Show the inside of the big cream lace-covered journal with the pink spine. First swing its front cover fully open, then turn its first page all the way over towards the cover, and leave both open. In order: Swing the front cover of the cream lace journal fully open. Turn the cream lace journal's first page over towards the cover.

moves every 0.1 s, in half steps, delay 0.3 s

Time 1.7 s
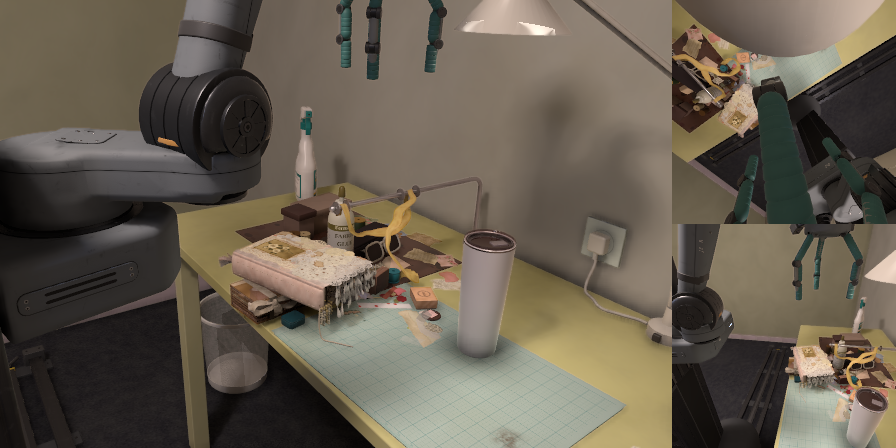C522 R518528462500600500571500429128e482464416

hold
B501503498
B502510492
B503521483
B506532475
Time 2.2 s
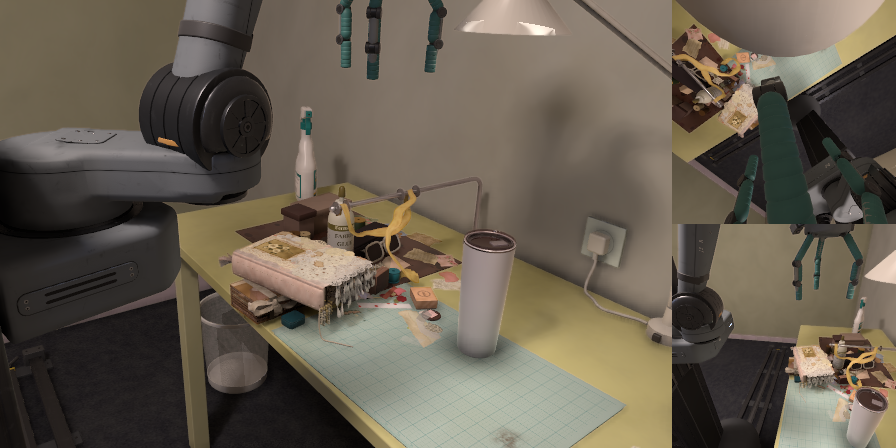C522 R518528462500600500571500429128e482464416

B507541468
B507550461
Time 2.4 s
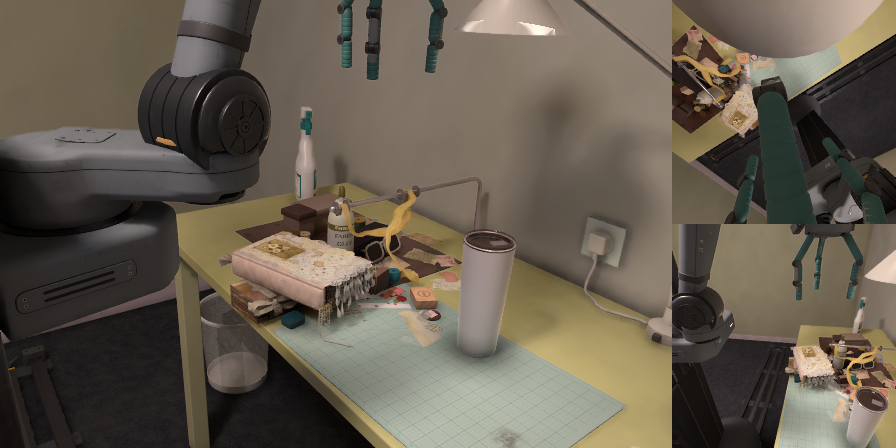C522 R517529462500600500569500428128e480464418

B507556456
B505561453
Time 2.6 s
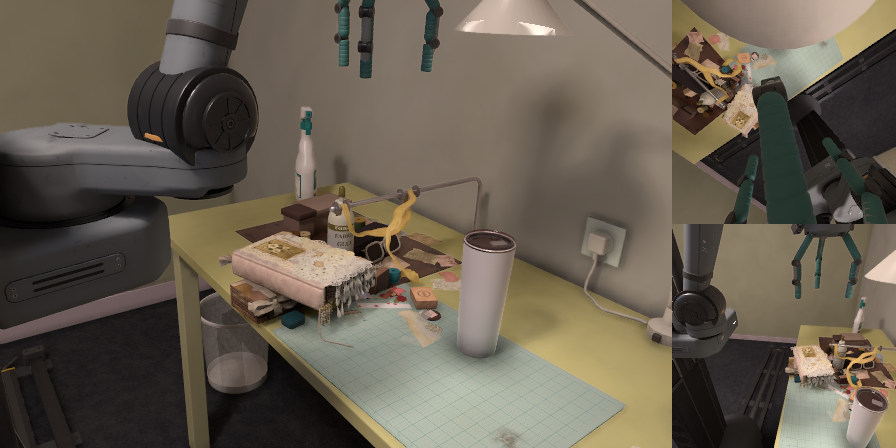C522 R515528465500600500565500424128e476464422

B503564451
B501566450
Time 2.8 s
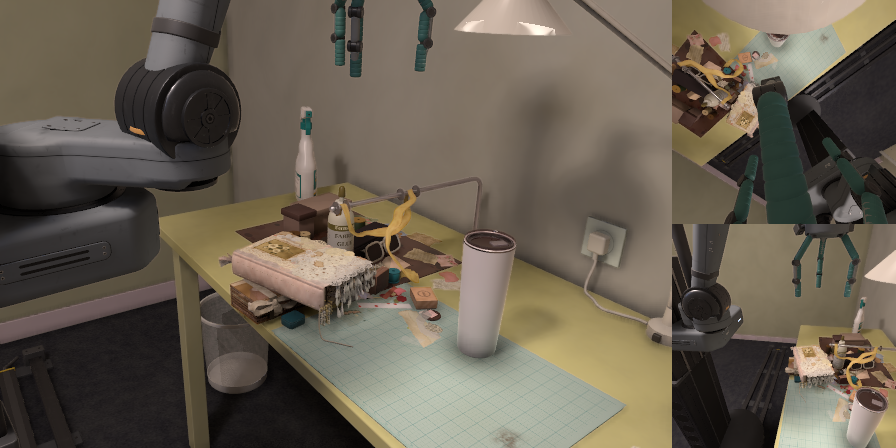C522 R513528469500600500560500420128e471464428

B498565450
B495562451
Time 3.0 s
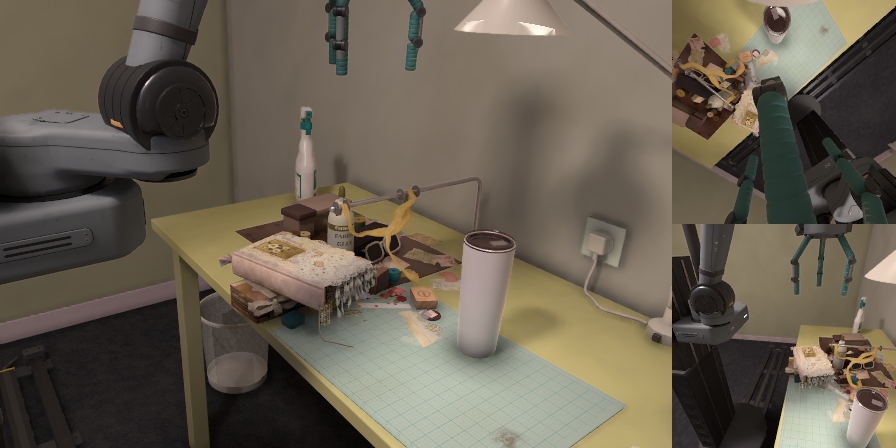C522 R509528472500600500554500416128e464464435

B494558455
B493551460
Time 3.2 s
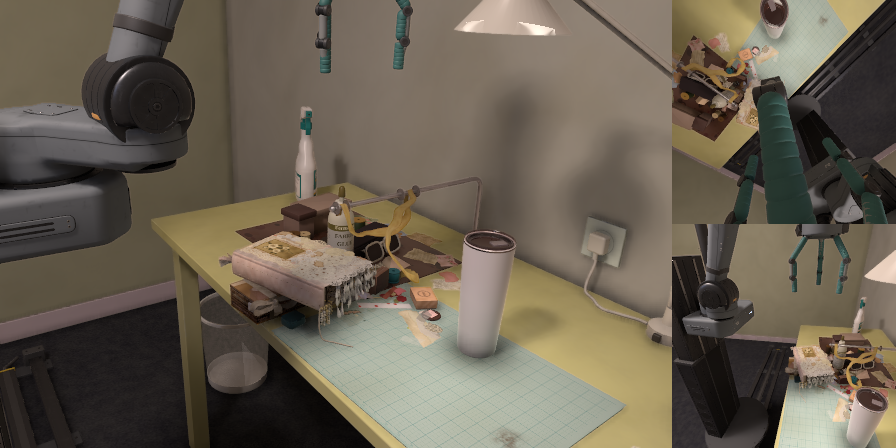C522 R504528476500600500547500412128e457464441

B492543466
B493534473
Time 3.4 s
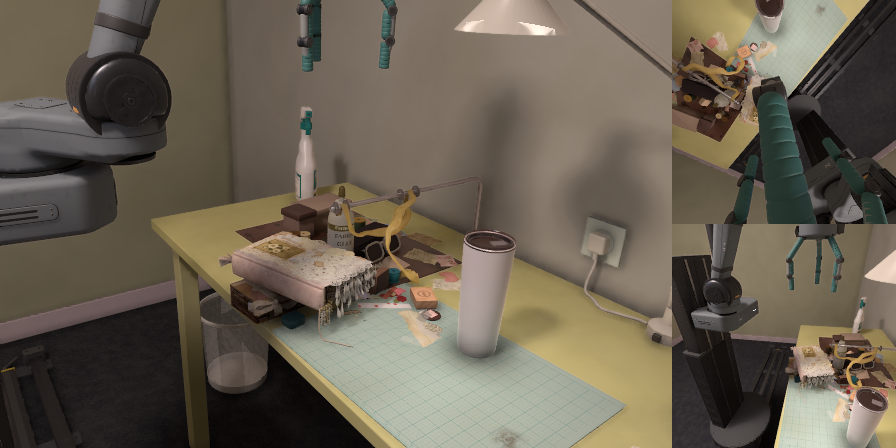C522 R499528478500600500541500409128e450464447

B494525480
B496514488
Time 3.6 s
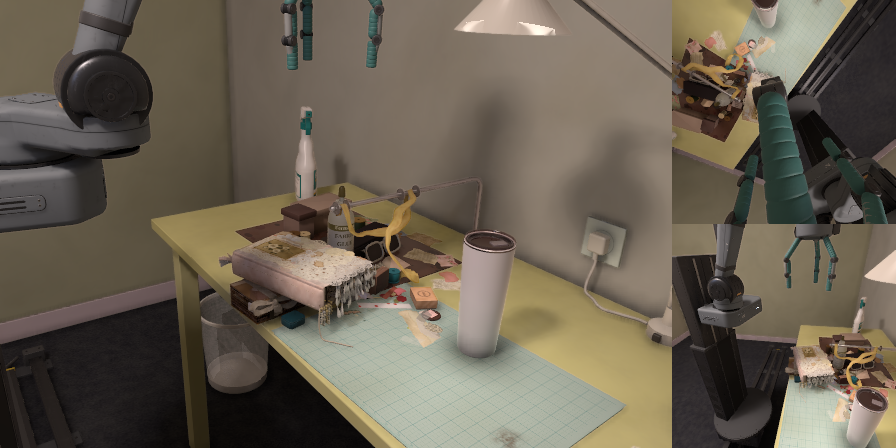C522 R495528480500600500536500407128e444464452

hold
hold
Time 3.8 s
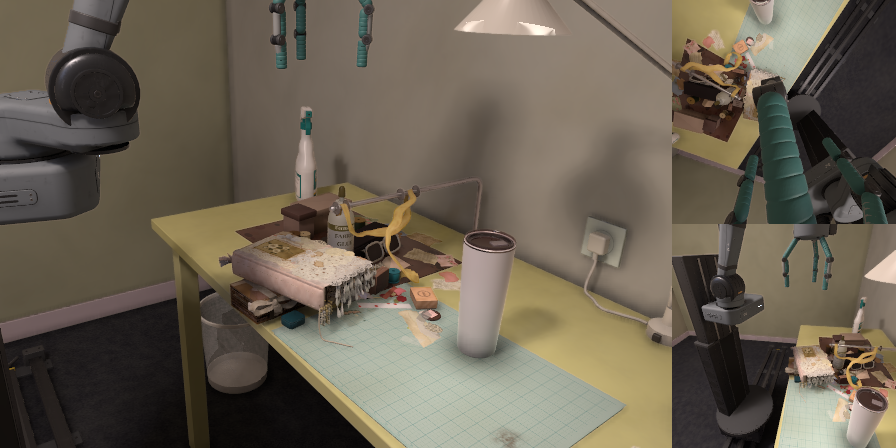C522 R492528481500600500533500406128e441464455

hold
hold
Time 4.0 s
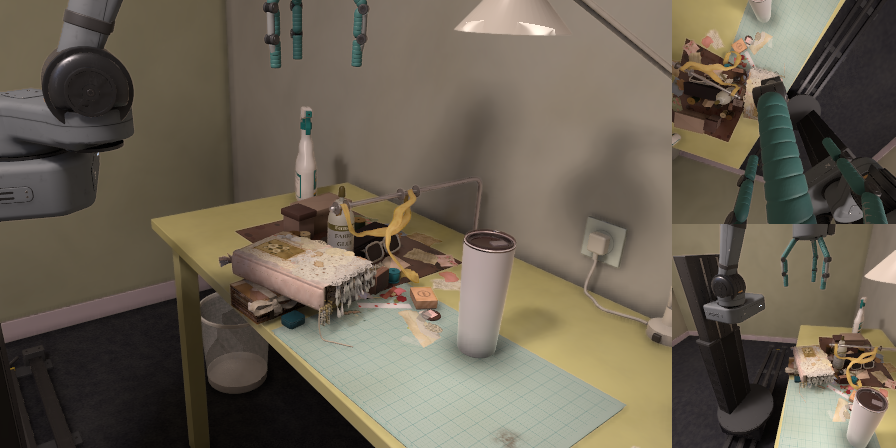C522 R492528481500600500532500405128e440464455

hold
R502512504500496502496
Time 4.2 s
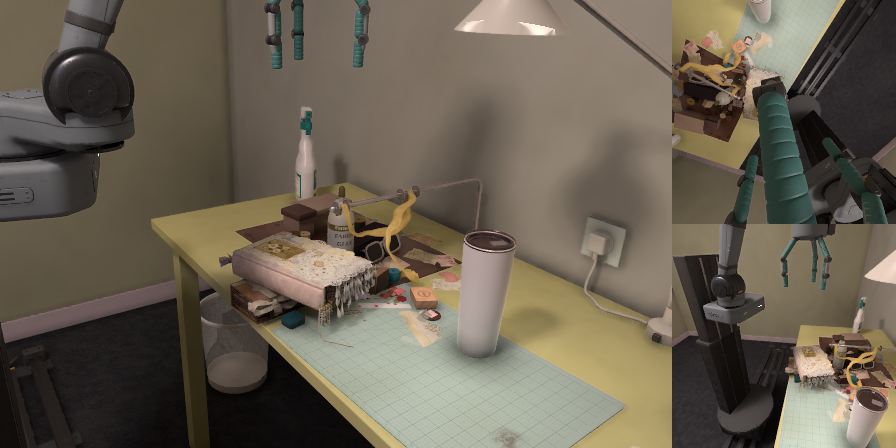C522 R492529481500600500532500405128e440464455

R507526507498490504490
R513540513497484508500
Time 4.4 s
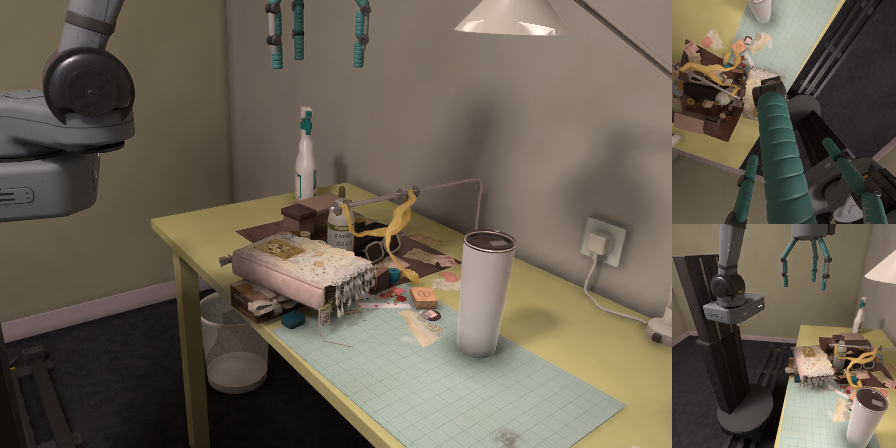C522 R492528481500600500532500405128e440464455

R514550520497480510485
R518566522495476512500
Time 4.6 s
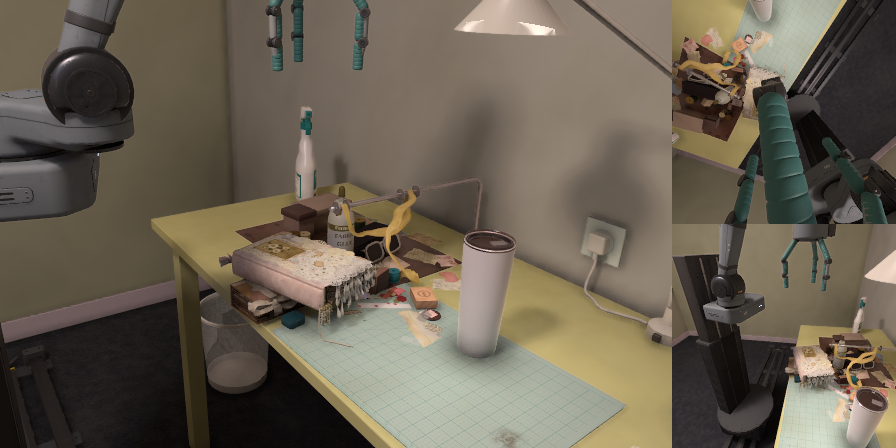C522 R493531482498600499535500406122e442465456

R519576526495472514482
R523580528495470514500
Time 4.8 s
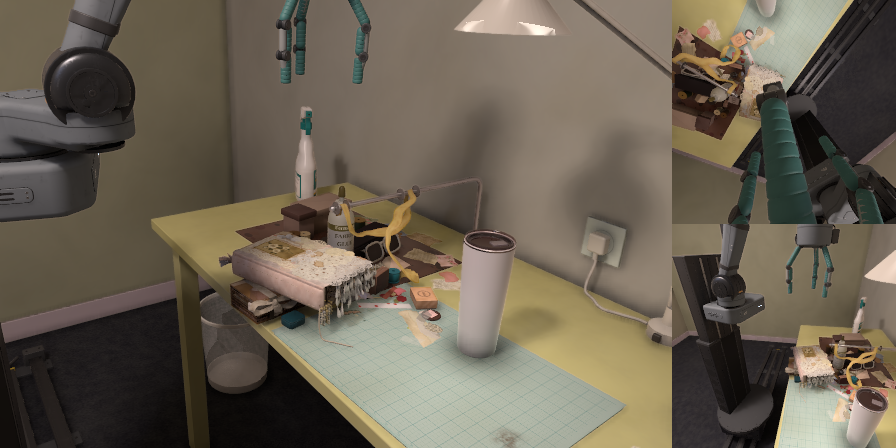C522 R494537484495600498542500409115e446467459

R523580528497468514486
R521580528497468514500
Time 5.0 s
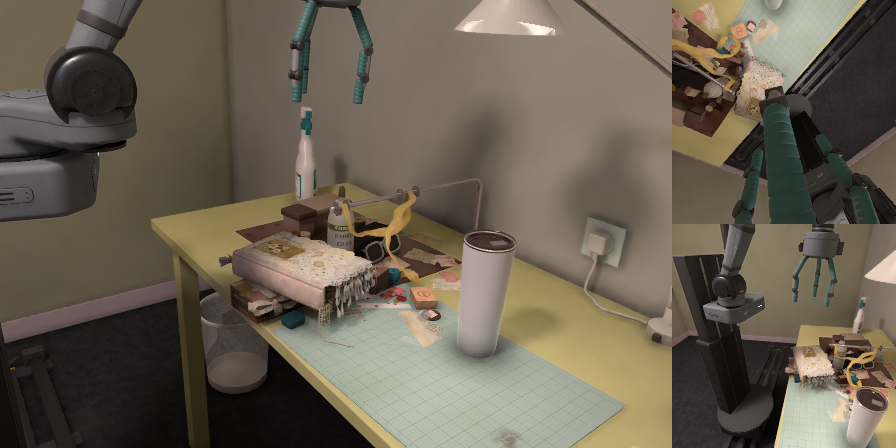C522 R496545486489599494552501414100e452470463

R523580526495470514482
R523580526495470514500
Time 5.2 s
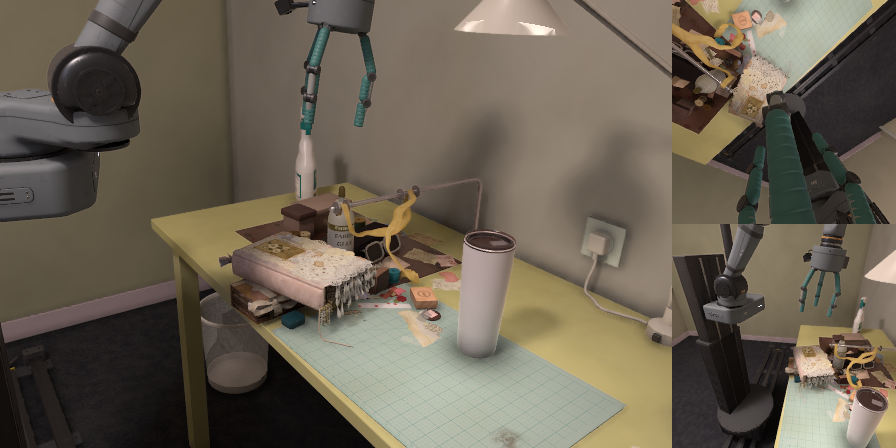C522 R499554490484598491562503421093e459474468

R523580528497470514485
R523580526497470512500
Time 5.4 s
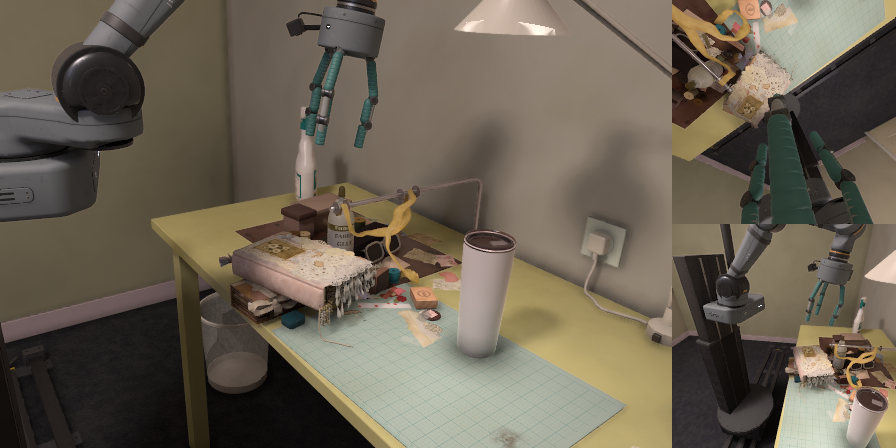C522 R501563493480597487570505429081e466480474

R522580524495468512483
R521580526495468512500
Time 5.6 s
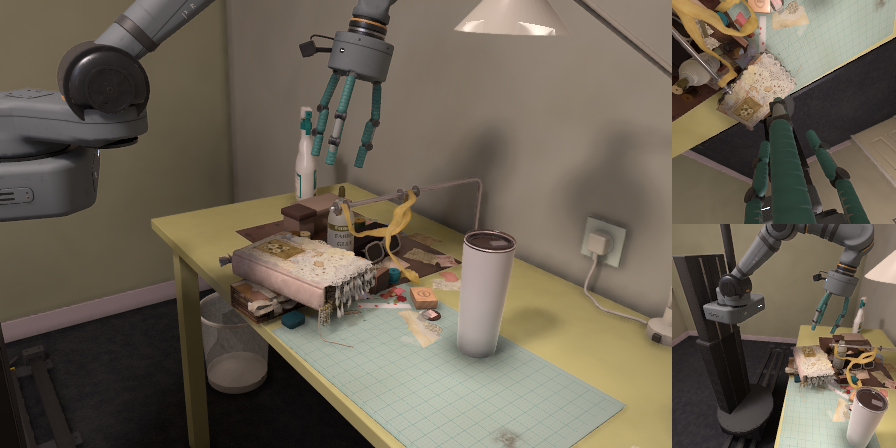C522 R504574497475595482579509440069e472487480

R523580526495470514491
R523582526495470514500
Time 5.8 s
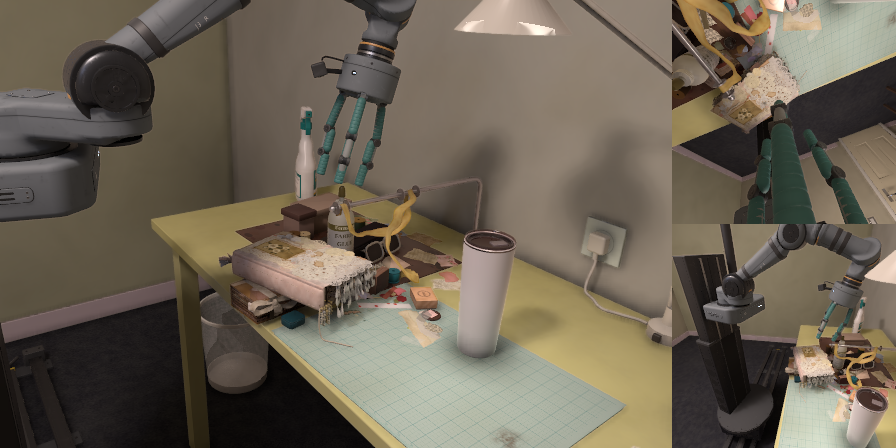C522 R506581498473594478584512447062e477494486

R522580524495470512500
R518570520497472510500
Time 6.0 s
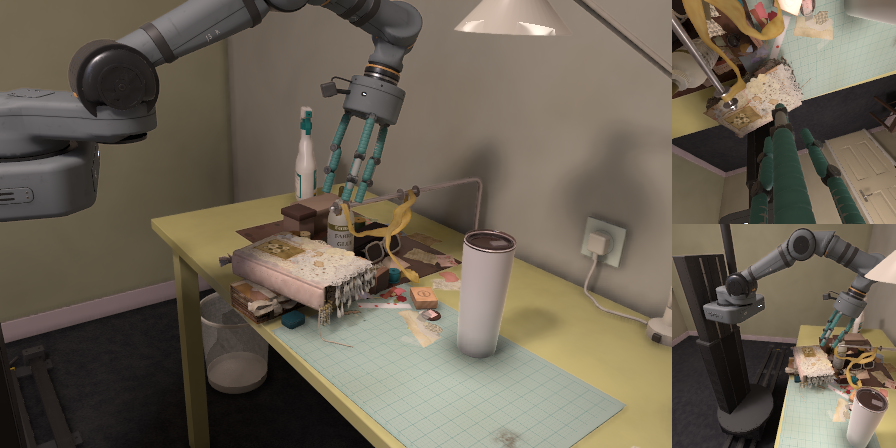C522 R508589501470591472589516457053e482503493

R515556516497478508500
R513542511497484506500
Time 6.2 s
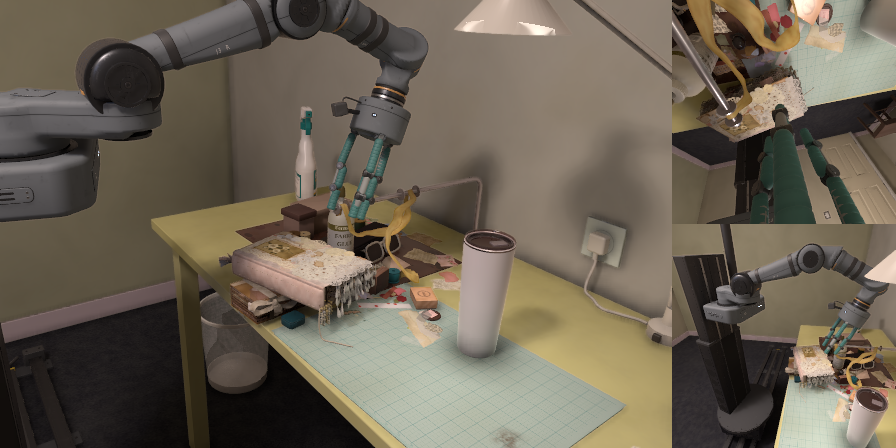C522 R511599504469589467592520467053e485514500

R509530509498488504500
R506516505
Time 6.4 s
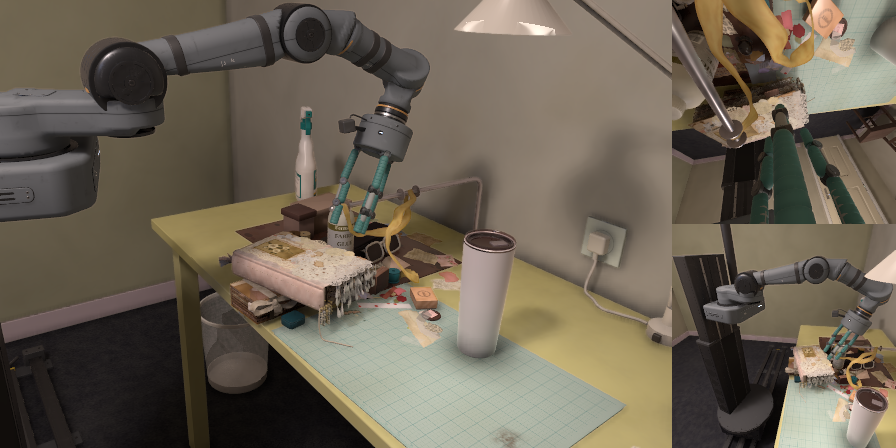C522 R512605506468587463594523475053e487522505

hold
hold
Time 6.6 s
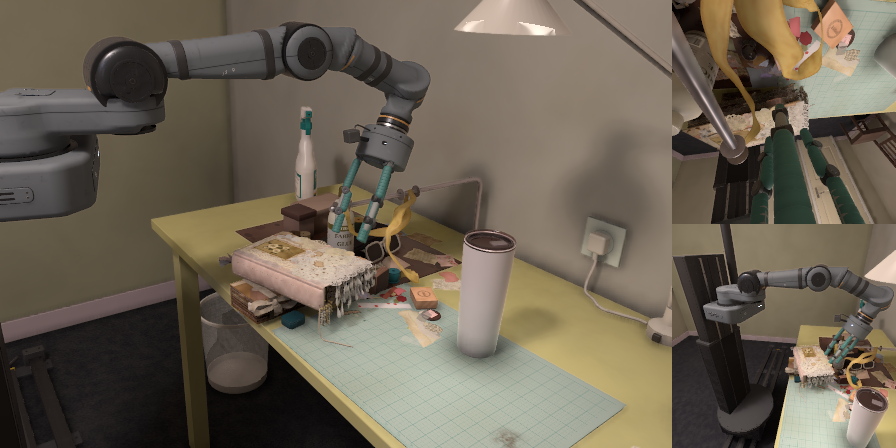C522 R513609507468586461594525479053e487528508

hold
R500500502500498500500
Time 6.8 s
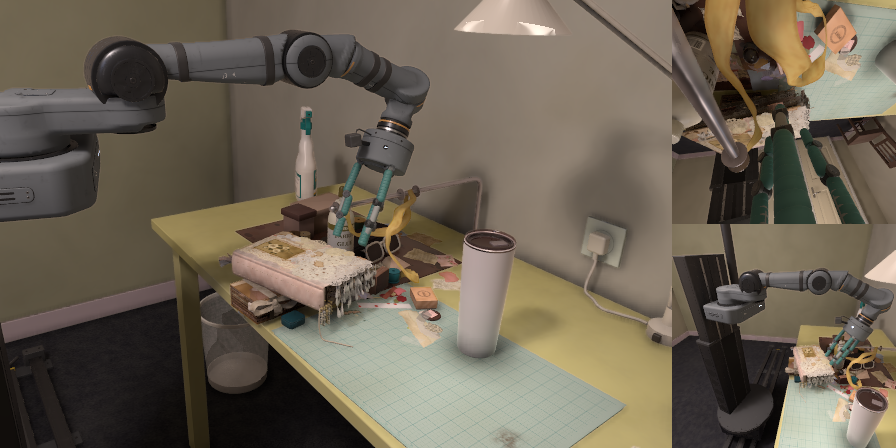C522 R513609507469586461595525480053e487529508

hold
R500506500
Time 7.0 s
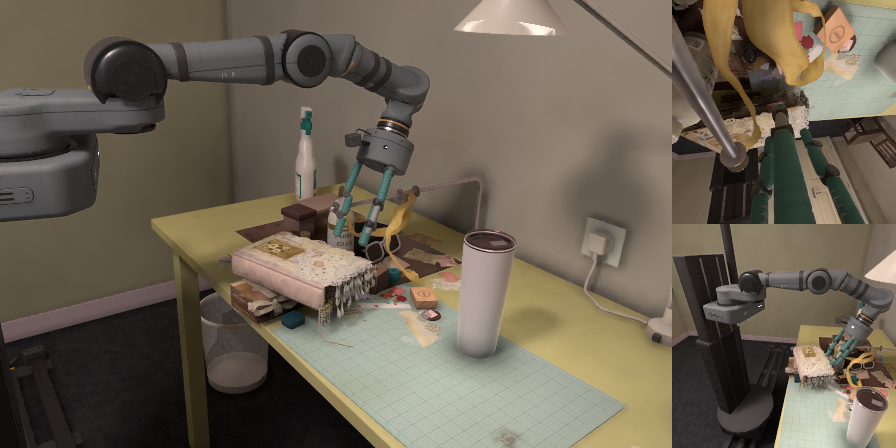C522 R513609507469586461595525480053e487529508

R500520498
R496528496502500500500
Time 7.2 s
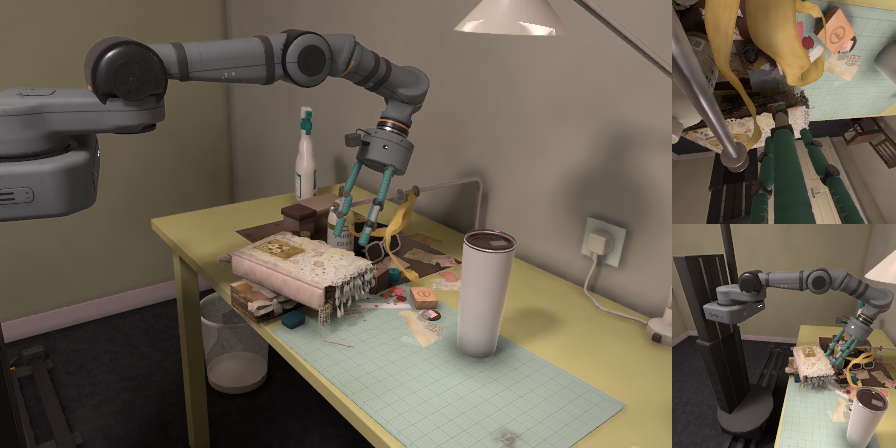C522 R513609507469586460595525480053e487529508

R492528497
R490520497e499500492
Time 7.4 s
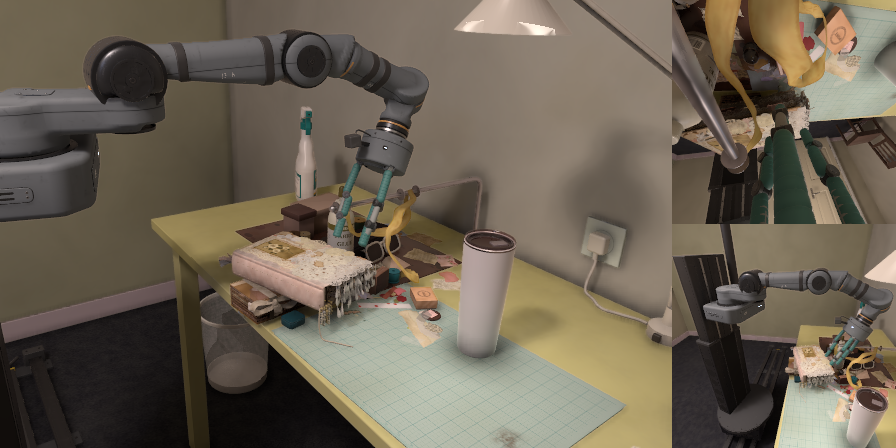C522 R513611507469586460595525480053e487530508

R488510499e497498490
R488504499
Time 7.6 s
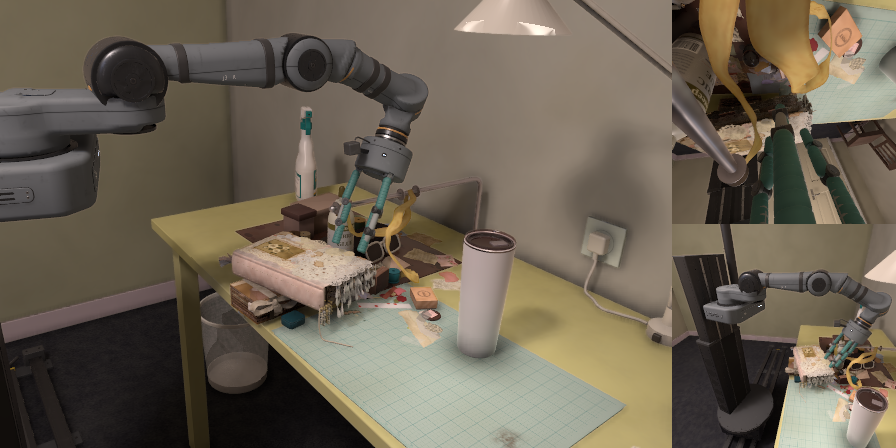C522 R512614506469587461595525481053e487531507

R490500497
R494496497
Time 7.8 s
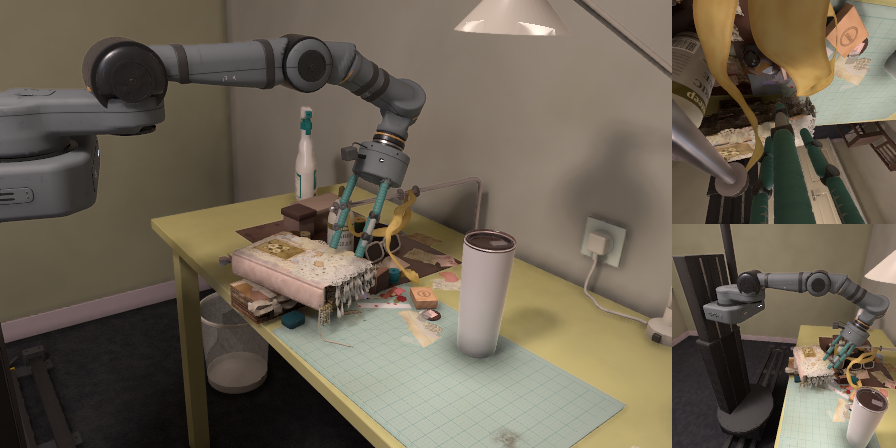C522 R510616506469587461595525481053e487531506

R496492500
R496488498
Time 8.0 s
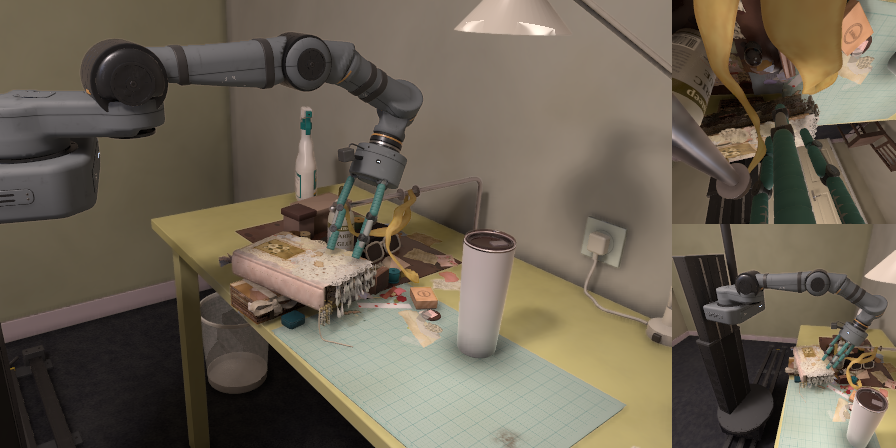C522 R510616506469587461595525481053e486529506

R496482496
R494474495
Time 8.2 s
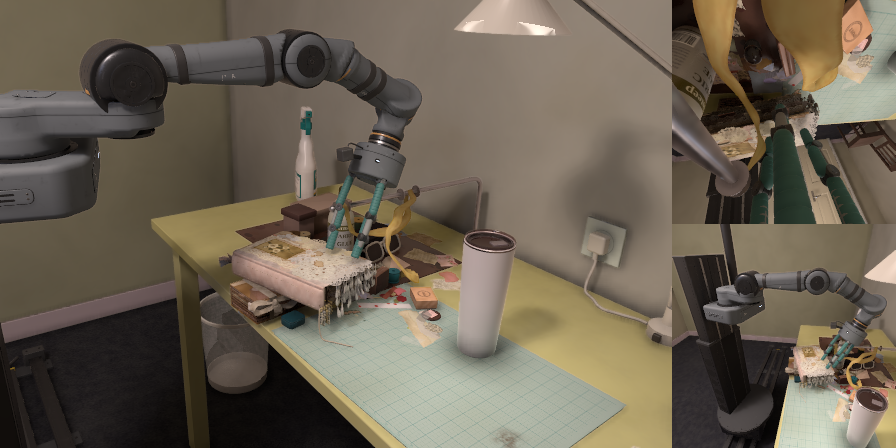C522 R510615506469587461595525481053e486528505

R492466495
R491458491500500500500
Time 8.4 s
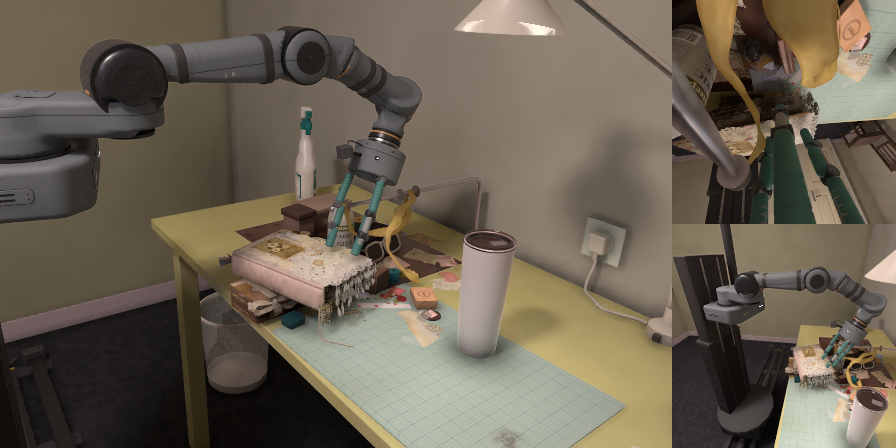C522 R509613505469587461595525481053e486526505

R487450487502500500500
R484446480504502498500
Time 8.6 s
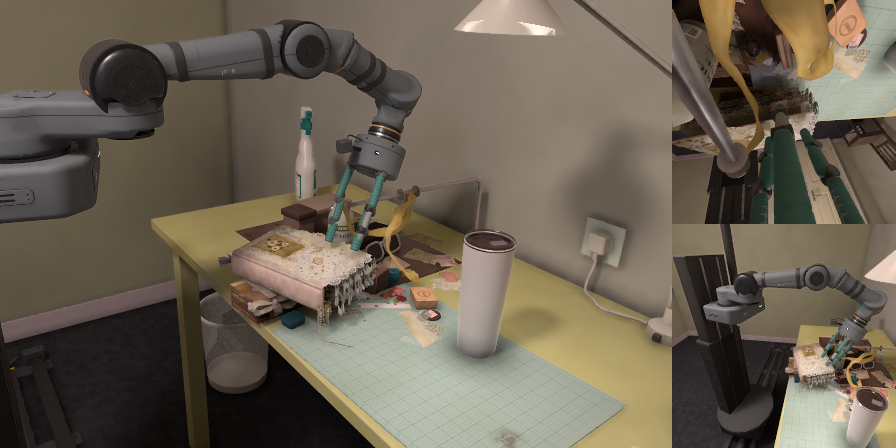C522 R509609505469587461595525481053e486523504

R478446476508502499500
R477452472512502497500
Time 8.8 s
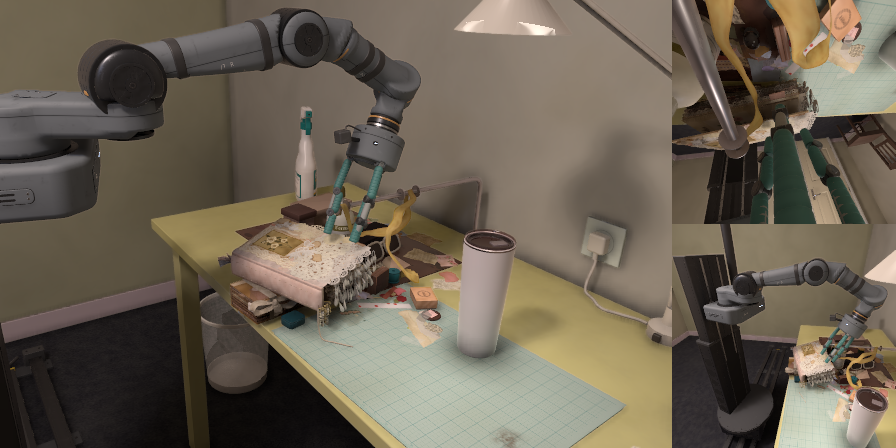C522 R508604504470587462595525481053e484517502

R475458467517504496500
R473464465522504496500
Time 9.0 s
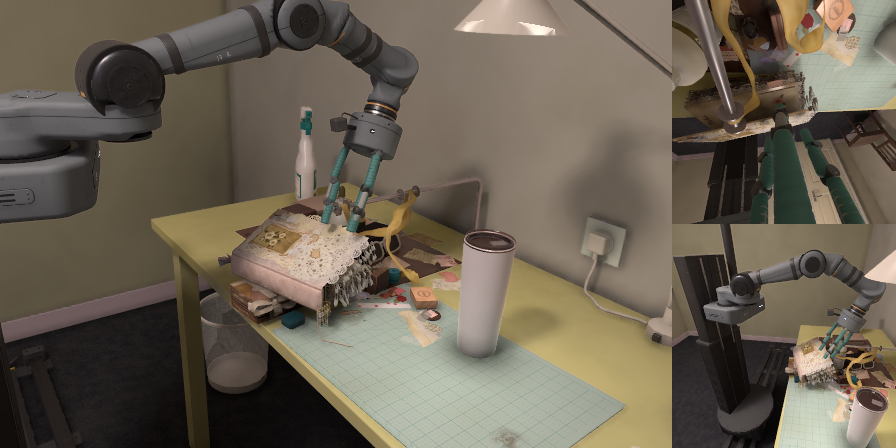C522 R506598501471589465595524481053e482509497

R473470465529504495500
R471474465533504493500
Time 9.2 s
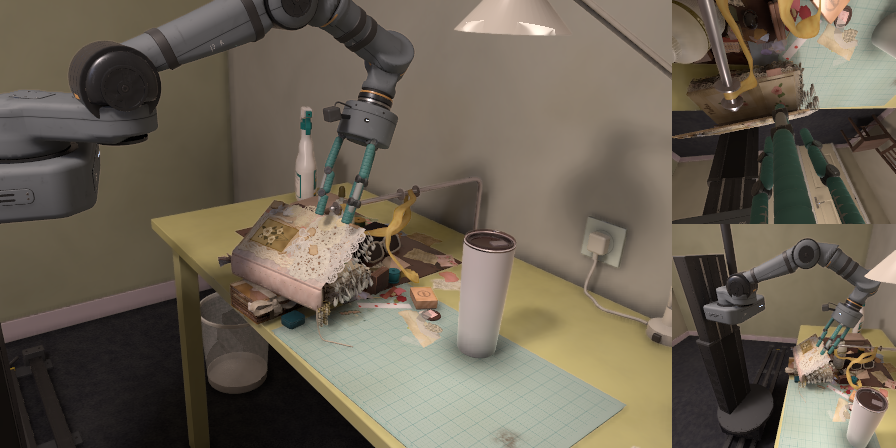C522 R503593498472592471596523482053e479501490

R472476463535504491500
R471480465535504491500
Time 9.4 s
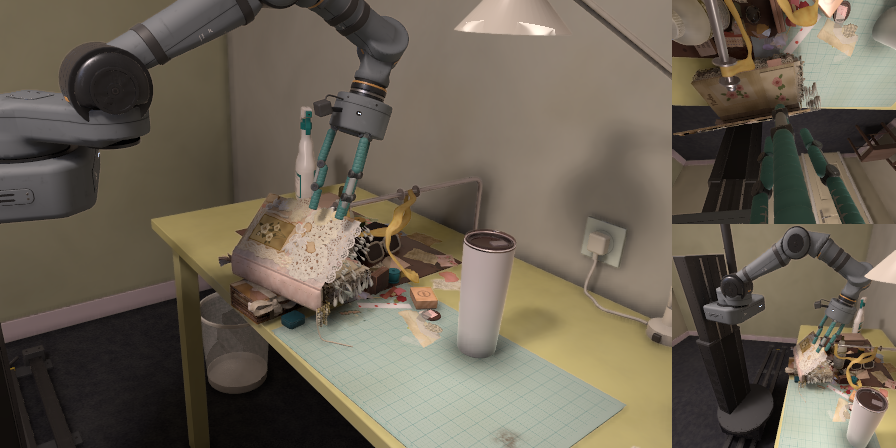C522 R500590494474595481596523483053e474493481

R473484465535502491500e447468404
R473488465535500491495e449478408
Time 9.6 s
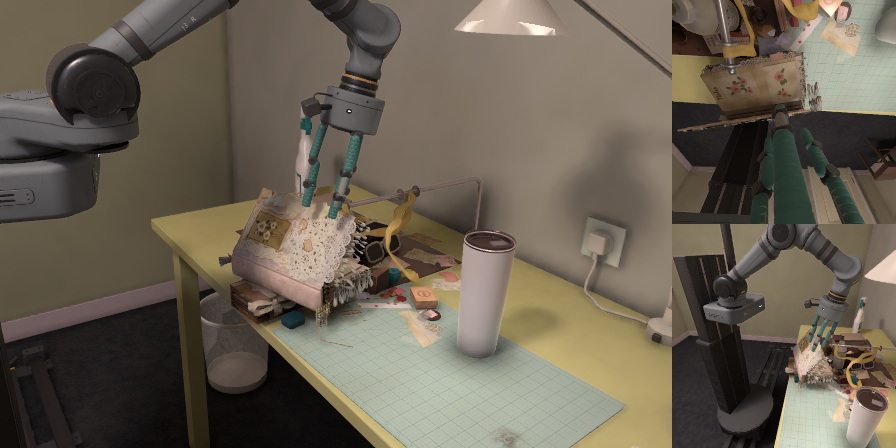C522 R497588490478597494596521484053e468487470

R474492463535500491500e454478417
R471496465535500491490
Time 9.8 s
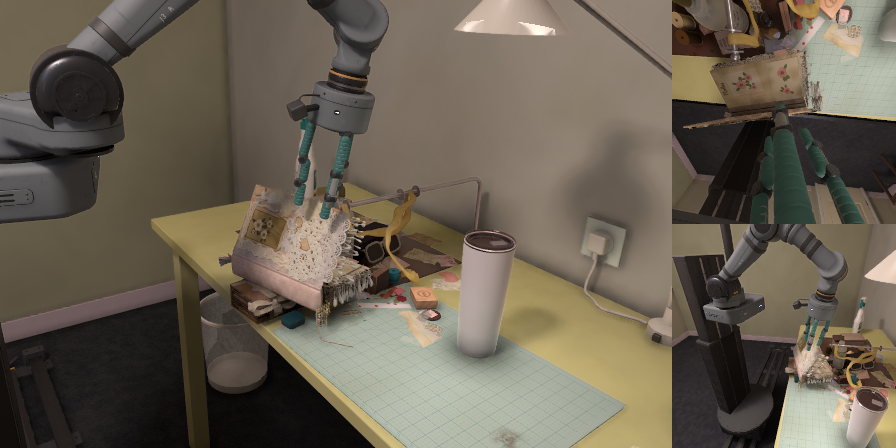C522 R494586486481598507597520486053e462483459

R469500467535498491500
R465502468535496491494
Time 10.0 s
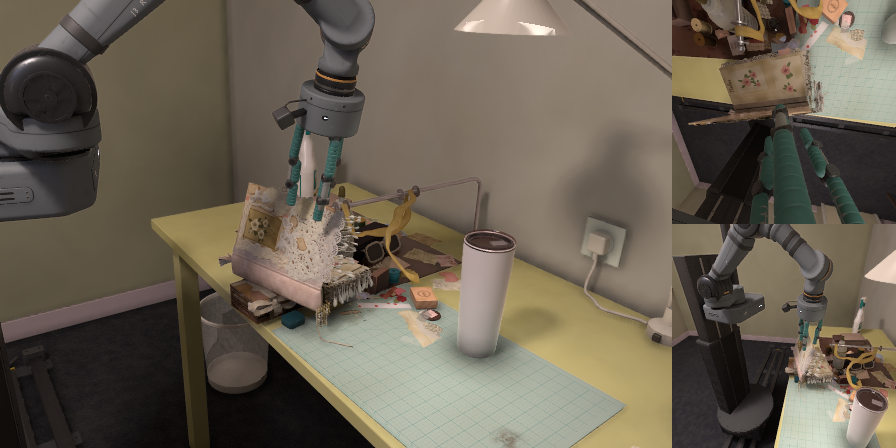C522 R491585482485597520598518489048e457480450

R459506470535496491500
R456510473531496495500
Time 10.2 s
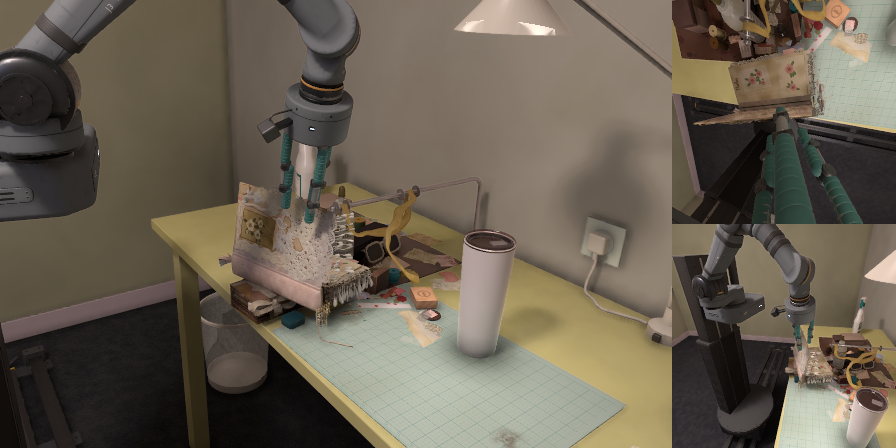C522 R488585479488594533598516492043e452479442

R456514477524496498500
R456518477518494500500
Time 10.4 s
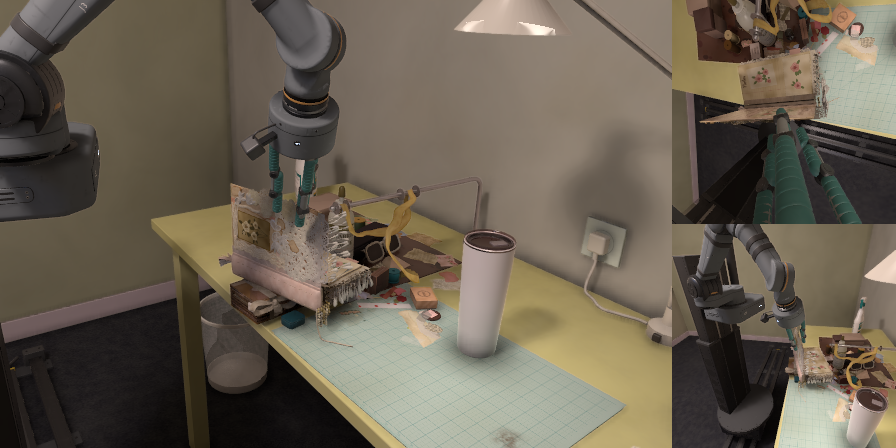C522 R483585475490589545599513495038e448479435

R455524471514494501500
R455530467510496503510
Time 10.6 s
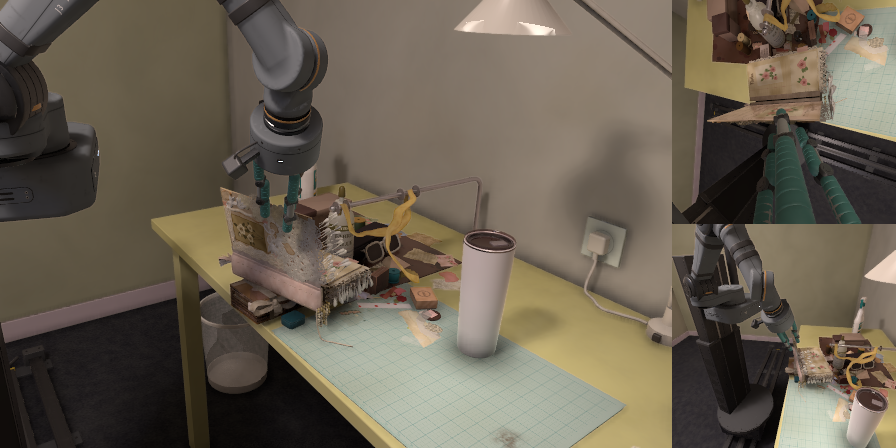C522 R478587473491584553599513497038e446480430

R459538466508498501500
R465544470506498501519
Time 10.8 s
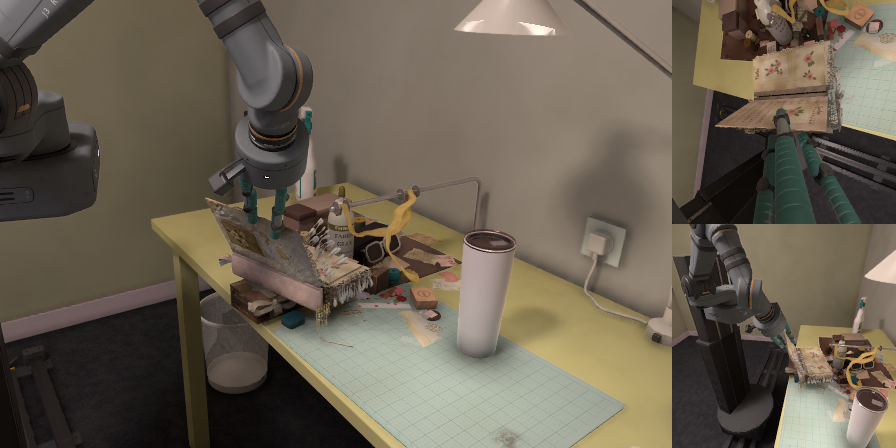C522 R473589470489581557599513500038e445482426

R470548475
R476554479500500500513
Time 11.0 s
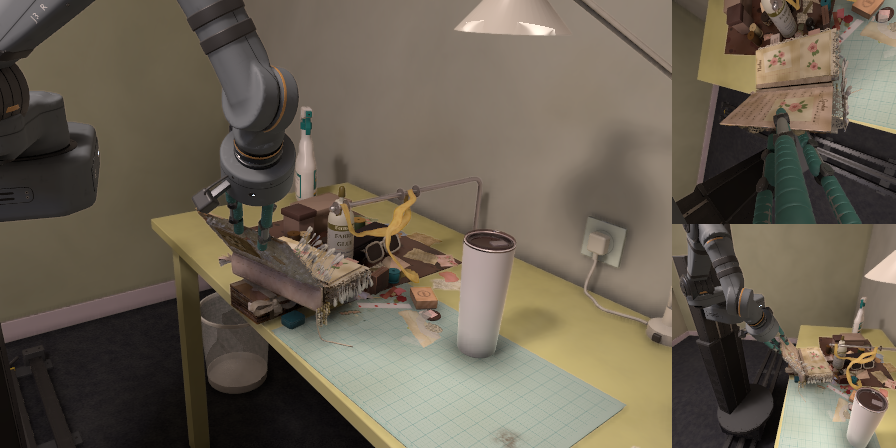C522 R469593466489579560599513502045e445485422

R478560482
R483562486498500500508
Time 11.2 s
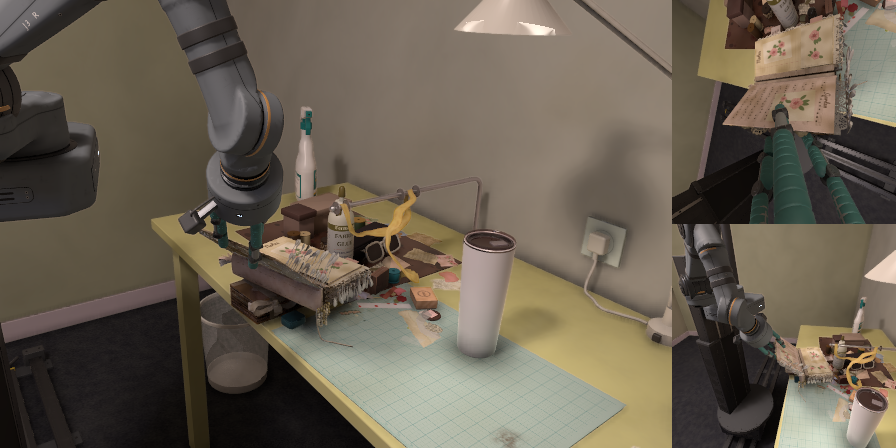C522 R466599463488578561599513502059e446489420

R489562489
R495558491
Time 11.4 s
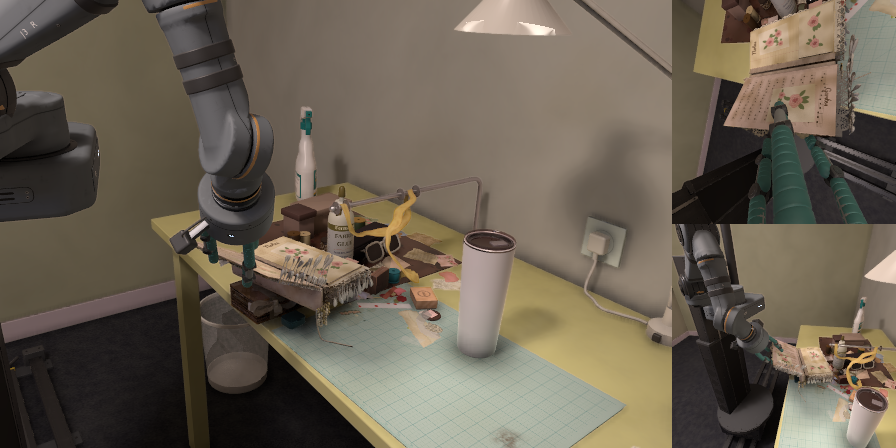C522 R463605461488578561599513502067e448494418

R496556496
R500550500
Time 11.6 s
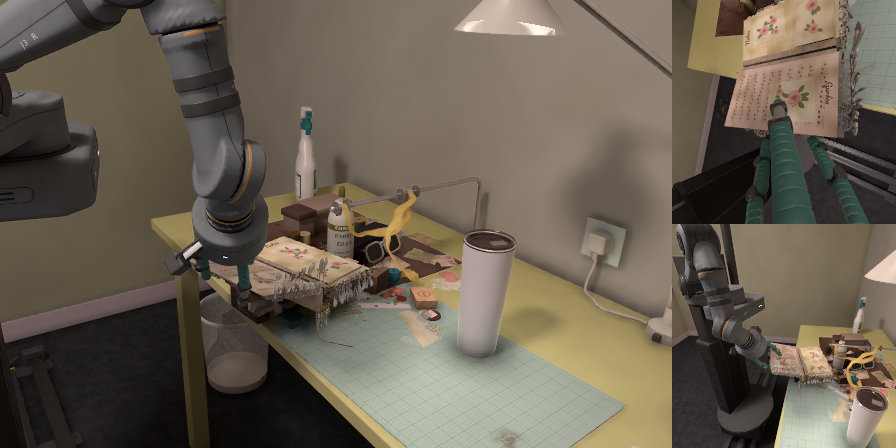C522 R462612460488578561599513502070e450499416

R502544502
R500532500
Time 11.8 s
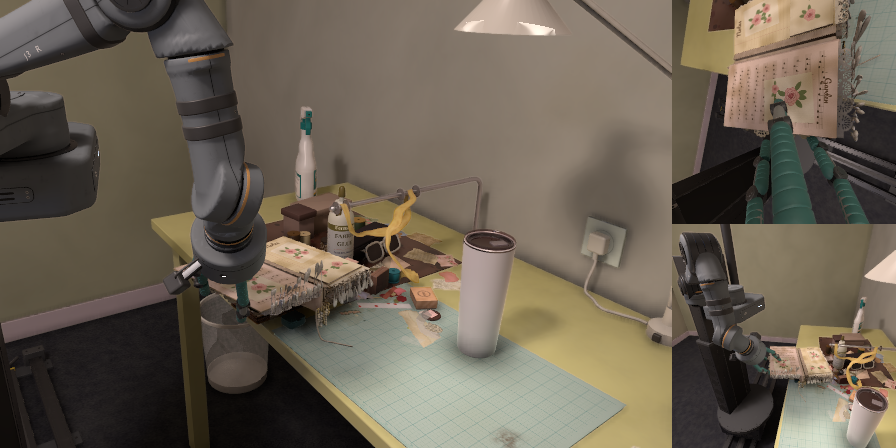C522 R462618459488578561599513502070e452504416

R493518491
R487502485
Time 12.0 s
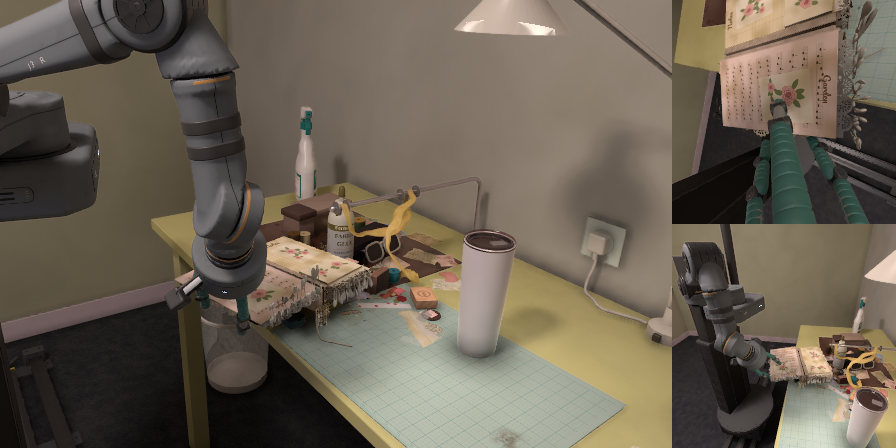C522 R462623460488578561599513502070e454509416

R484488480
R491474487496500502500
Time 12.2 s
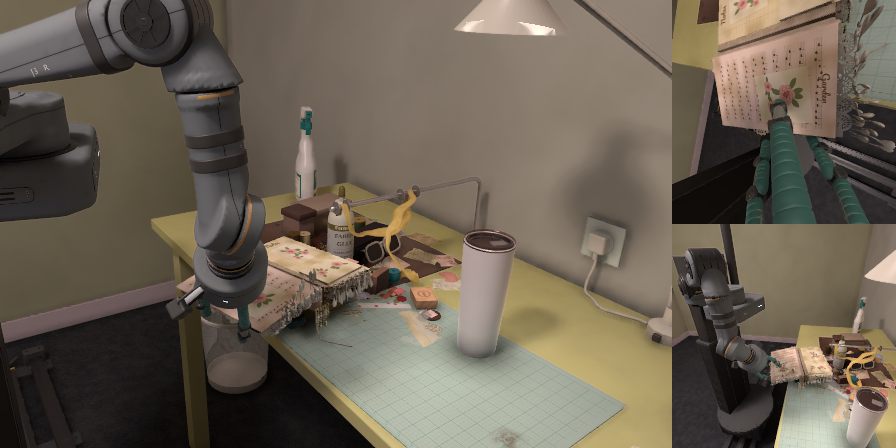C522 R461626459488578561599513502070e454511415

R502460498488500503500
R520448516477498506496
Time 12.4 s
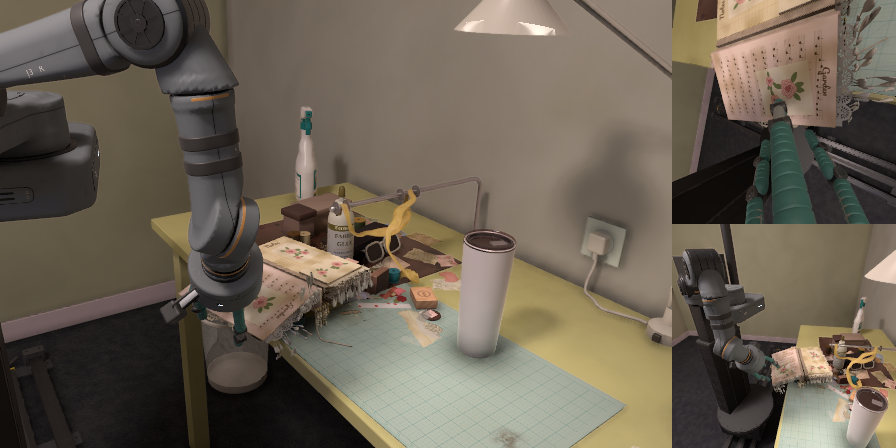C522 R460625457488579561599513502070e453510414

R541438536469498507500
R559442554465500509495
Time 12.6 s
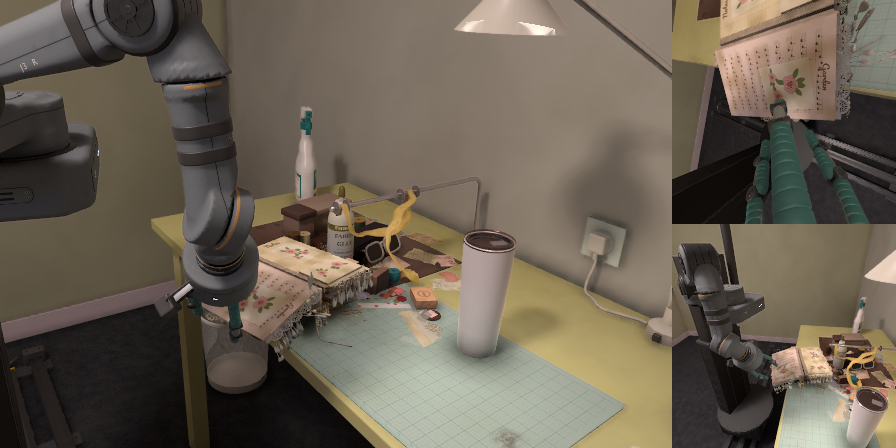C522 R460619456488582556599514501070e452504415

R570454563463500508500
R576466568461498508500
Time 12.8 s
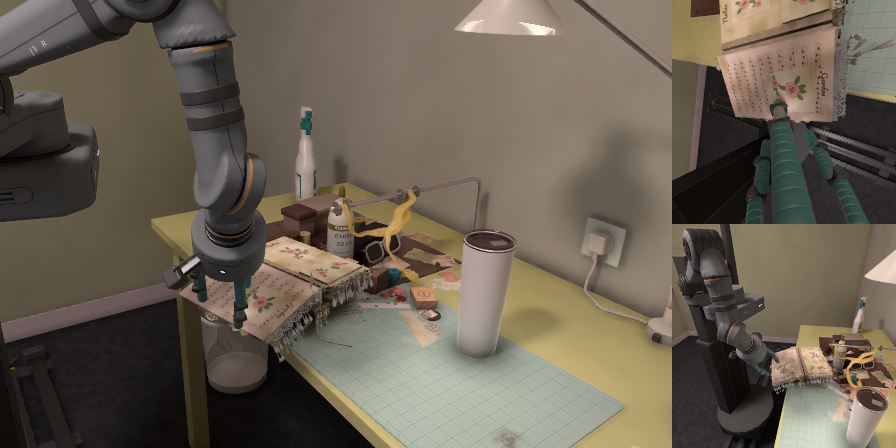C522 R464614460486587548599516500066e453495424

R577474570461498508500
R577482570461500508495
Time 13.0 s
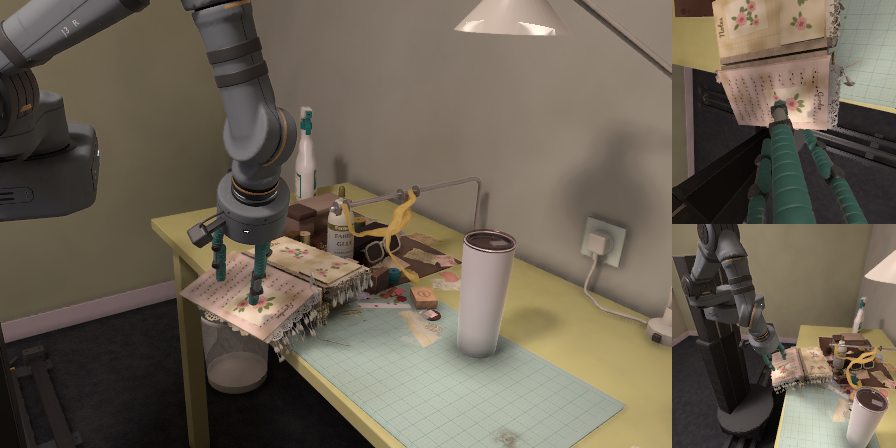C522 R471608466483592536598519498064e457488435

R577488570461500506500
R577496570461500506496
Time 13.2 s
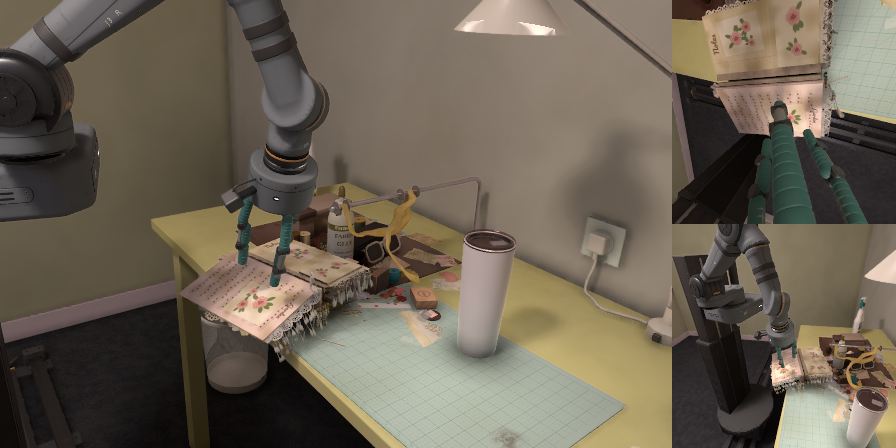C522 R479605474480596522598521496064e463485448

R579500570461500506500
R579508570461498506500
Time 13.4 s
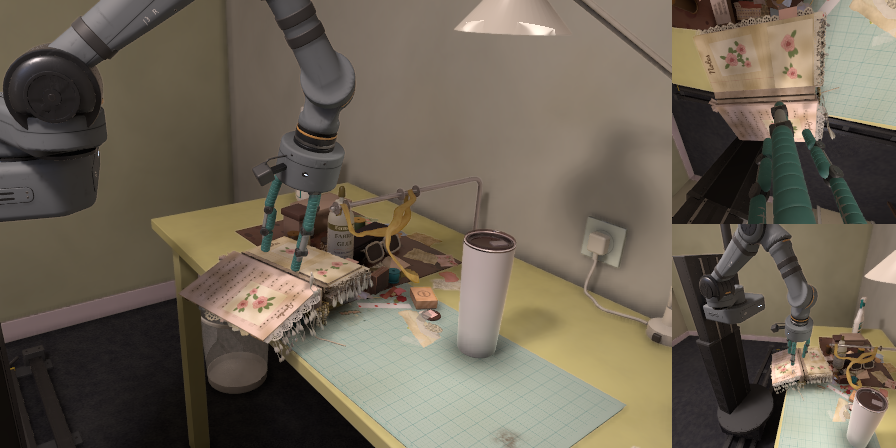C522 R487604481477597508597523492059e469487460

R579514570461498506500
R570522563463498506500
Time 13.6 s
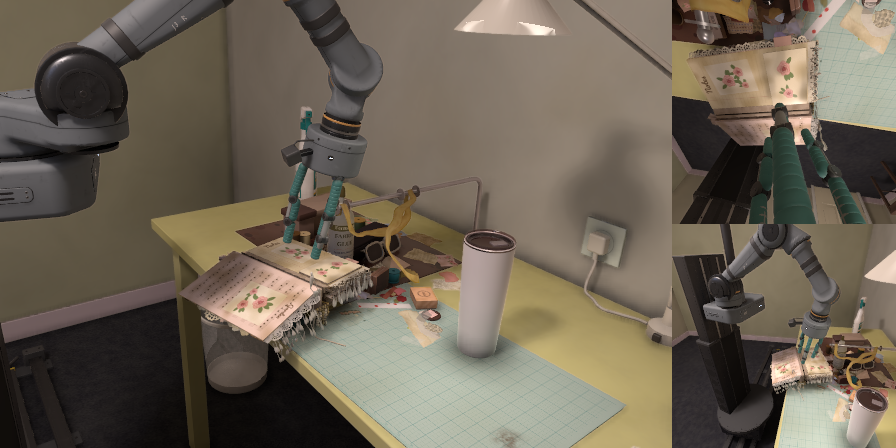C522 R498603491474596491596525488057e475493473

R557528552469498505500
R540530538476500502500
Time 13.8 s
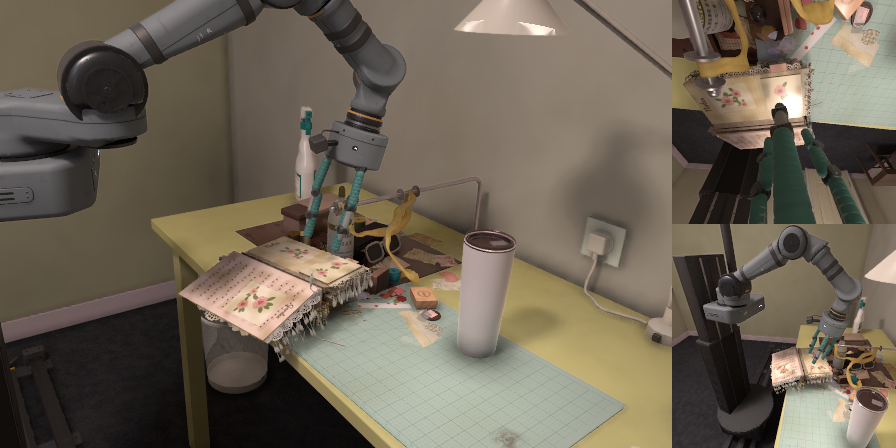C522 R504604497472594480596526486057e482503487

R526530525482500500500
R513524513488500501500
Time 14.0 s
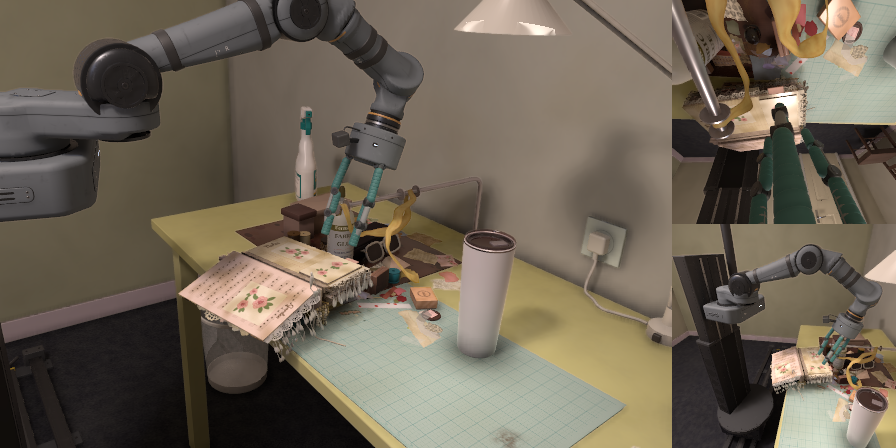C522 R511607503469590469595526483057e486516499

hold
hold
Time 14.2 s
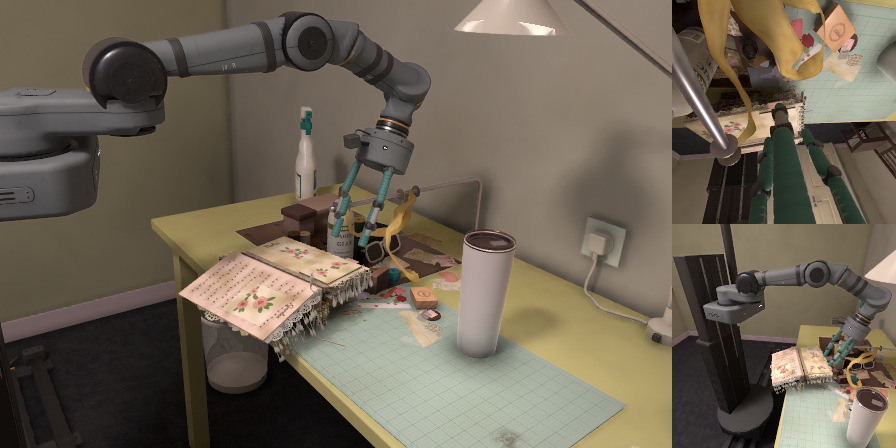C522 R514610506469588463595526481057e488527506

hold
hold
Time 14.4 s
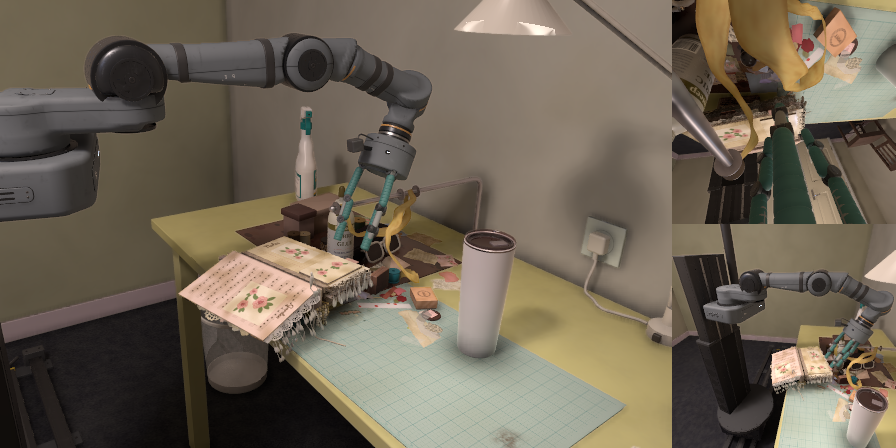C522 R514612507468586461595526480057e487532508

hold
R497516494500504500500
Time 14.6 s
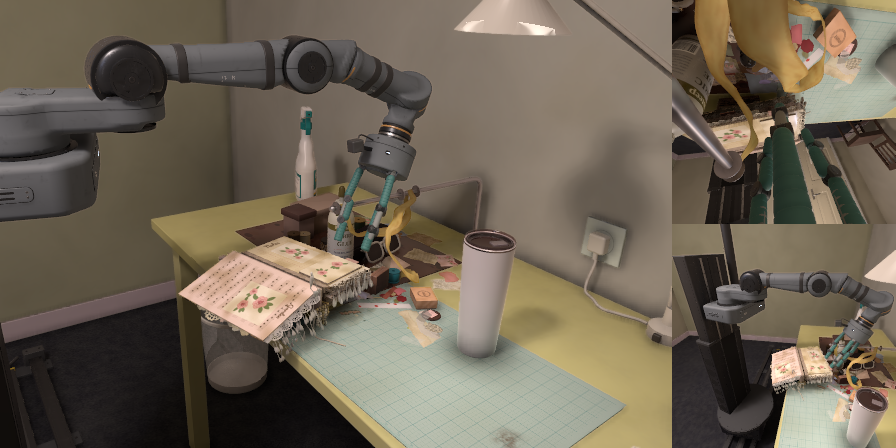C522 R514611506469587461595525480057e487531508

R491530485500508498500
R489532487
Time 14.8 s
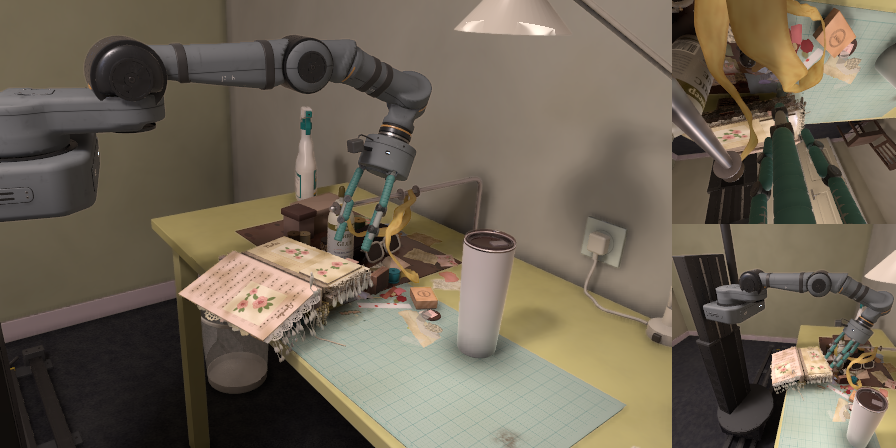C522 R514612506469587461595525480057e487531508

R488524495500502500500
R486516501
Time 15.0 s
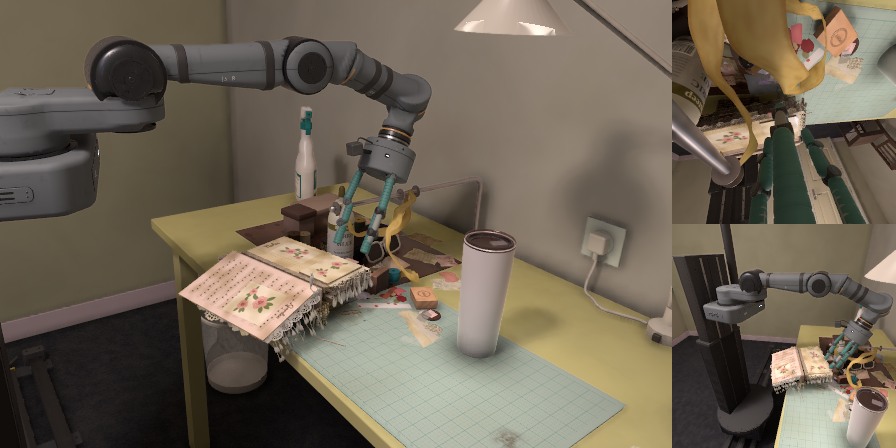C522 R513615505468587462594525477057e488531506

R486508501
R490502499
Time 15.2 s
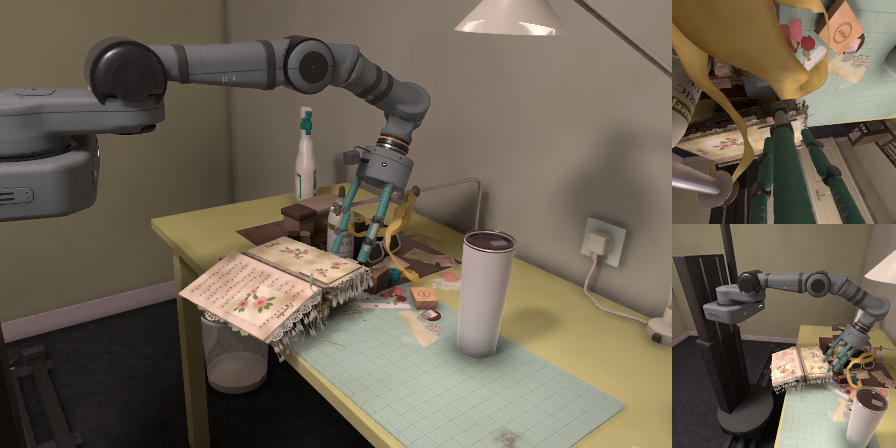C522 R512618504468587462594525477057e488531506

R494498497
R496494500
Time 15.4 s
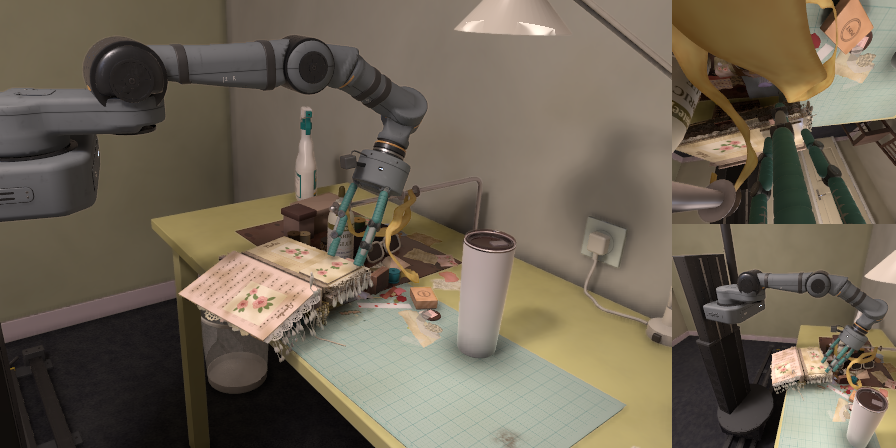C522 R510619504468586462594525477057e488530506

R498492500
R498486498
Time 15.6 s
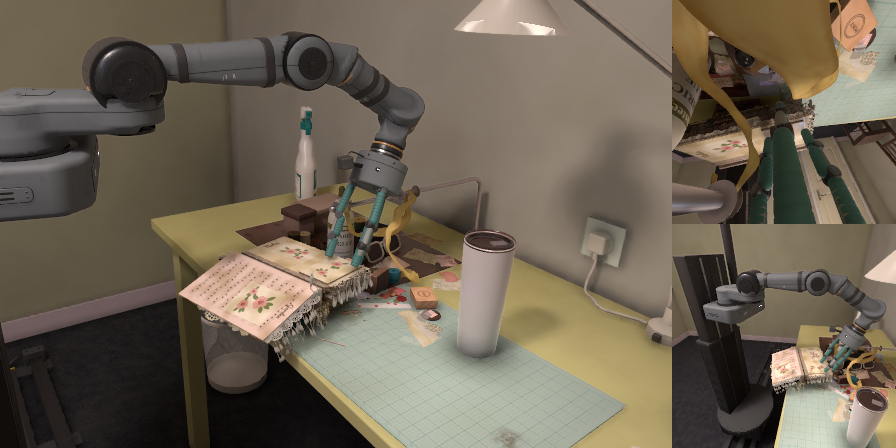C522 R510619504468587462594525477057e487529505

R496480496
R496472496
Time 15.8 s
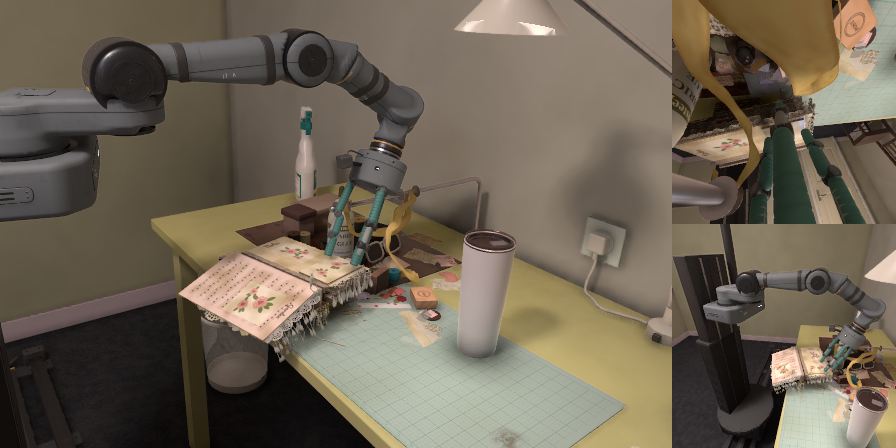C522 R509618504468587462594525477057e487528505

R494466495
R491460493502500500500e494462483
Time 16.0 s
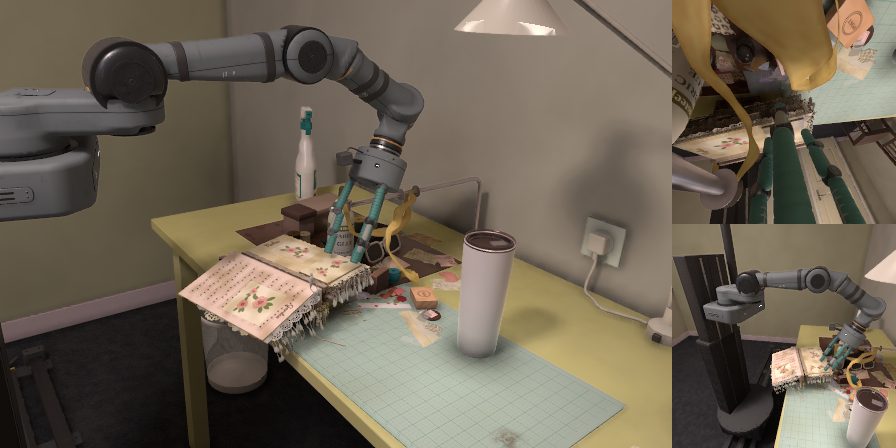C522 R509616503468587462594524477057e487526505

R487456489504502498500
R486452482506502499500
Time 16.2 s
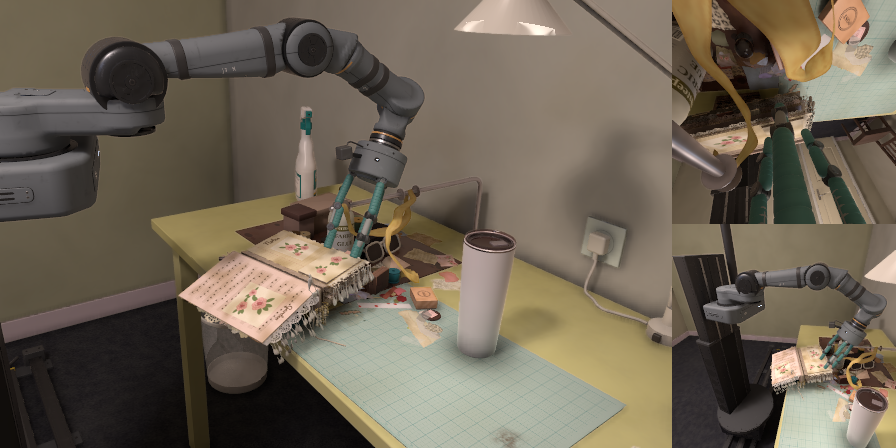C522 R509612503468587462594524477057e487522504

R482452480510502497500
R478460476515504495500
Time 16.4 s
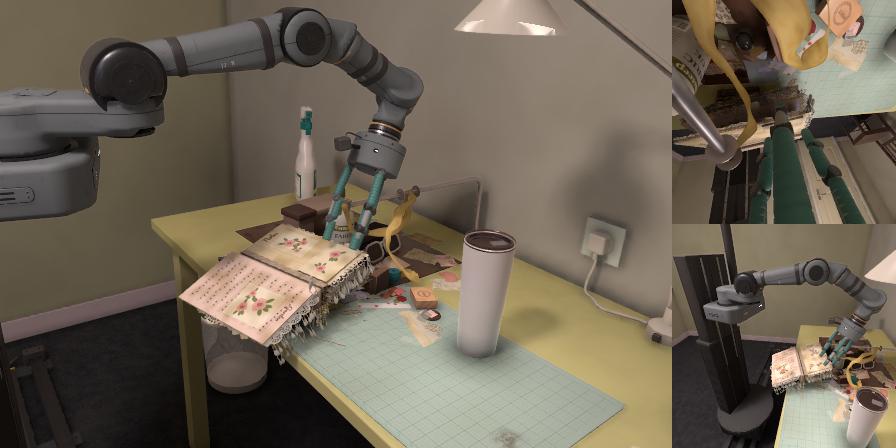C522 R508606501469588464594524477057e486517501

R477466474521504494500
R477470472527504493500
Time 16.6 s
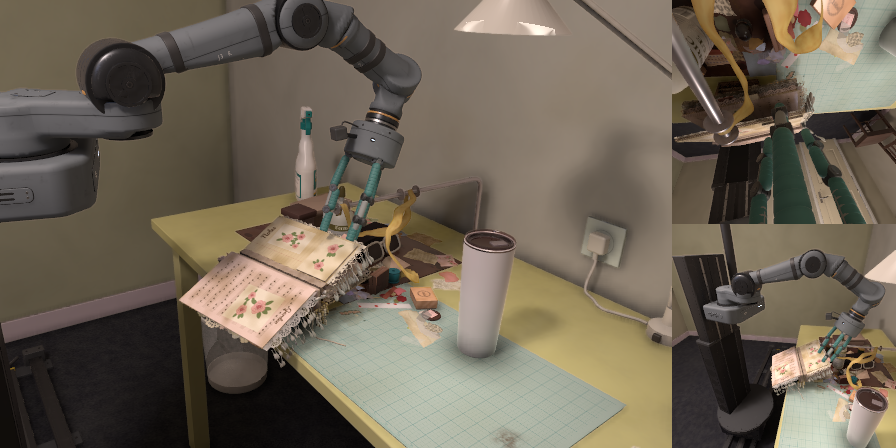C522 R506602500470589467594524477057e484509497

R477474472531504493500
R475478471533504491500
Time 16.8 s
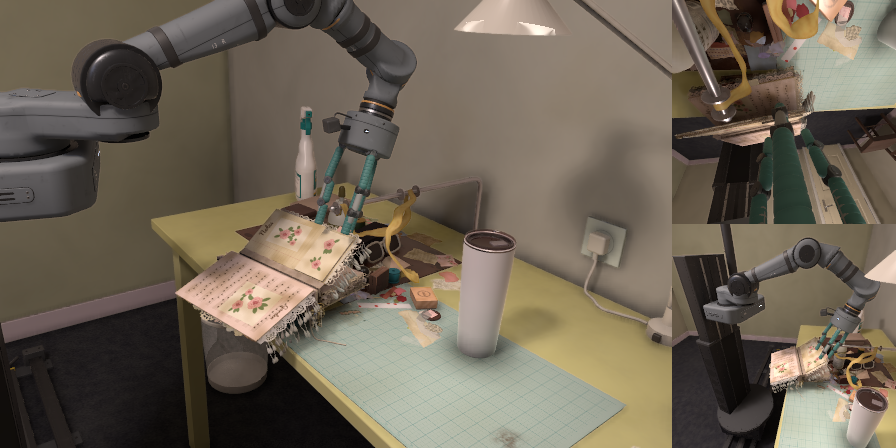C522 R504598497472593475595523478057e480500489

R473482471533504489500
R473484471533502491500
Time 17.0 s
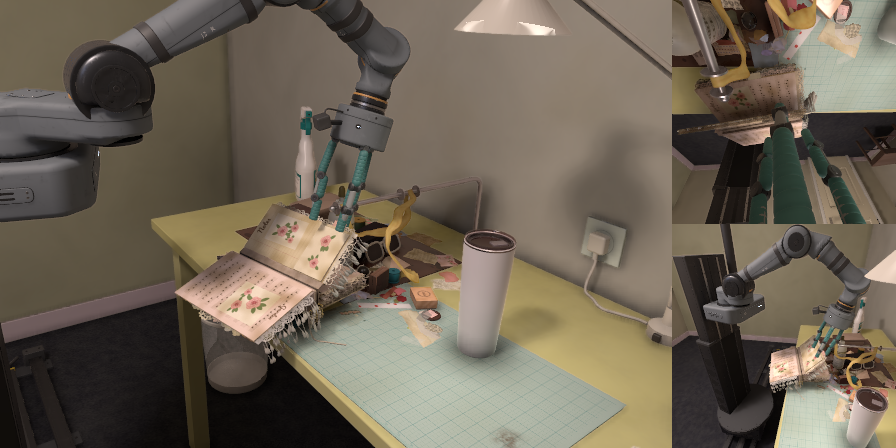C522 R501595494475596486595522479057e476493480

R477486472535500491493
R479490472535500491500
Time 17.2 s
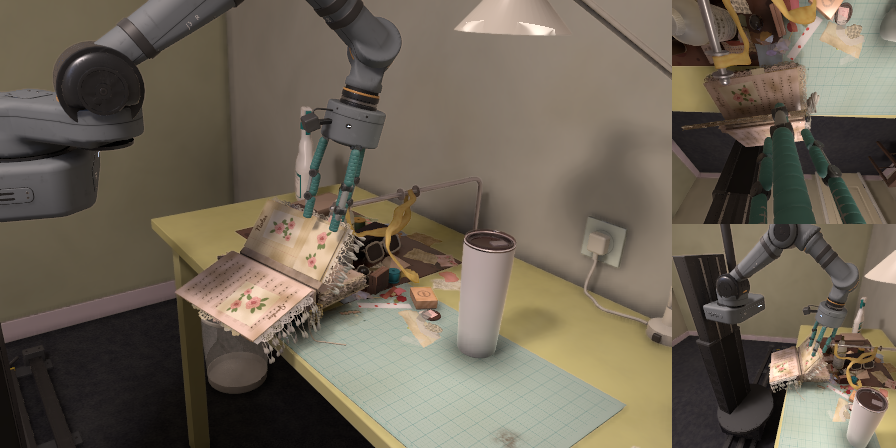C522 R497593490480598502596520481057e471486470

R477492470535500489487
R475496469535498489500
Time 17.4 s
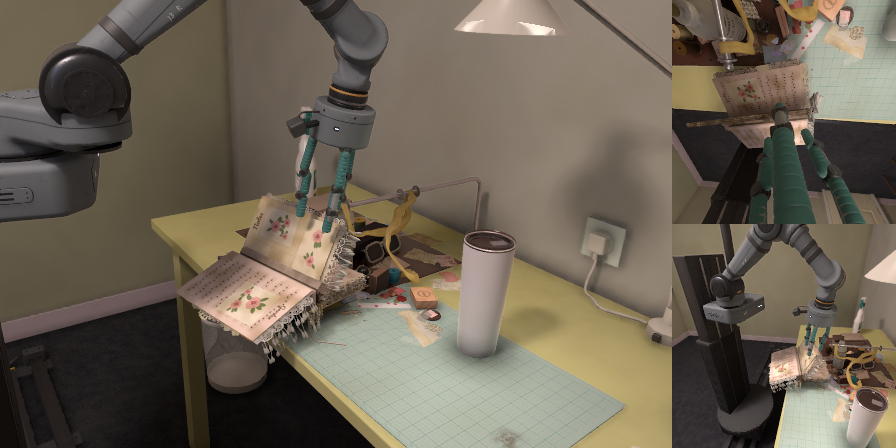C522 R495592488483598511597519483057e466482461

R475498469535498489493
R473502469533496491500
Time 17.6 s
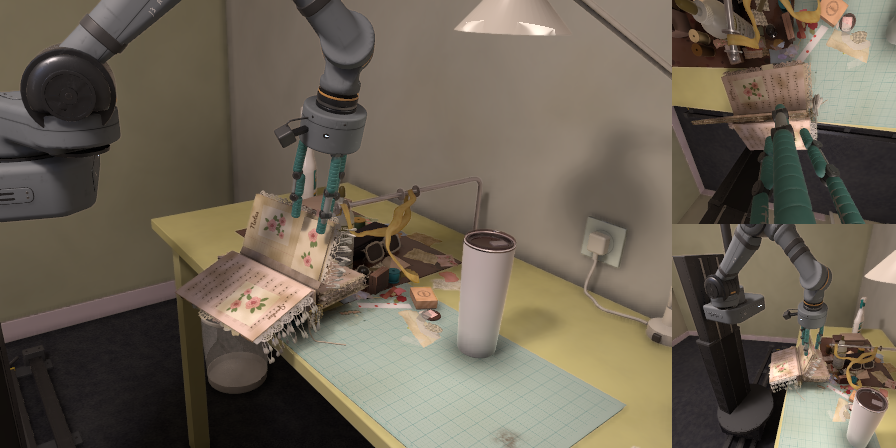C522 R493591484487596524597517485045e462480453

R473506467531496491500
R473512467521498494500
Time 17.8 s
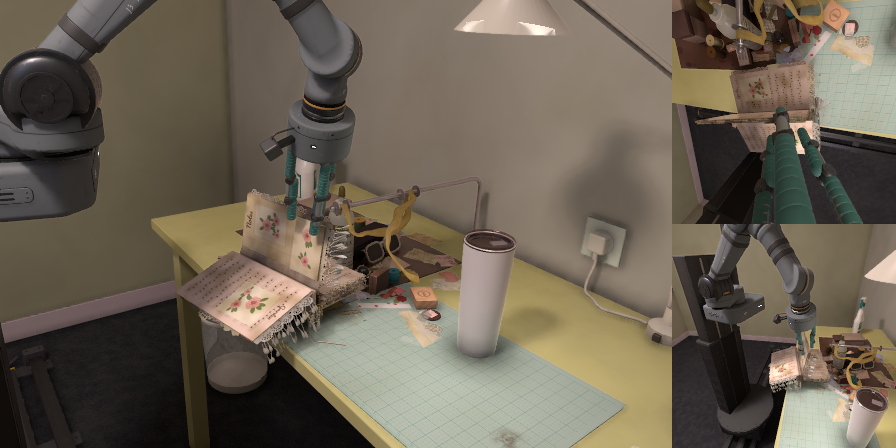C522 R490591481491593537598515488040e458479444

R473514469
R471520473
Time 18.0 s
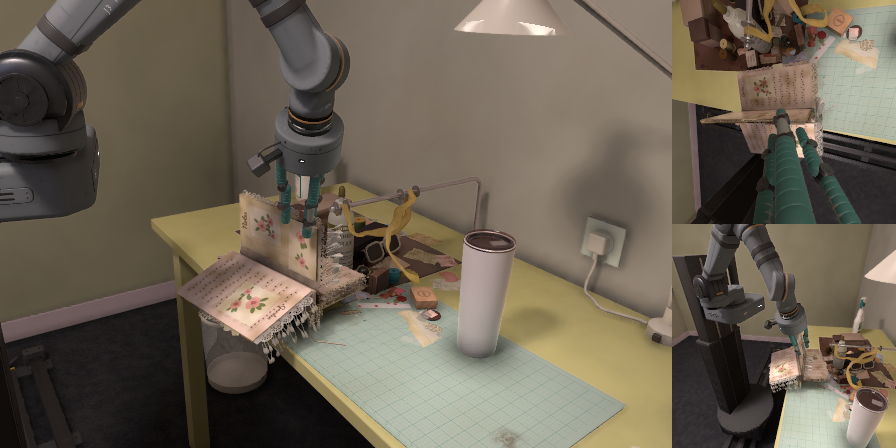C522 R487591477493588547599513491038e455480437

R470524475500498502506
R474524475e492516481
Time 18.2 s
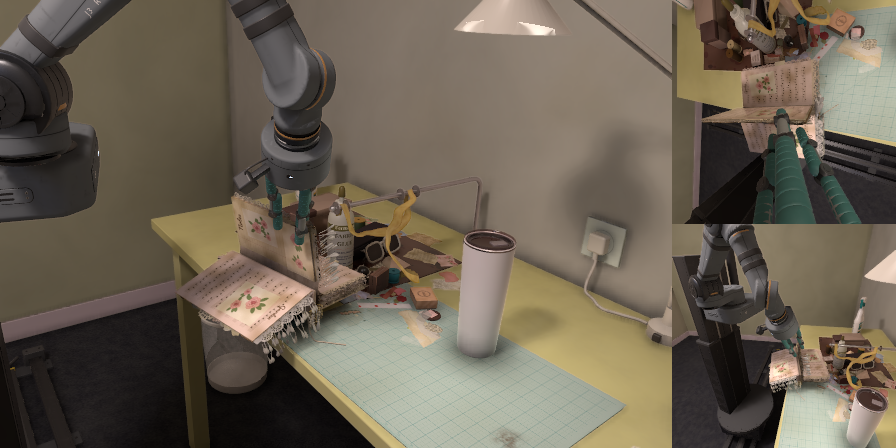C522 R484593474494586550599512492038e454481433

R478526476498500500500e491514485
R482524480
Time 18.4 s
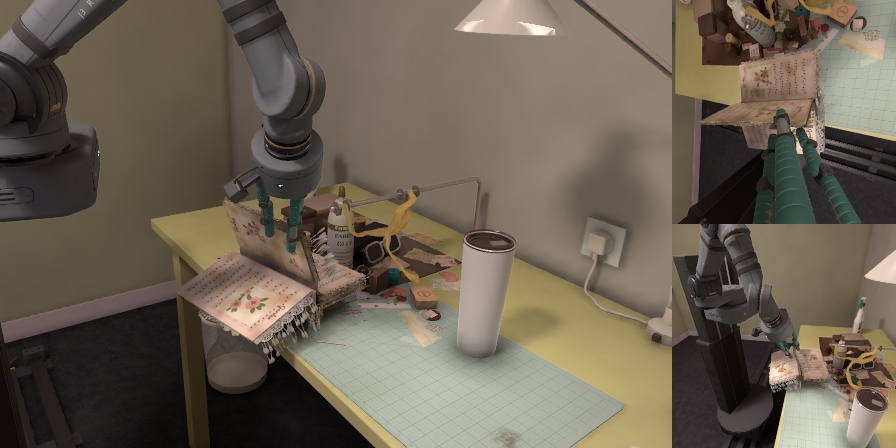C522 R481595471493586550599512492038e454482431

R487522487
R493518489
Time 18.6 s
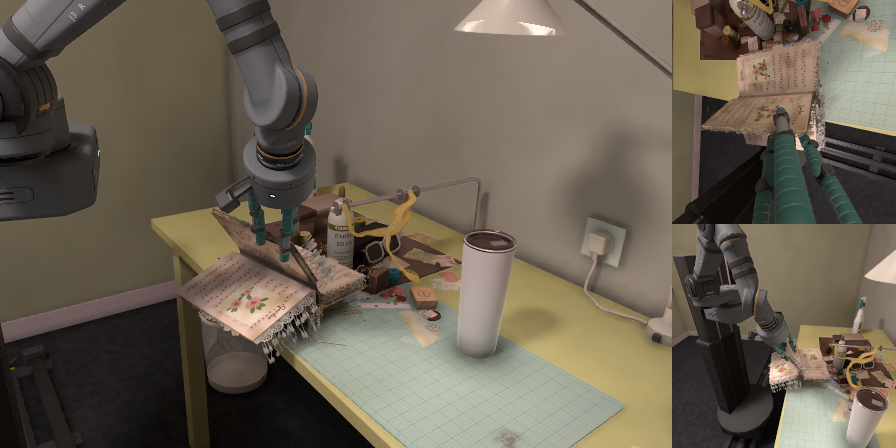C522 R478598468494586550599512492044e453484429

R495510491
R495496489
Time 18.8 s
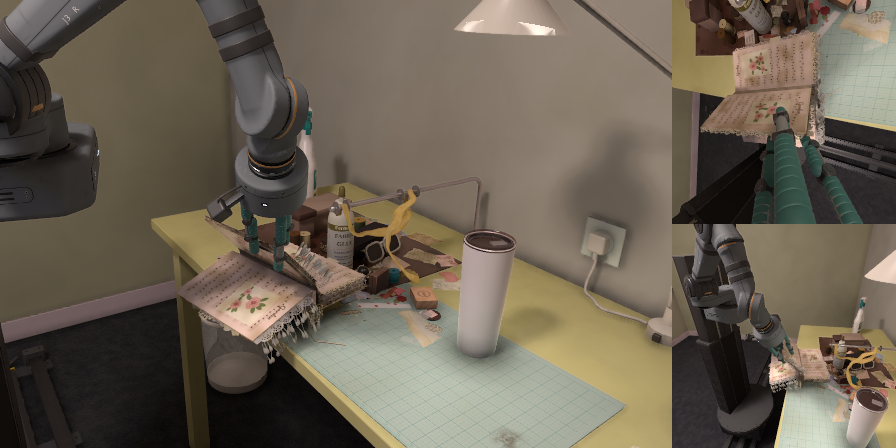C522 R477601467494587550599512492044e453485428

R496482483
R498468478
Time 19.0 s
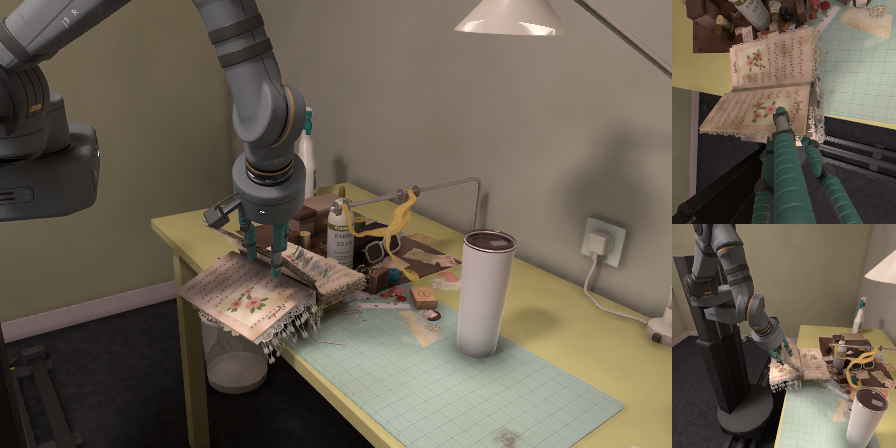C522 R476602466494587550599512492044e453486428

R503458474500500500513
R505452474
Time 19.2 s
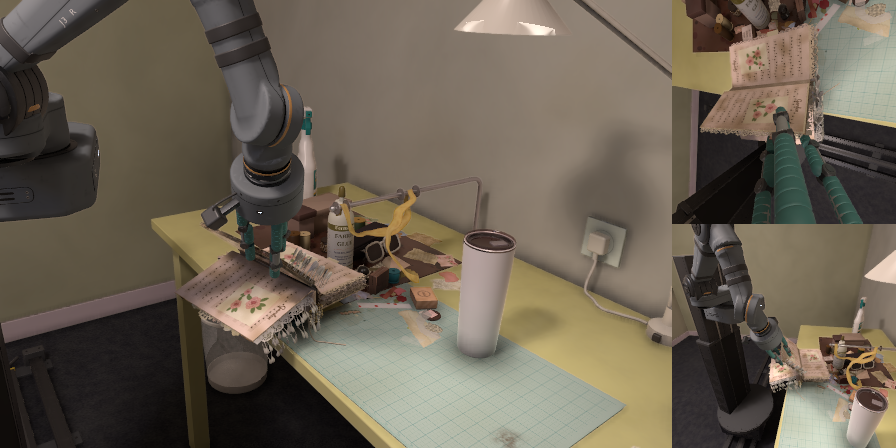C522 R476600464494587550599512492044e452485426

R510448477500500502526
R514446481
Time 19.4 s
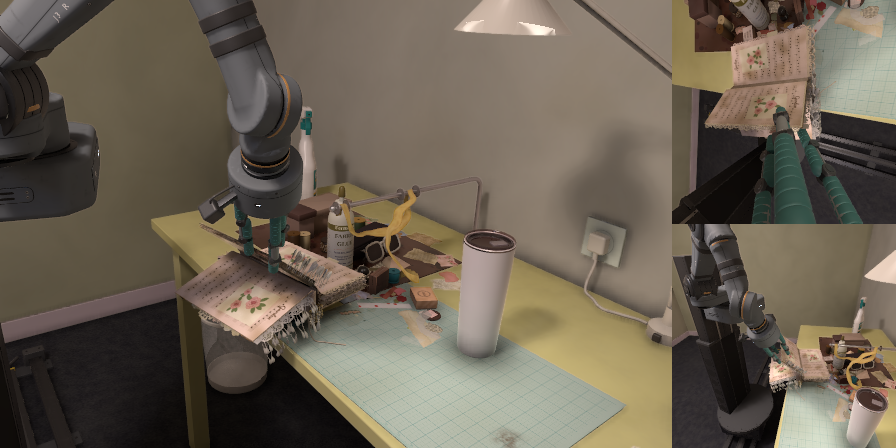C522 R476595461494587549599512492044e449482425

R518448486500500500527
R519452488
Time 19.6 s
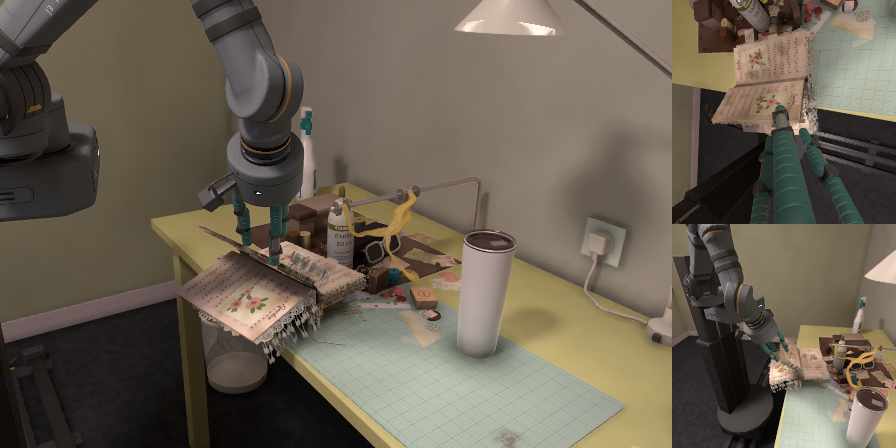C522 R477590458494587549599512492057e446478424

R517456492502500500524
R517464496
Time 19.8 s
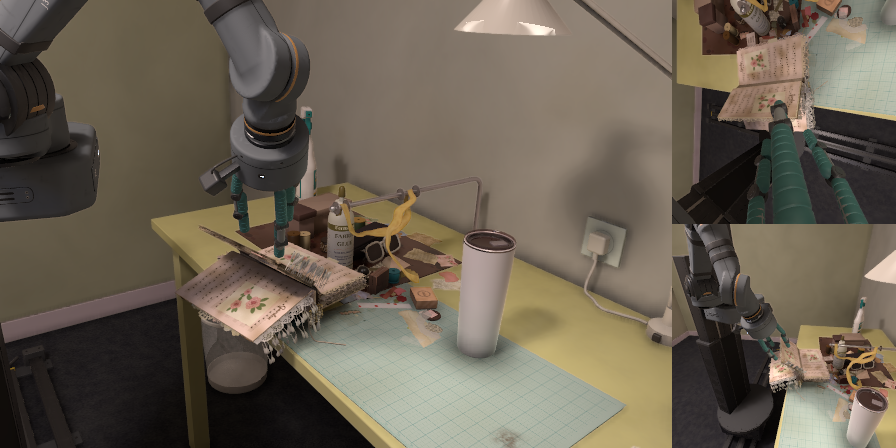C522 R479584457494587549599512492074e444476423

R514470497500500500538
R510478497
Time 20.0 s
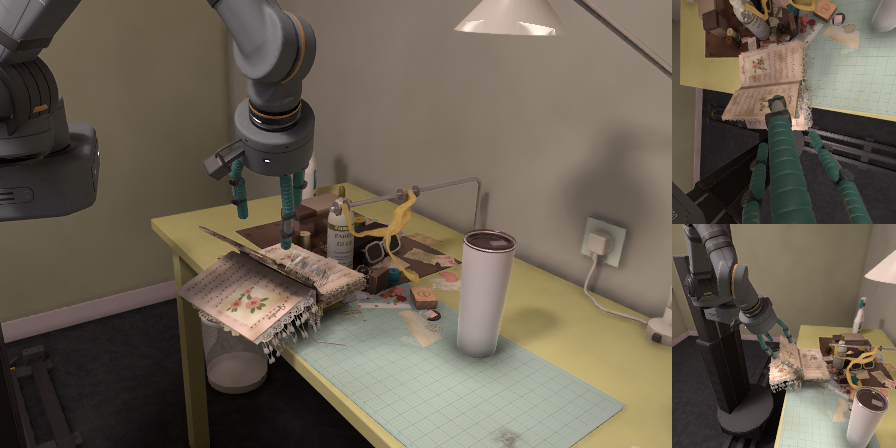C522 R481579456494587550599512492090e442474423

R506488499
R504494498
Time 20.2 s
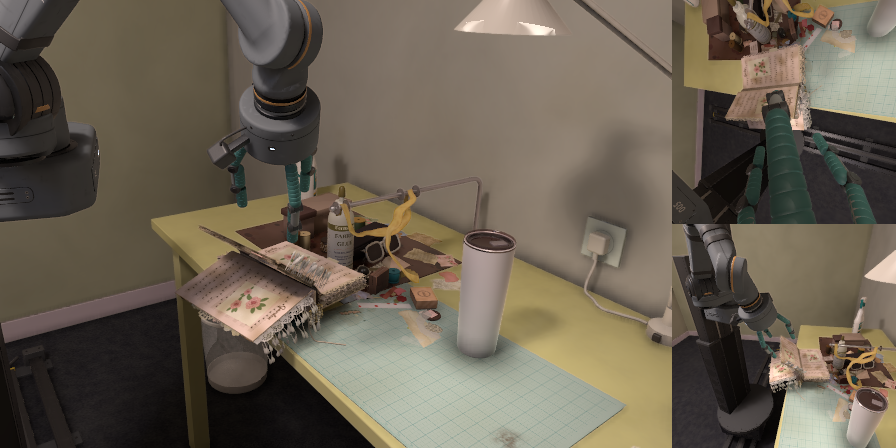C522 R483575455494587550599512492107e442473423

hold
hold
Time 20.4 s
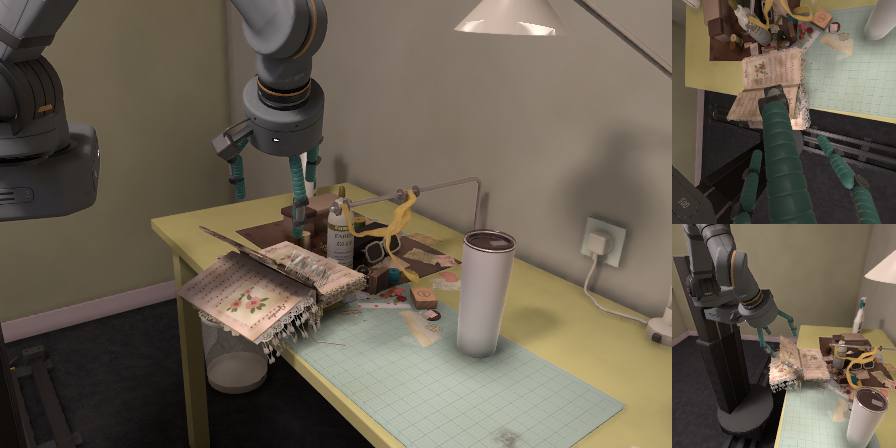C522 R483574455494587549599512492120e442473423

hold
hold
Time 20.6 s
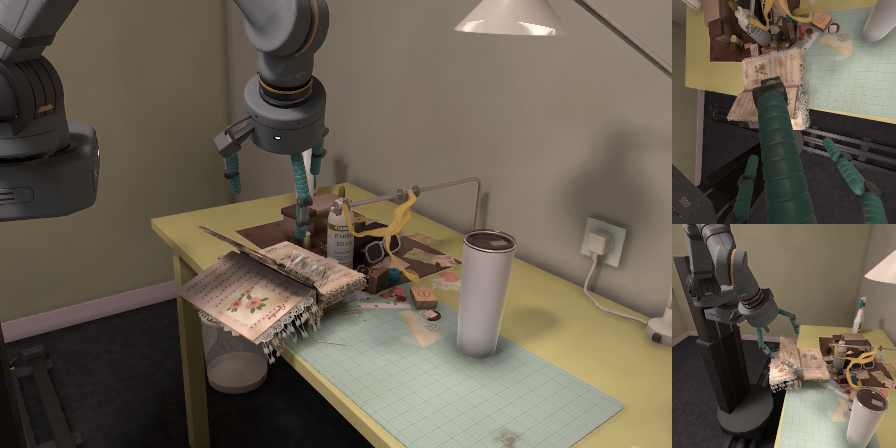C522 R483573455494587550599512492128e442473423

hold
hold
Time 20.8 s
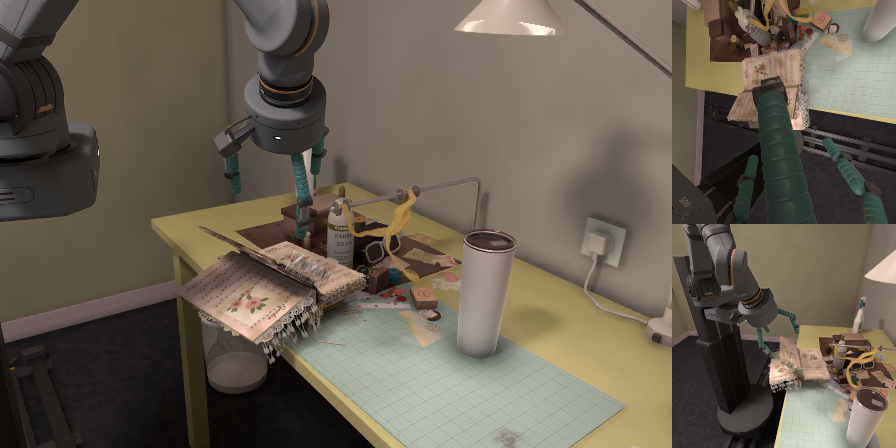C522 R483573455494587550599512492128e442473423

hold
hold
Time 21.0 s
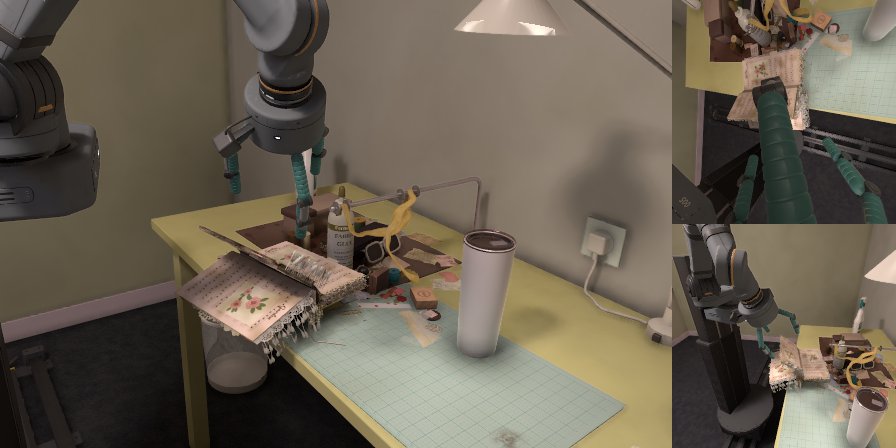C522 R483574455494587550599512492128e442473423

hold
hold
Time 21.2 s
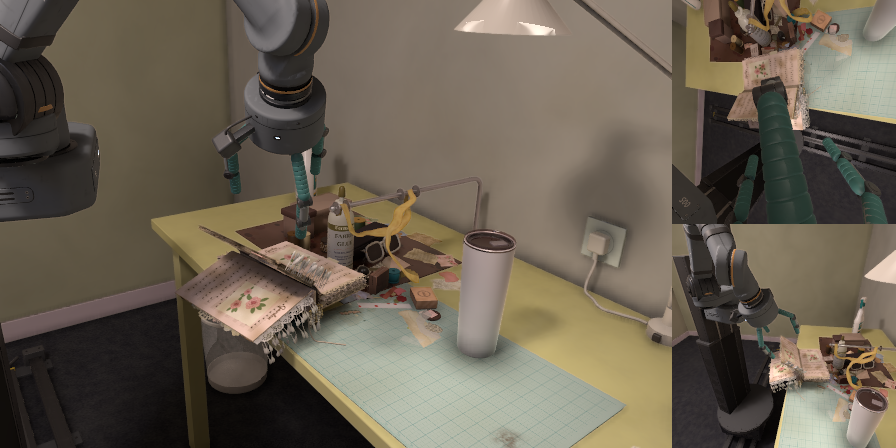C522 R483574455494587550599512492128e442473423

hold
hold
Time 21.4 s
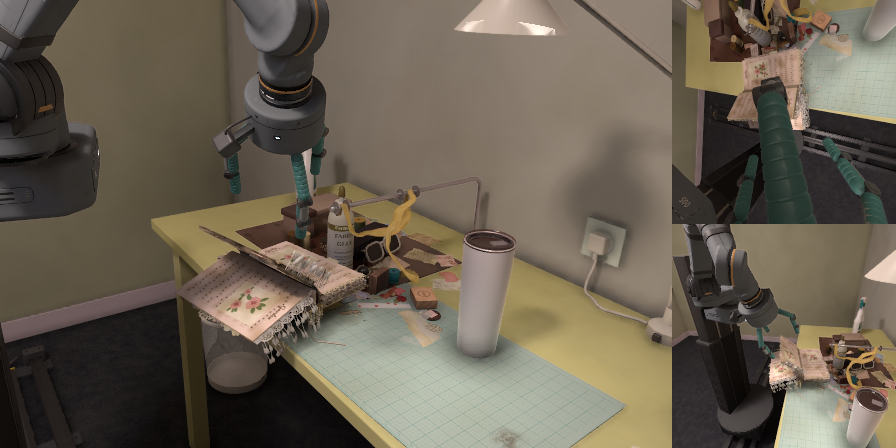C522 R483574455494587550599512492128e442473423

done
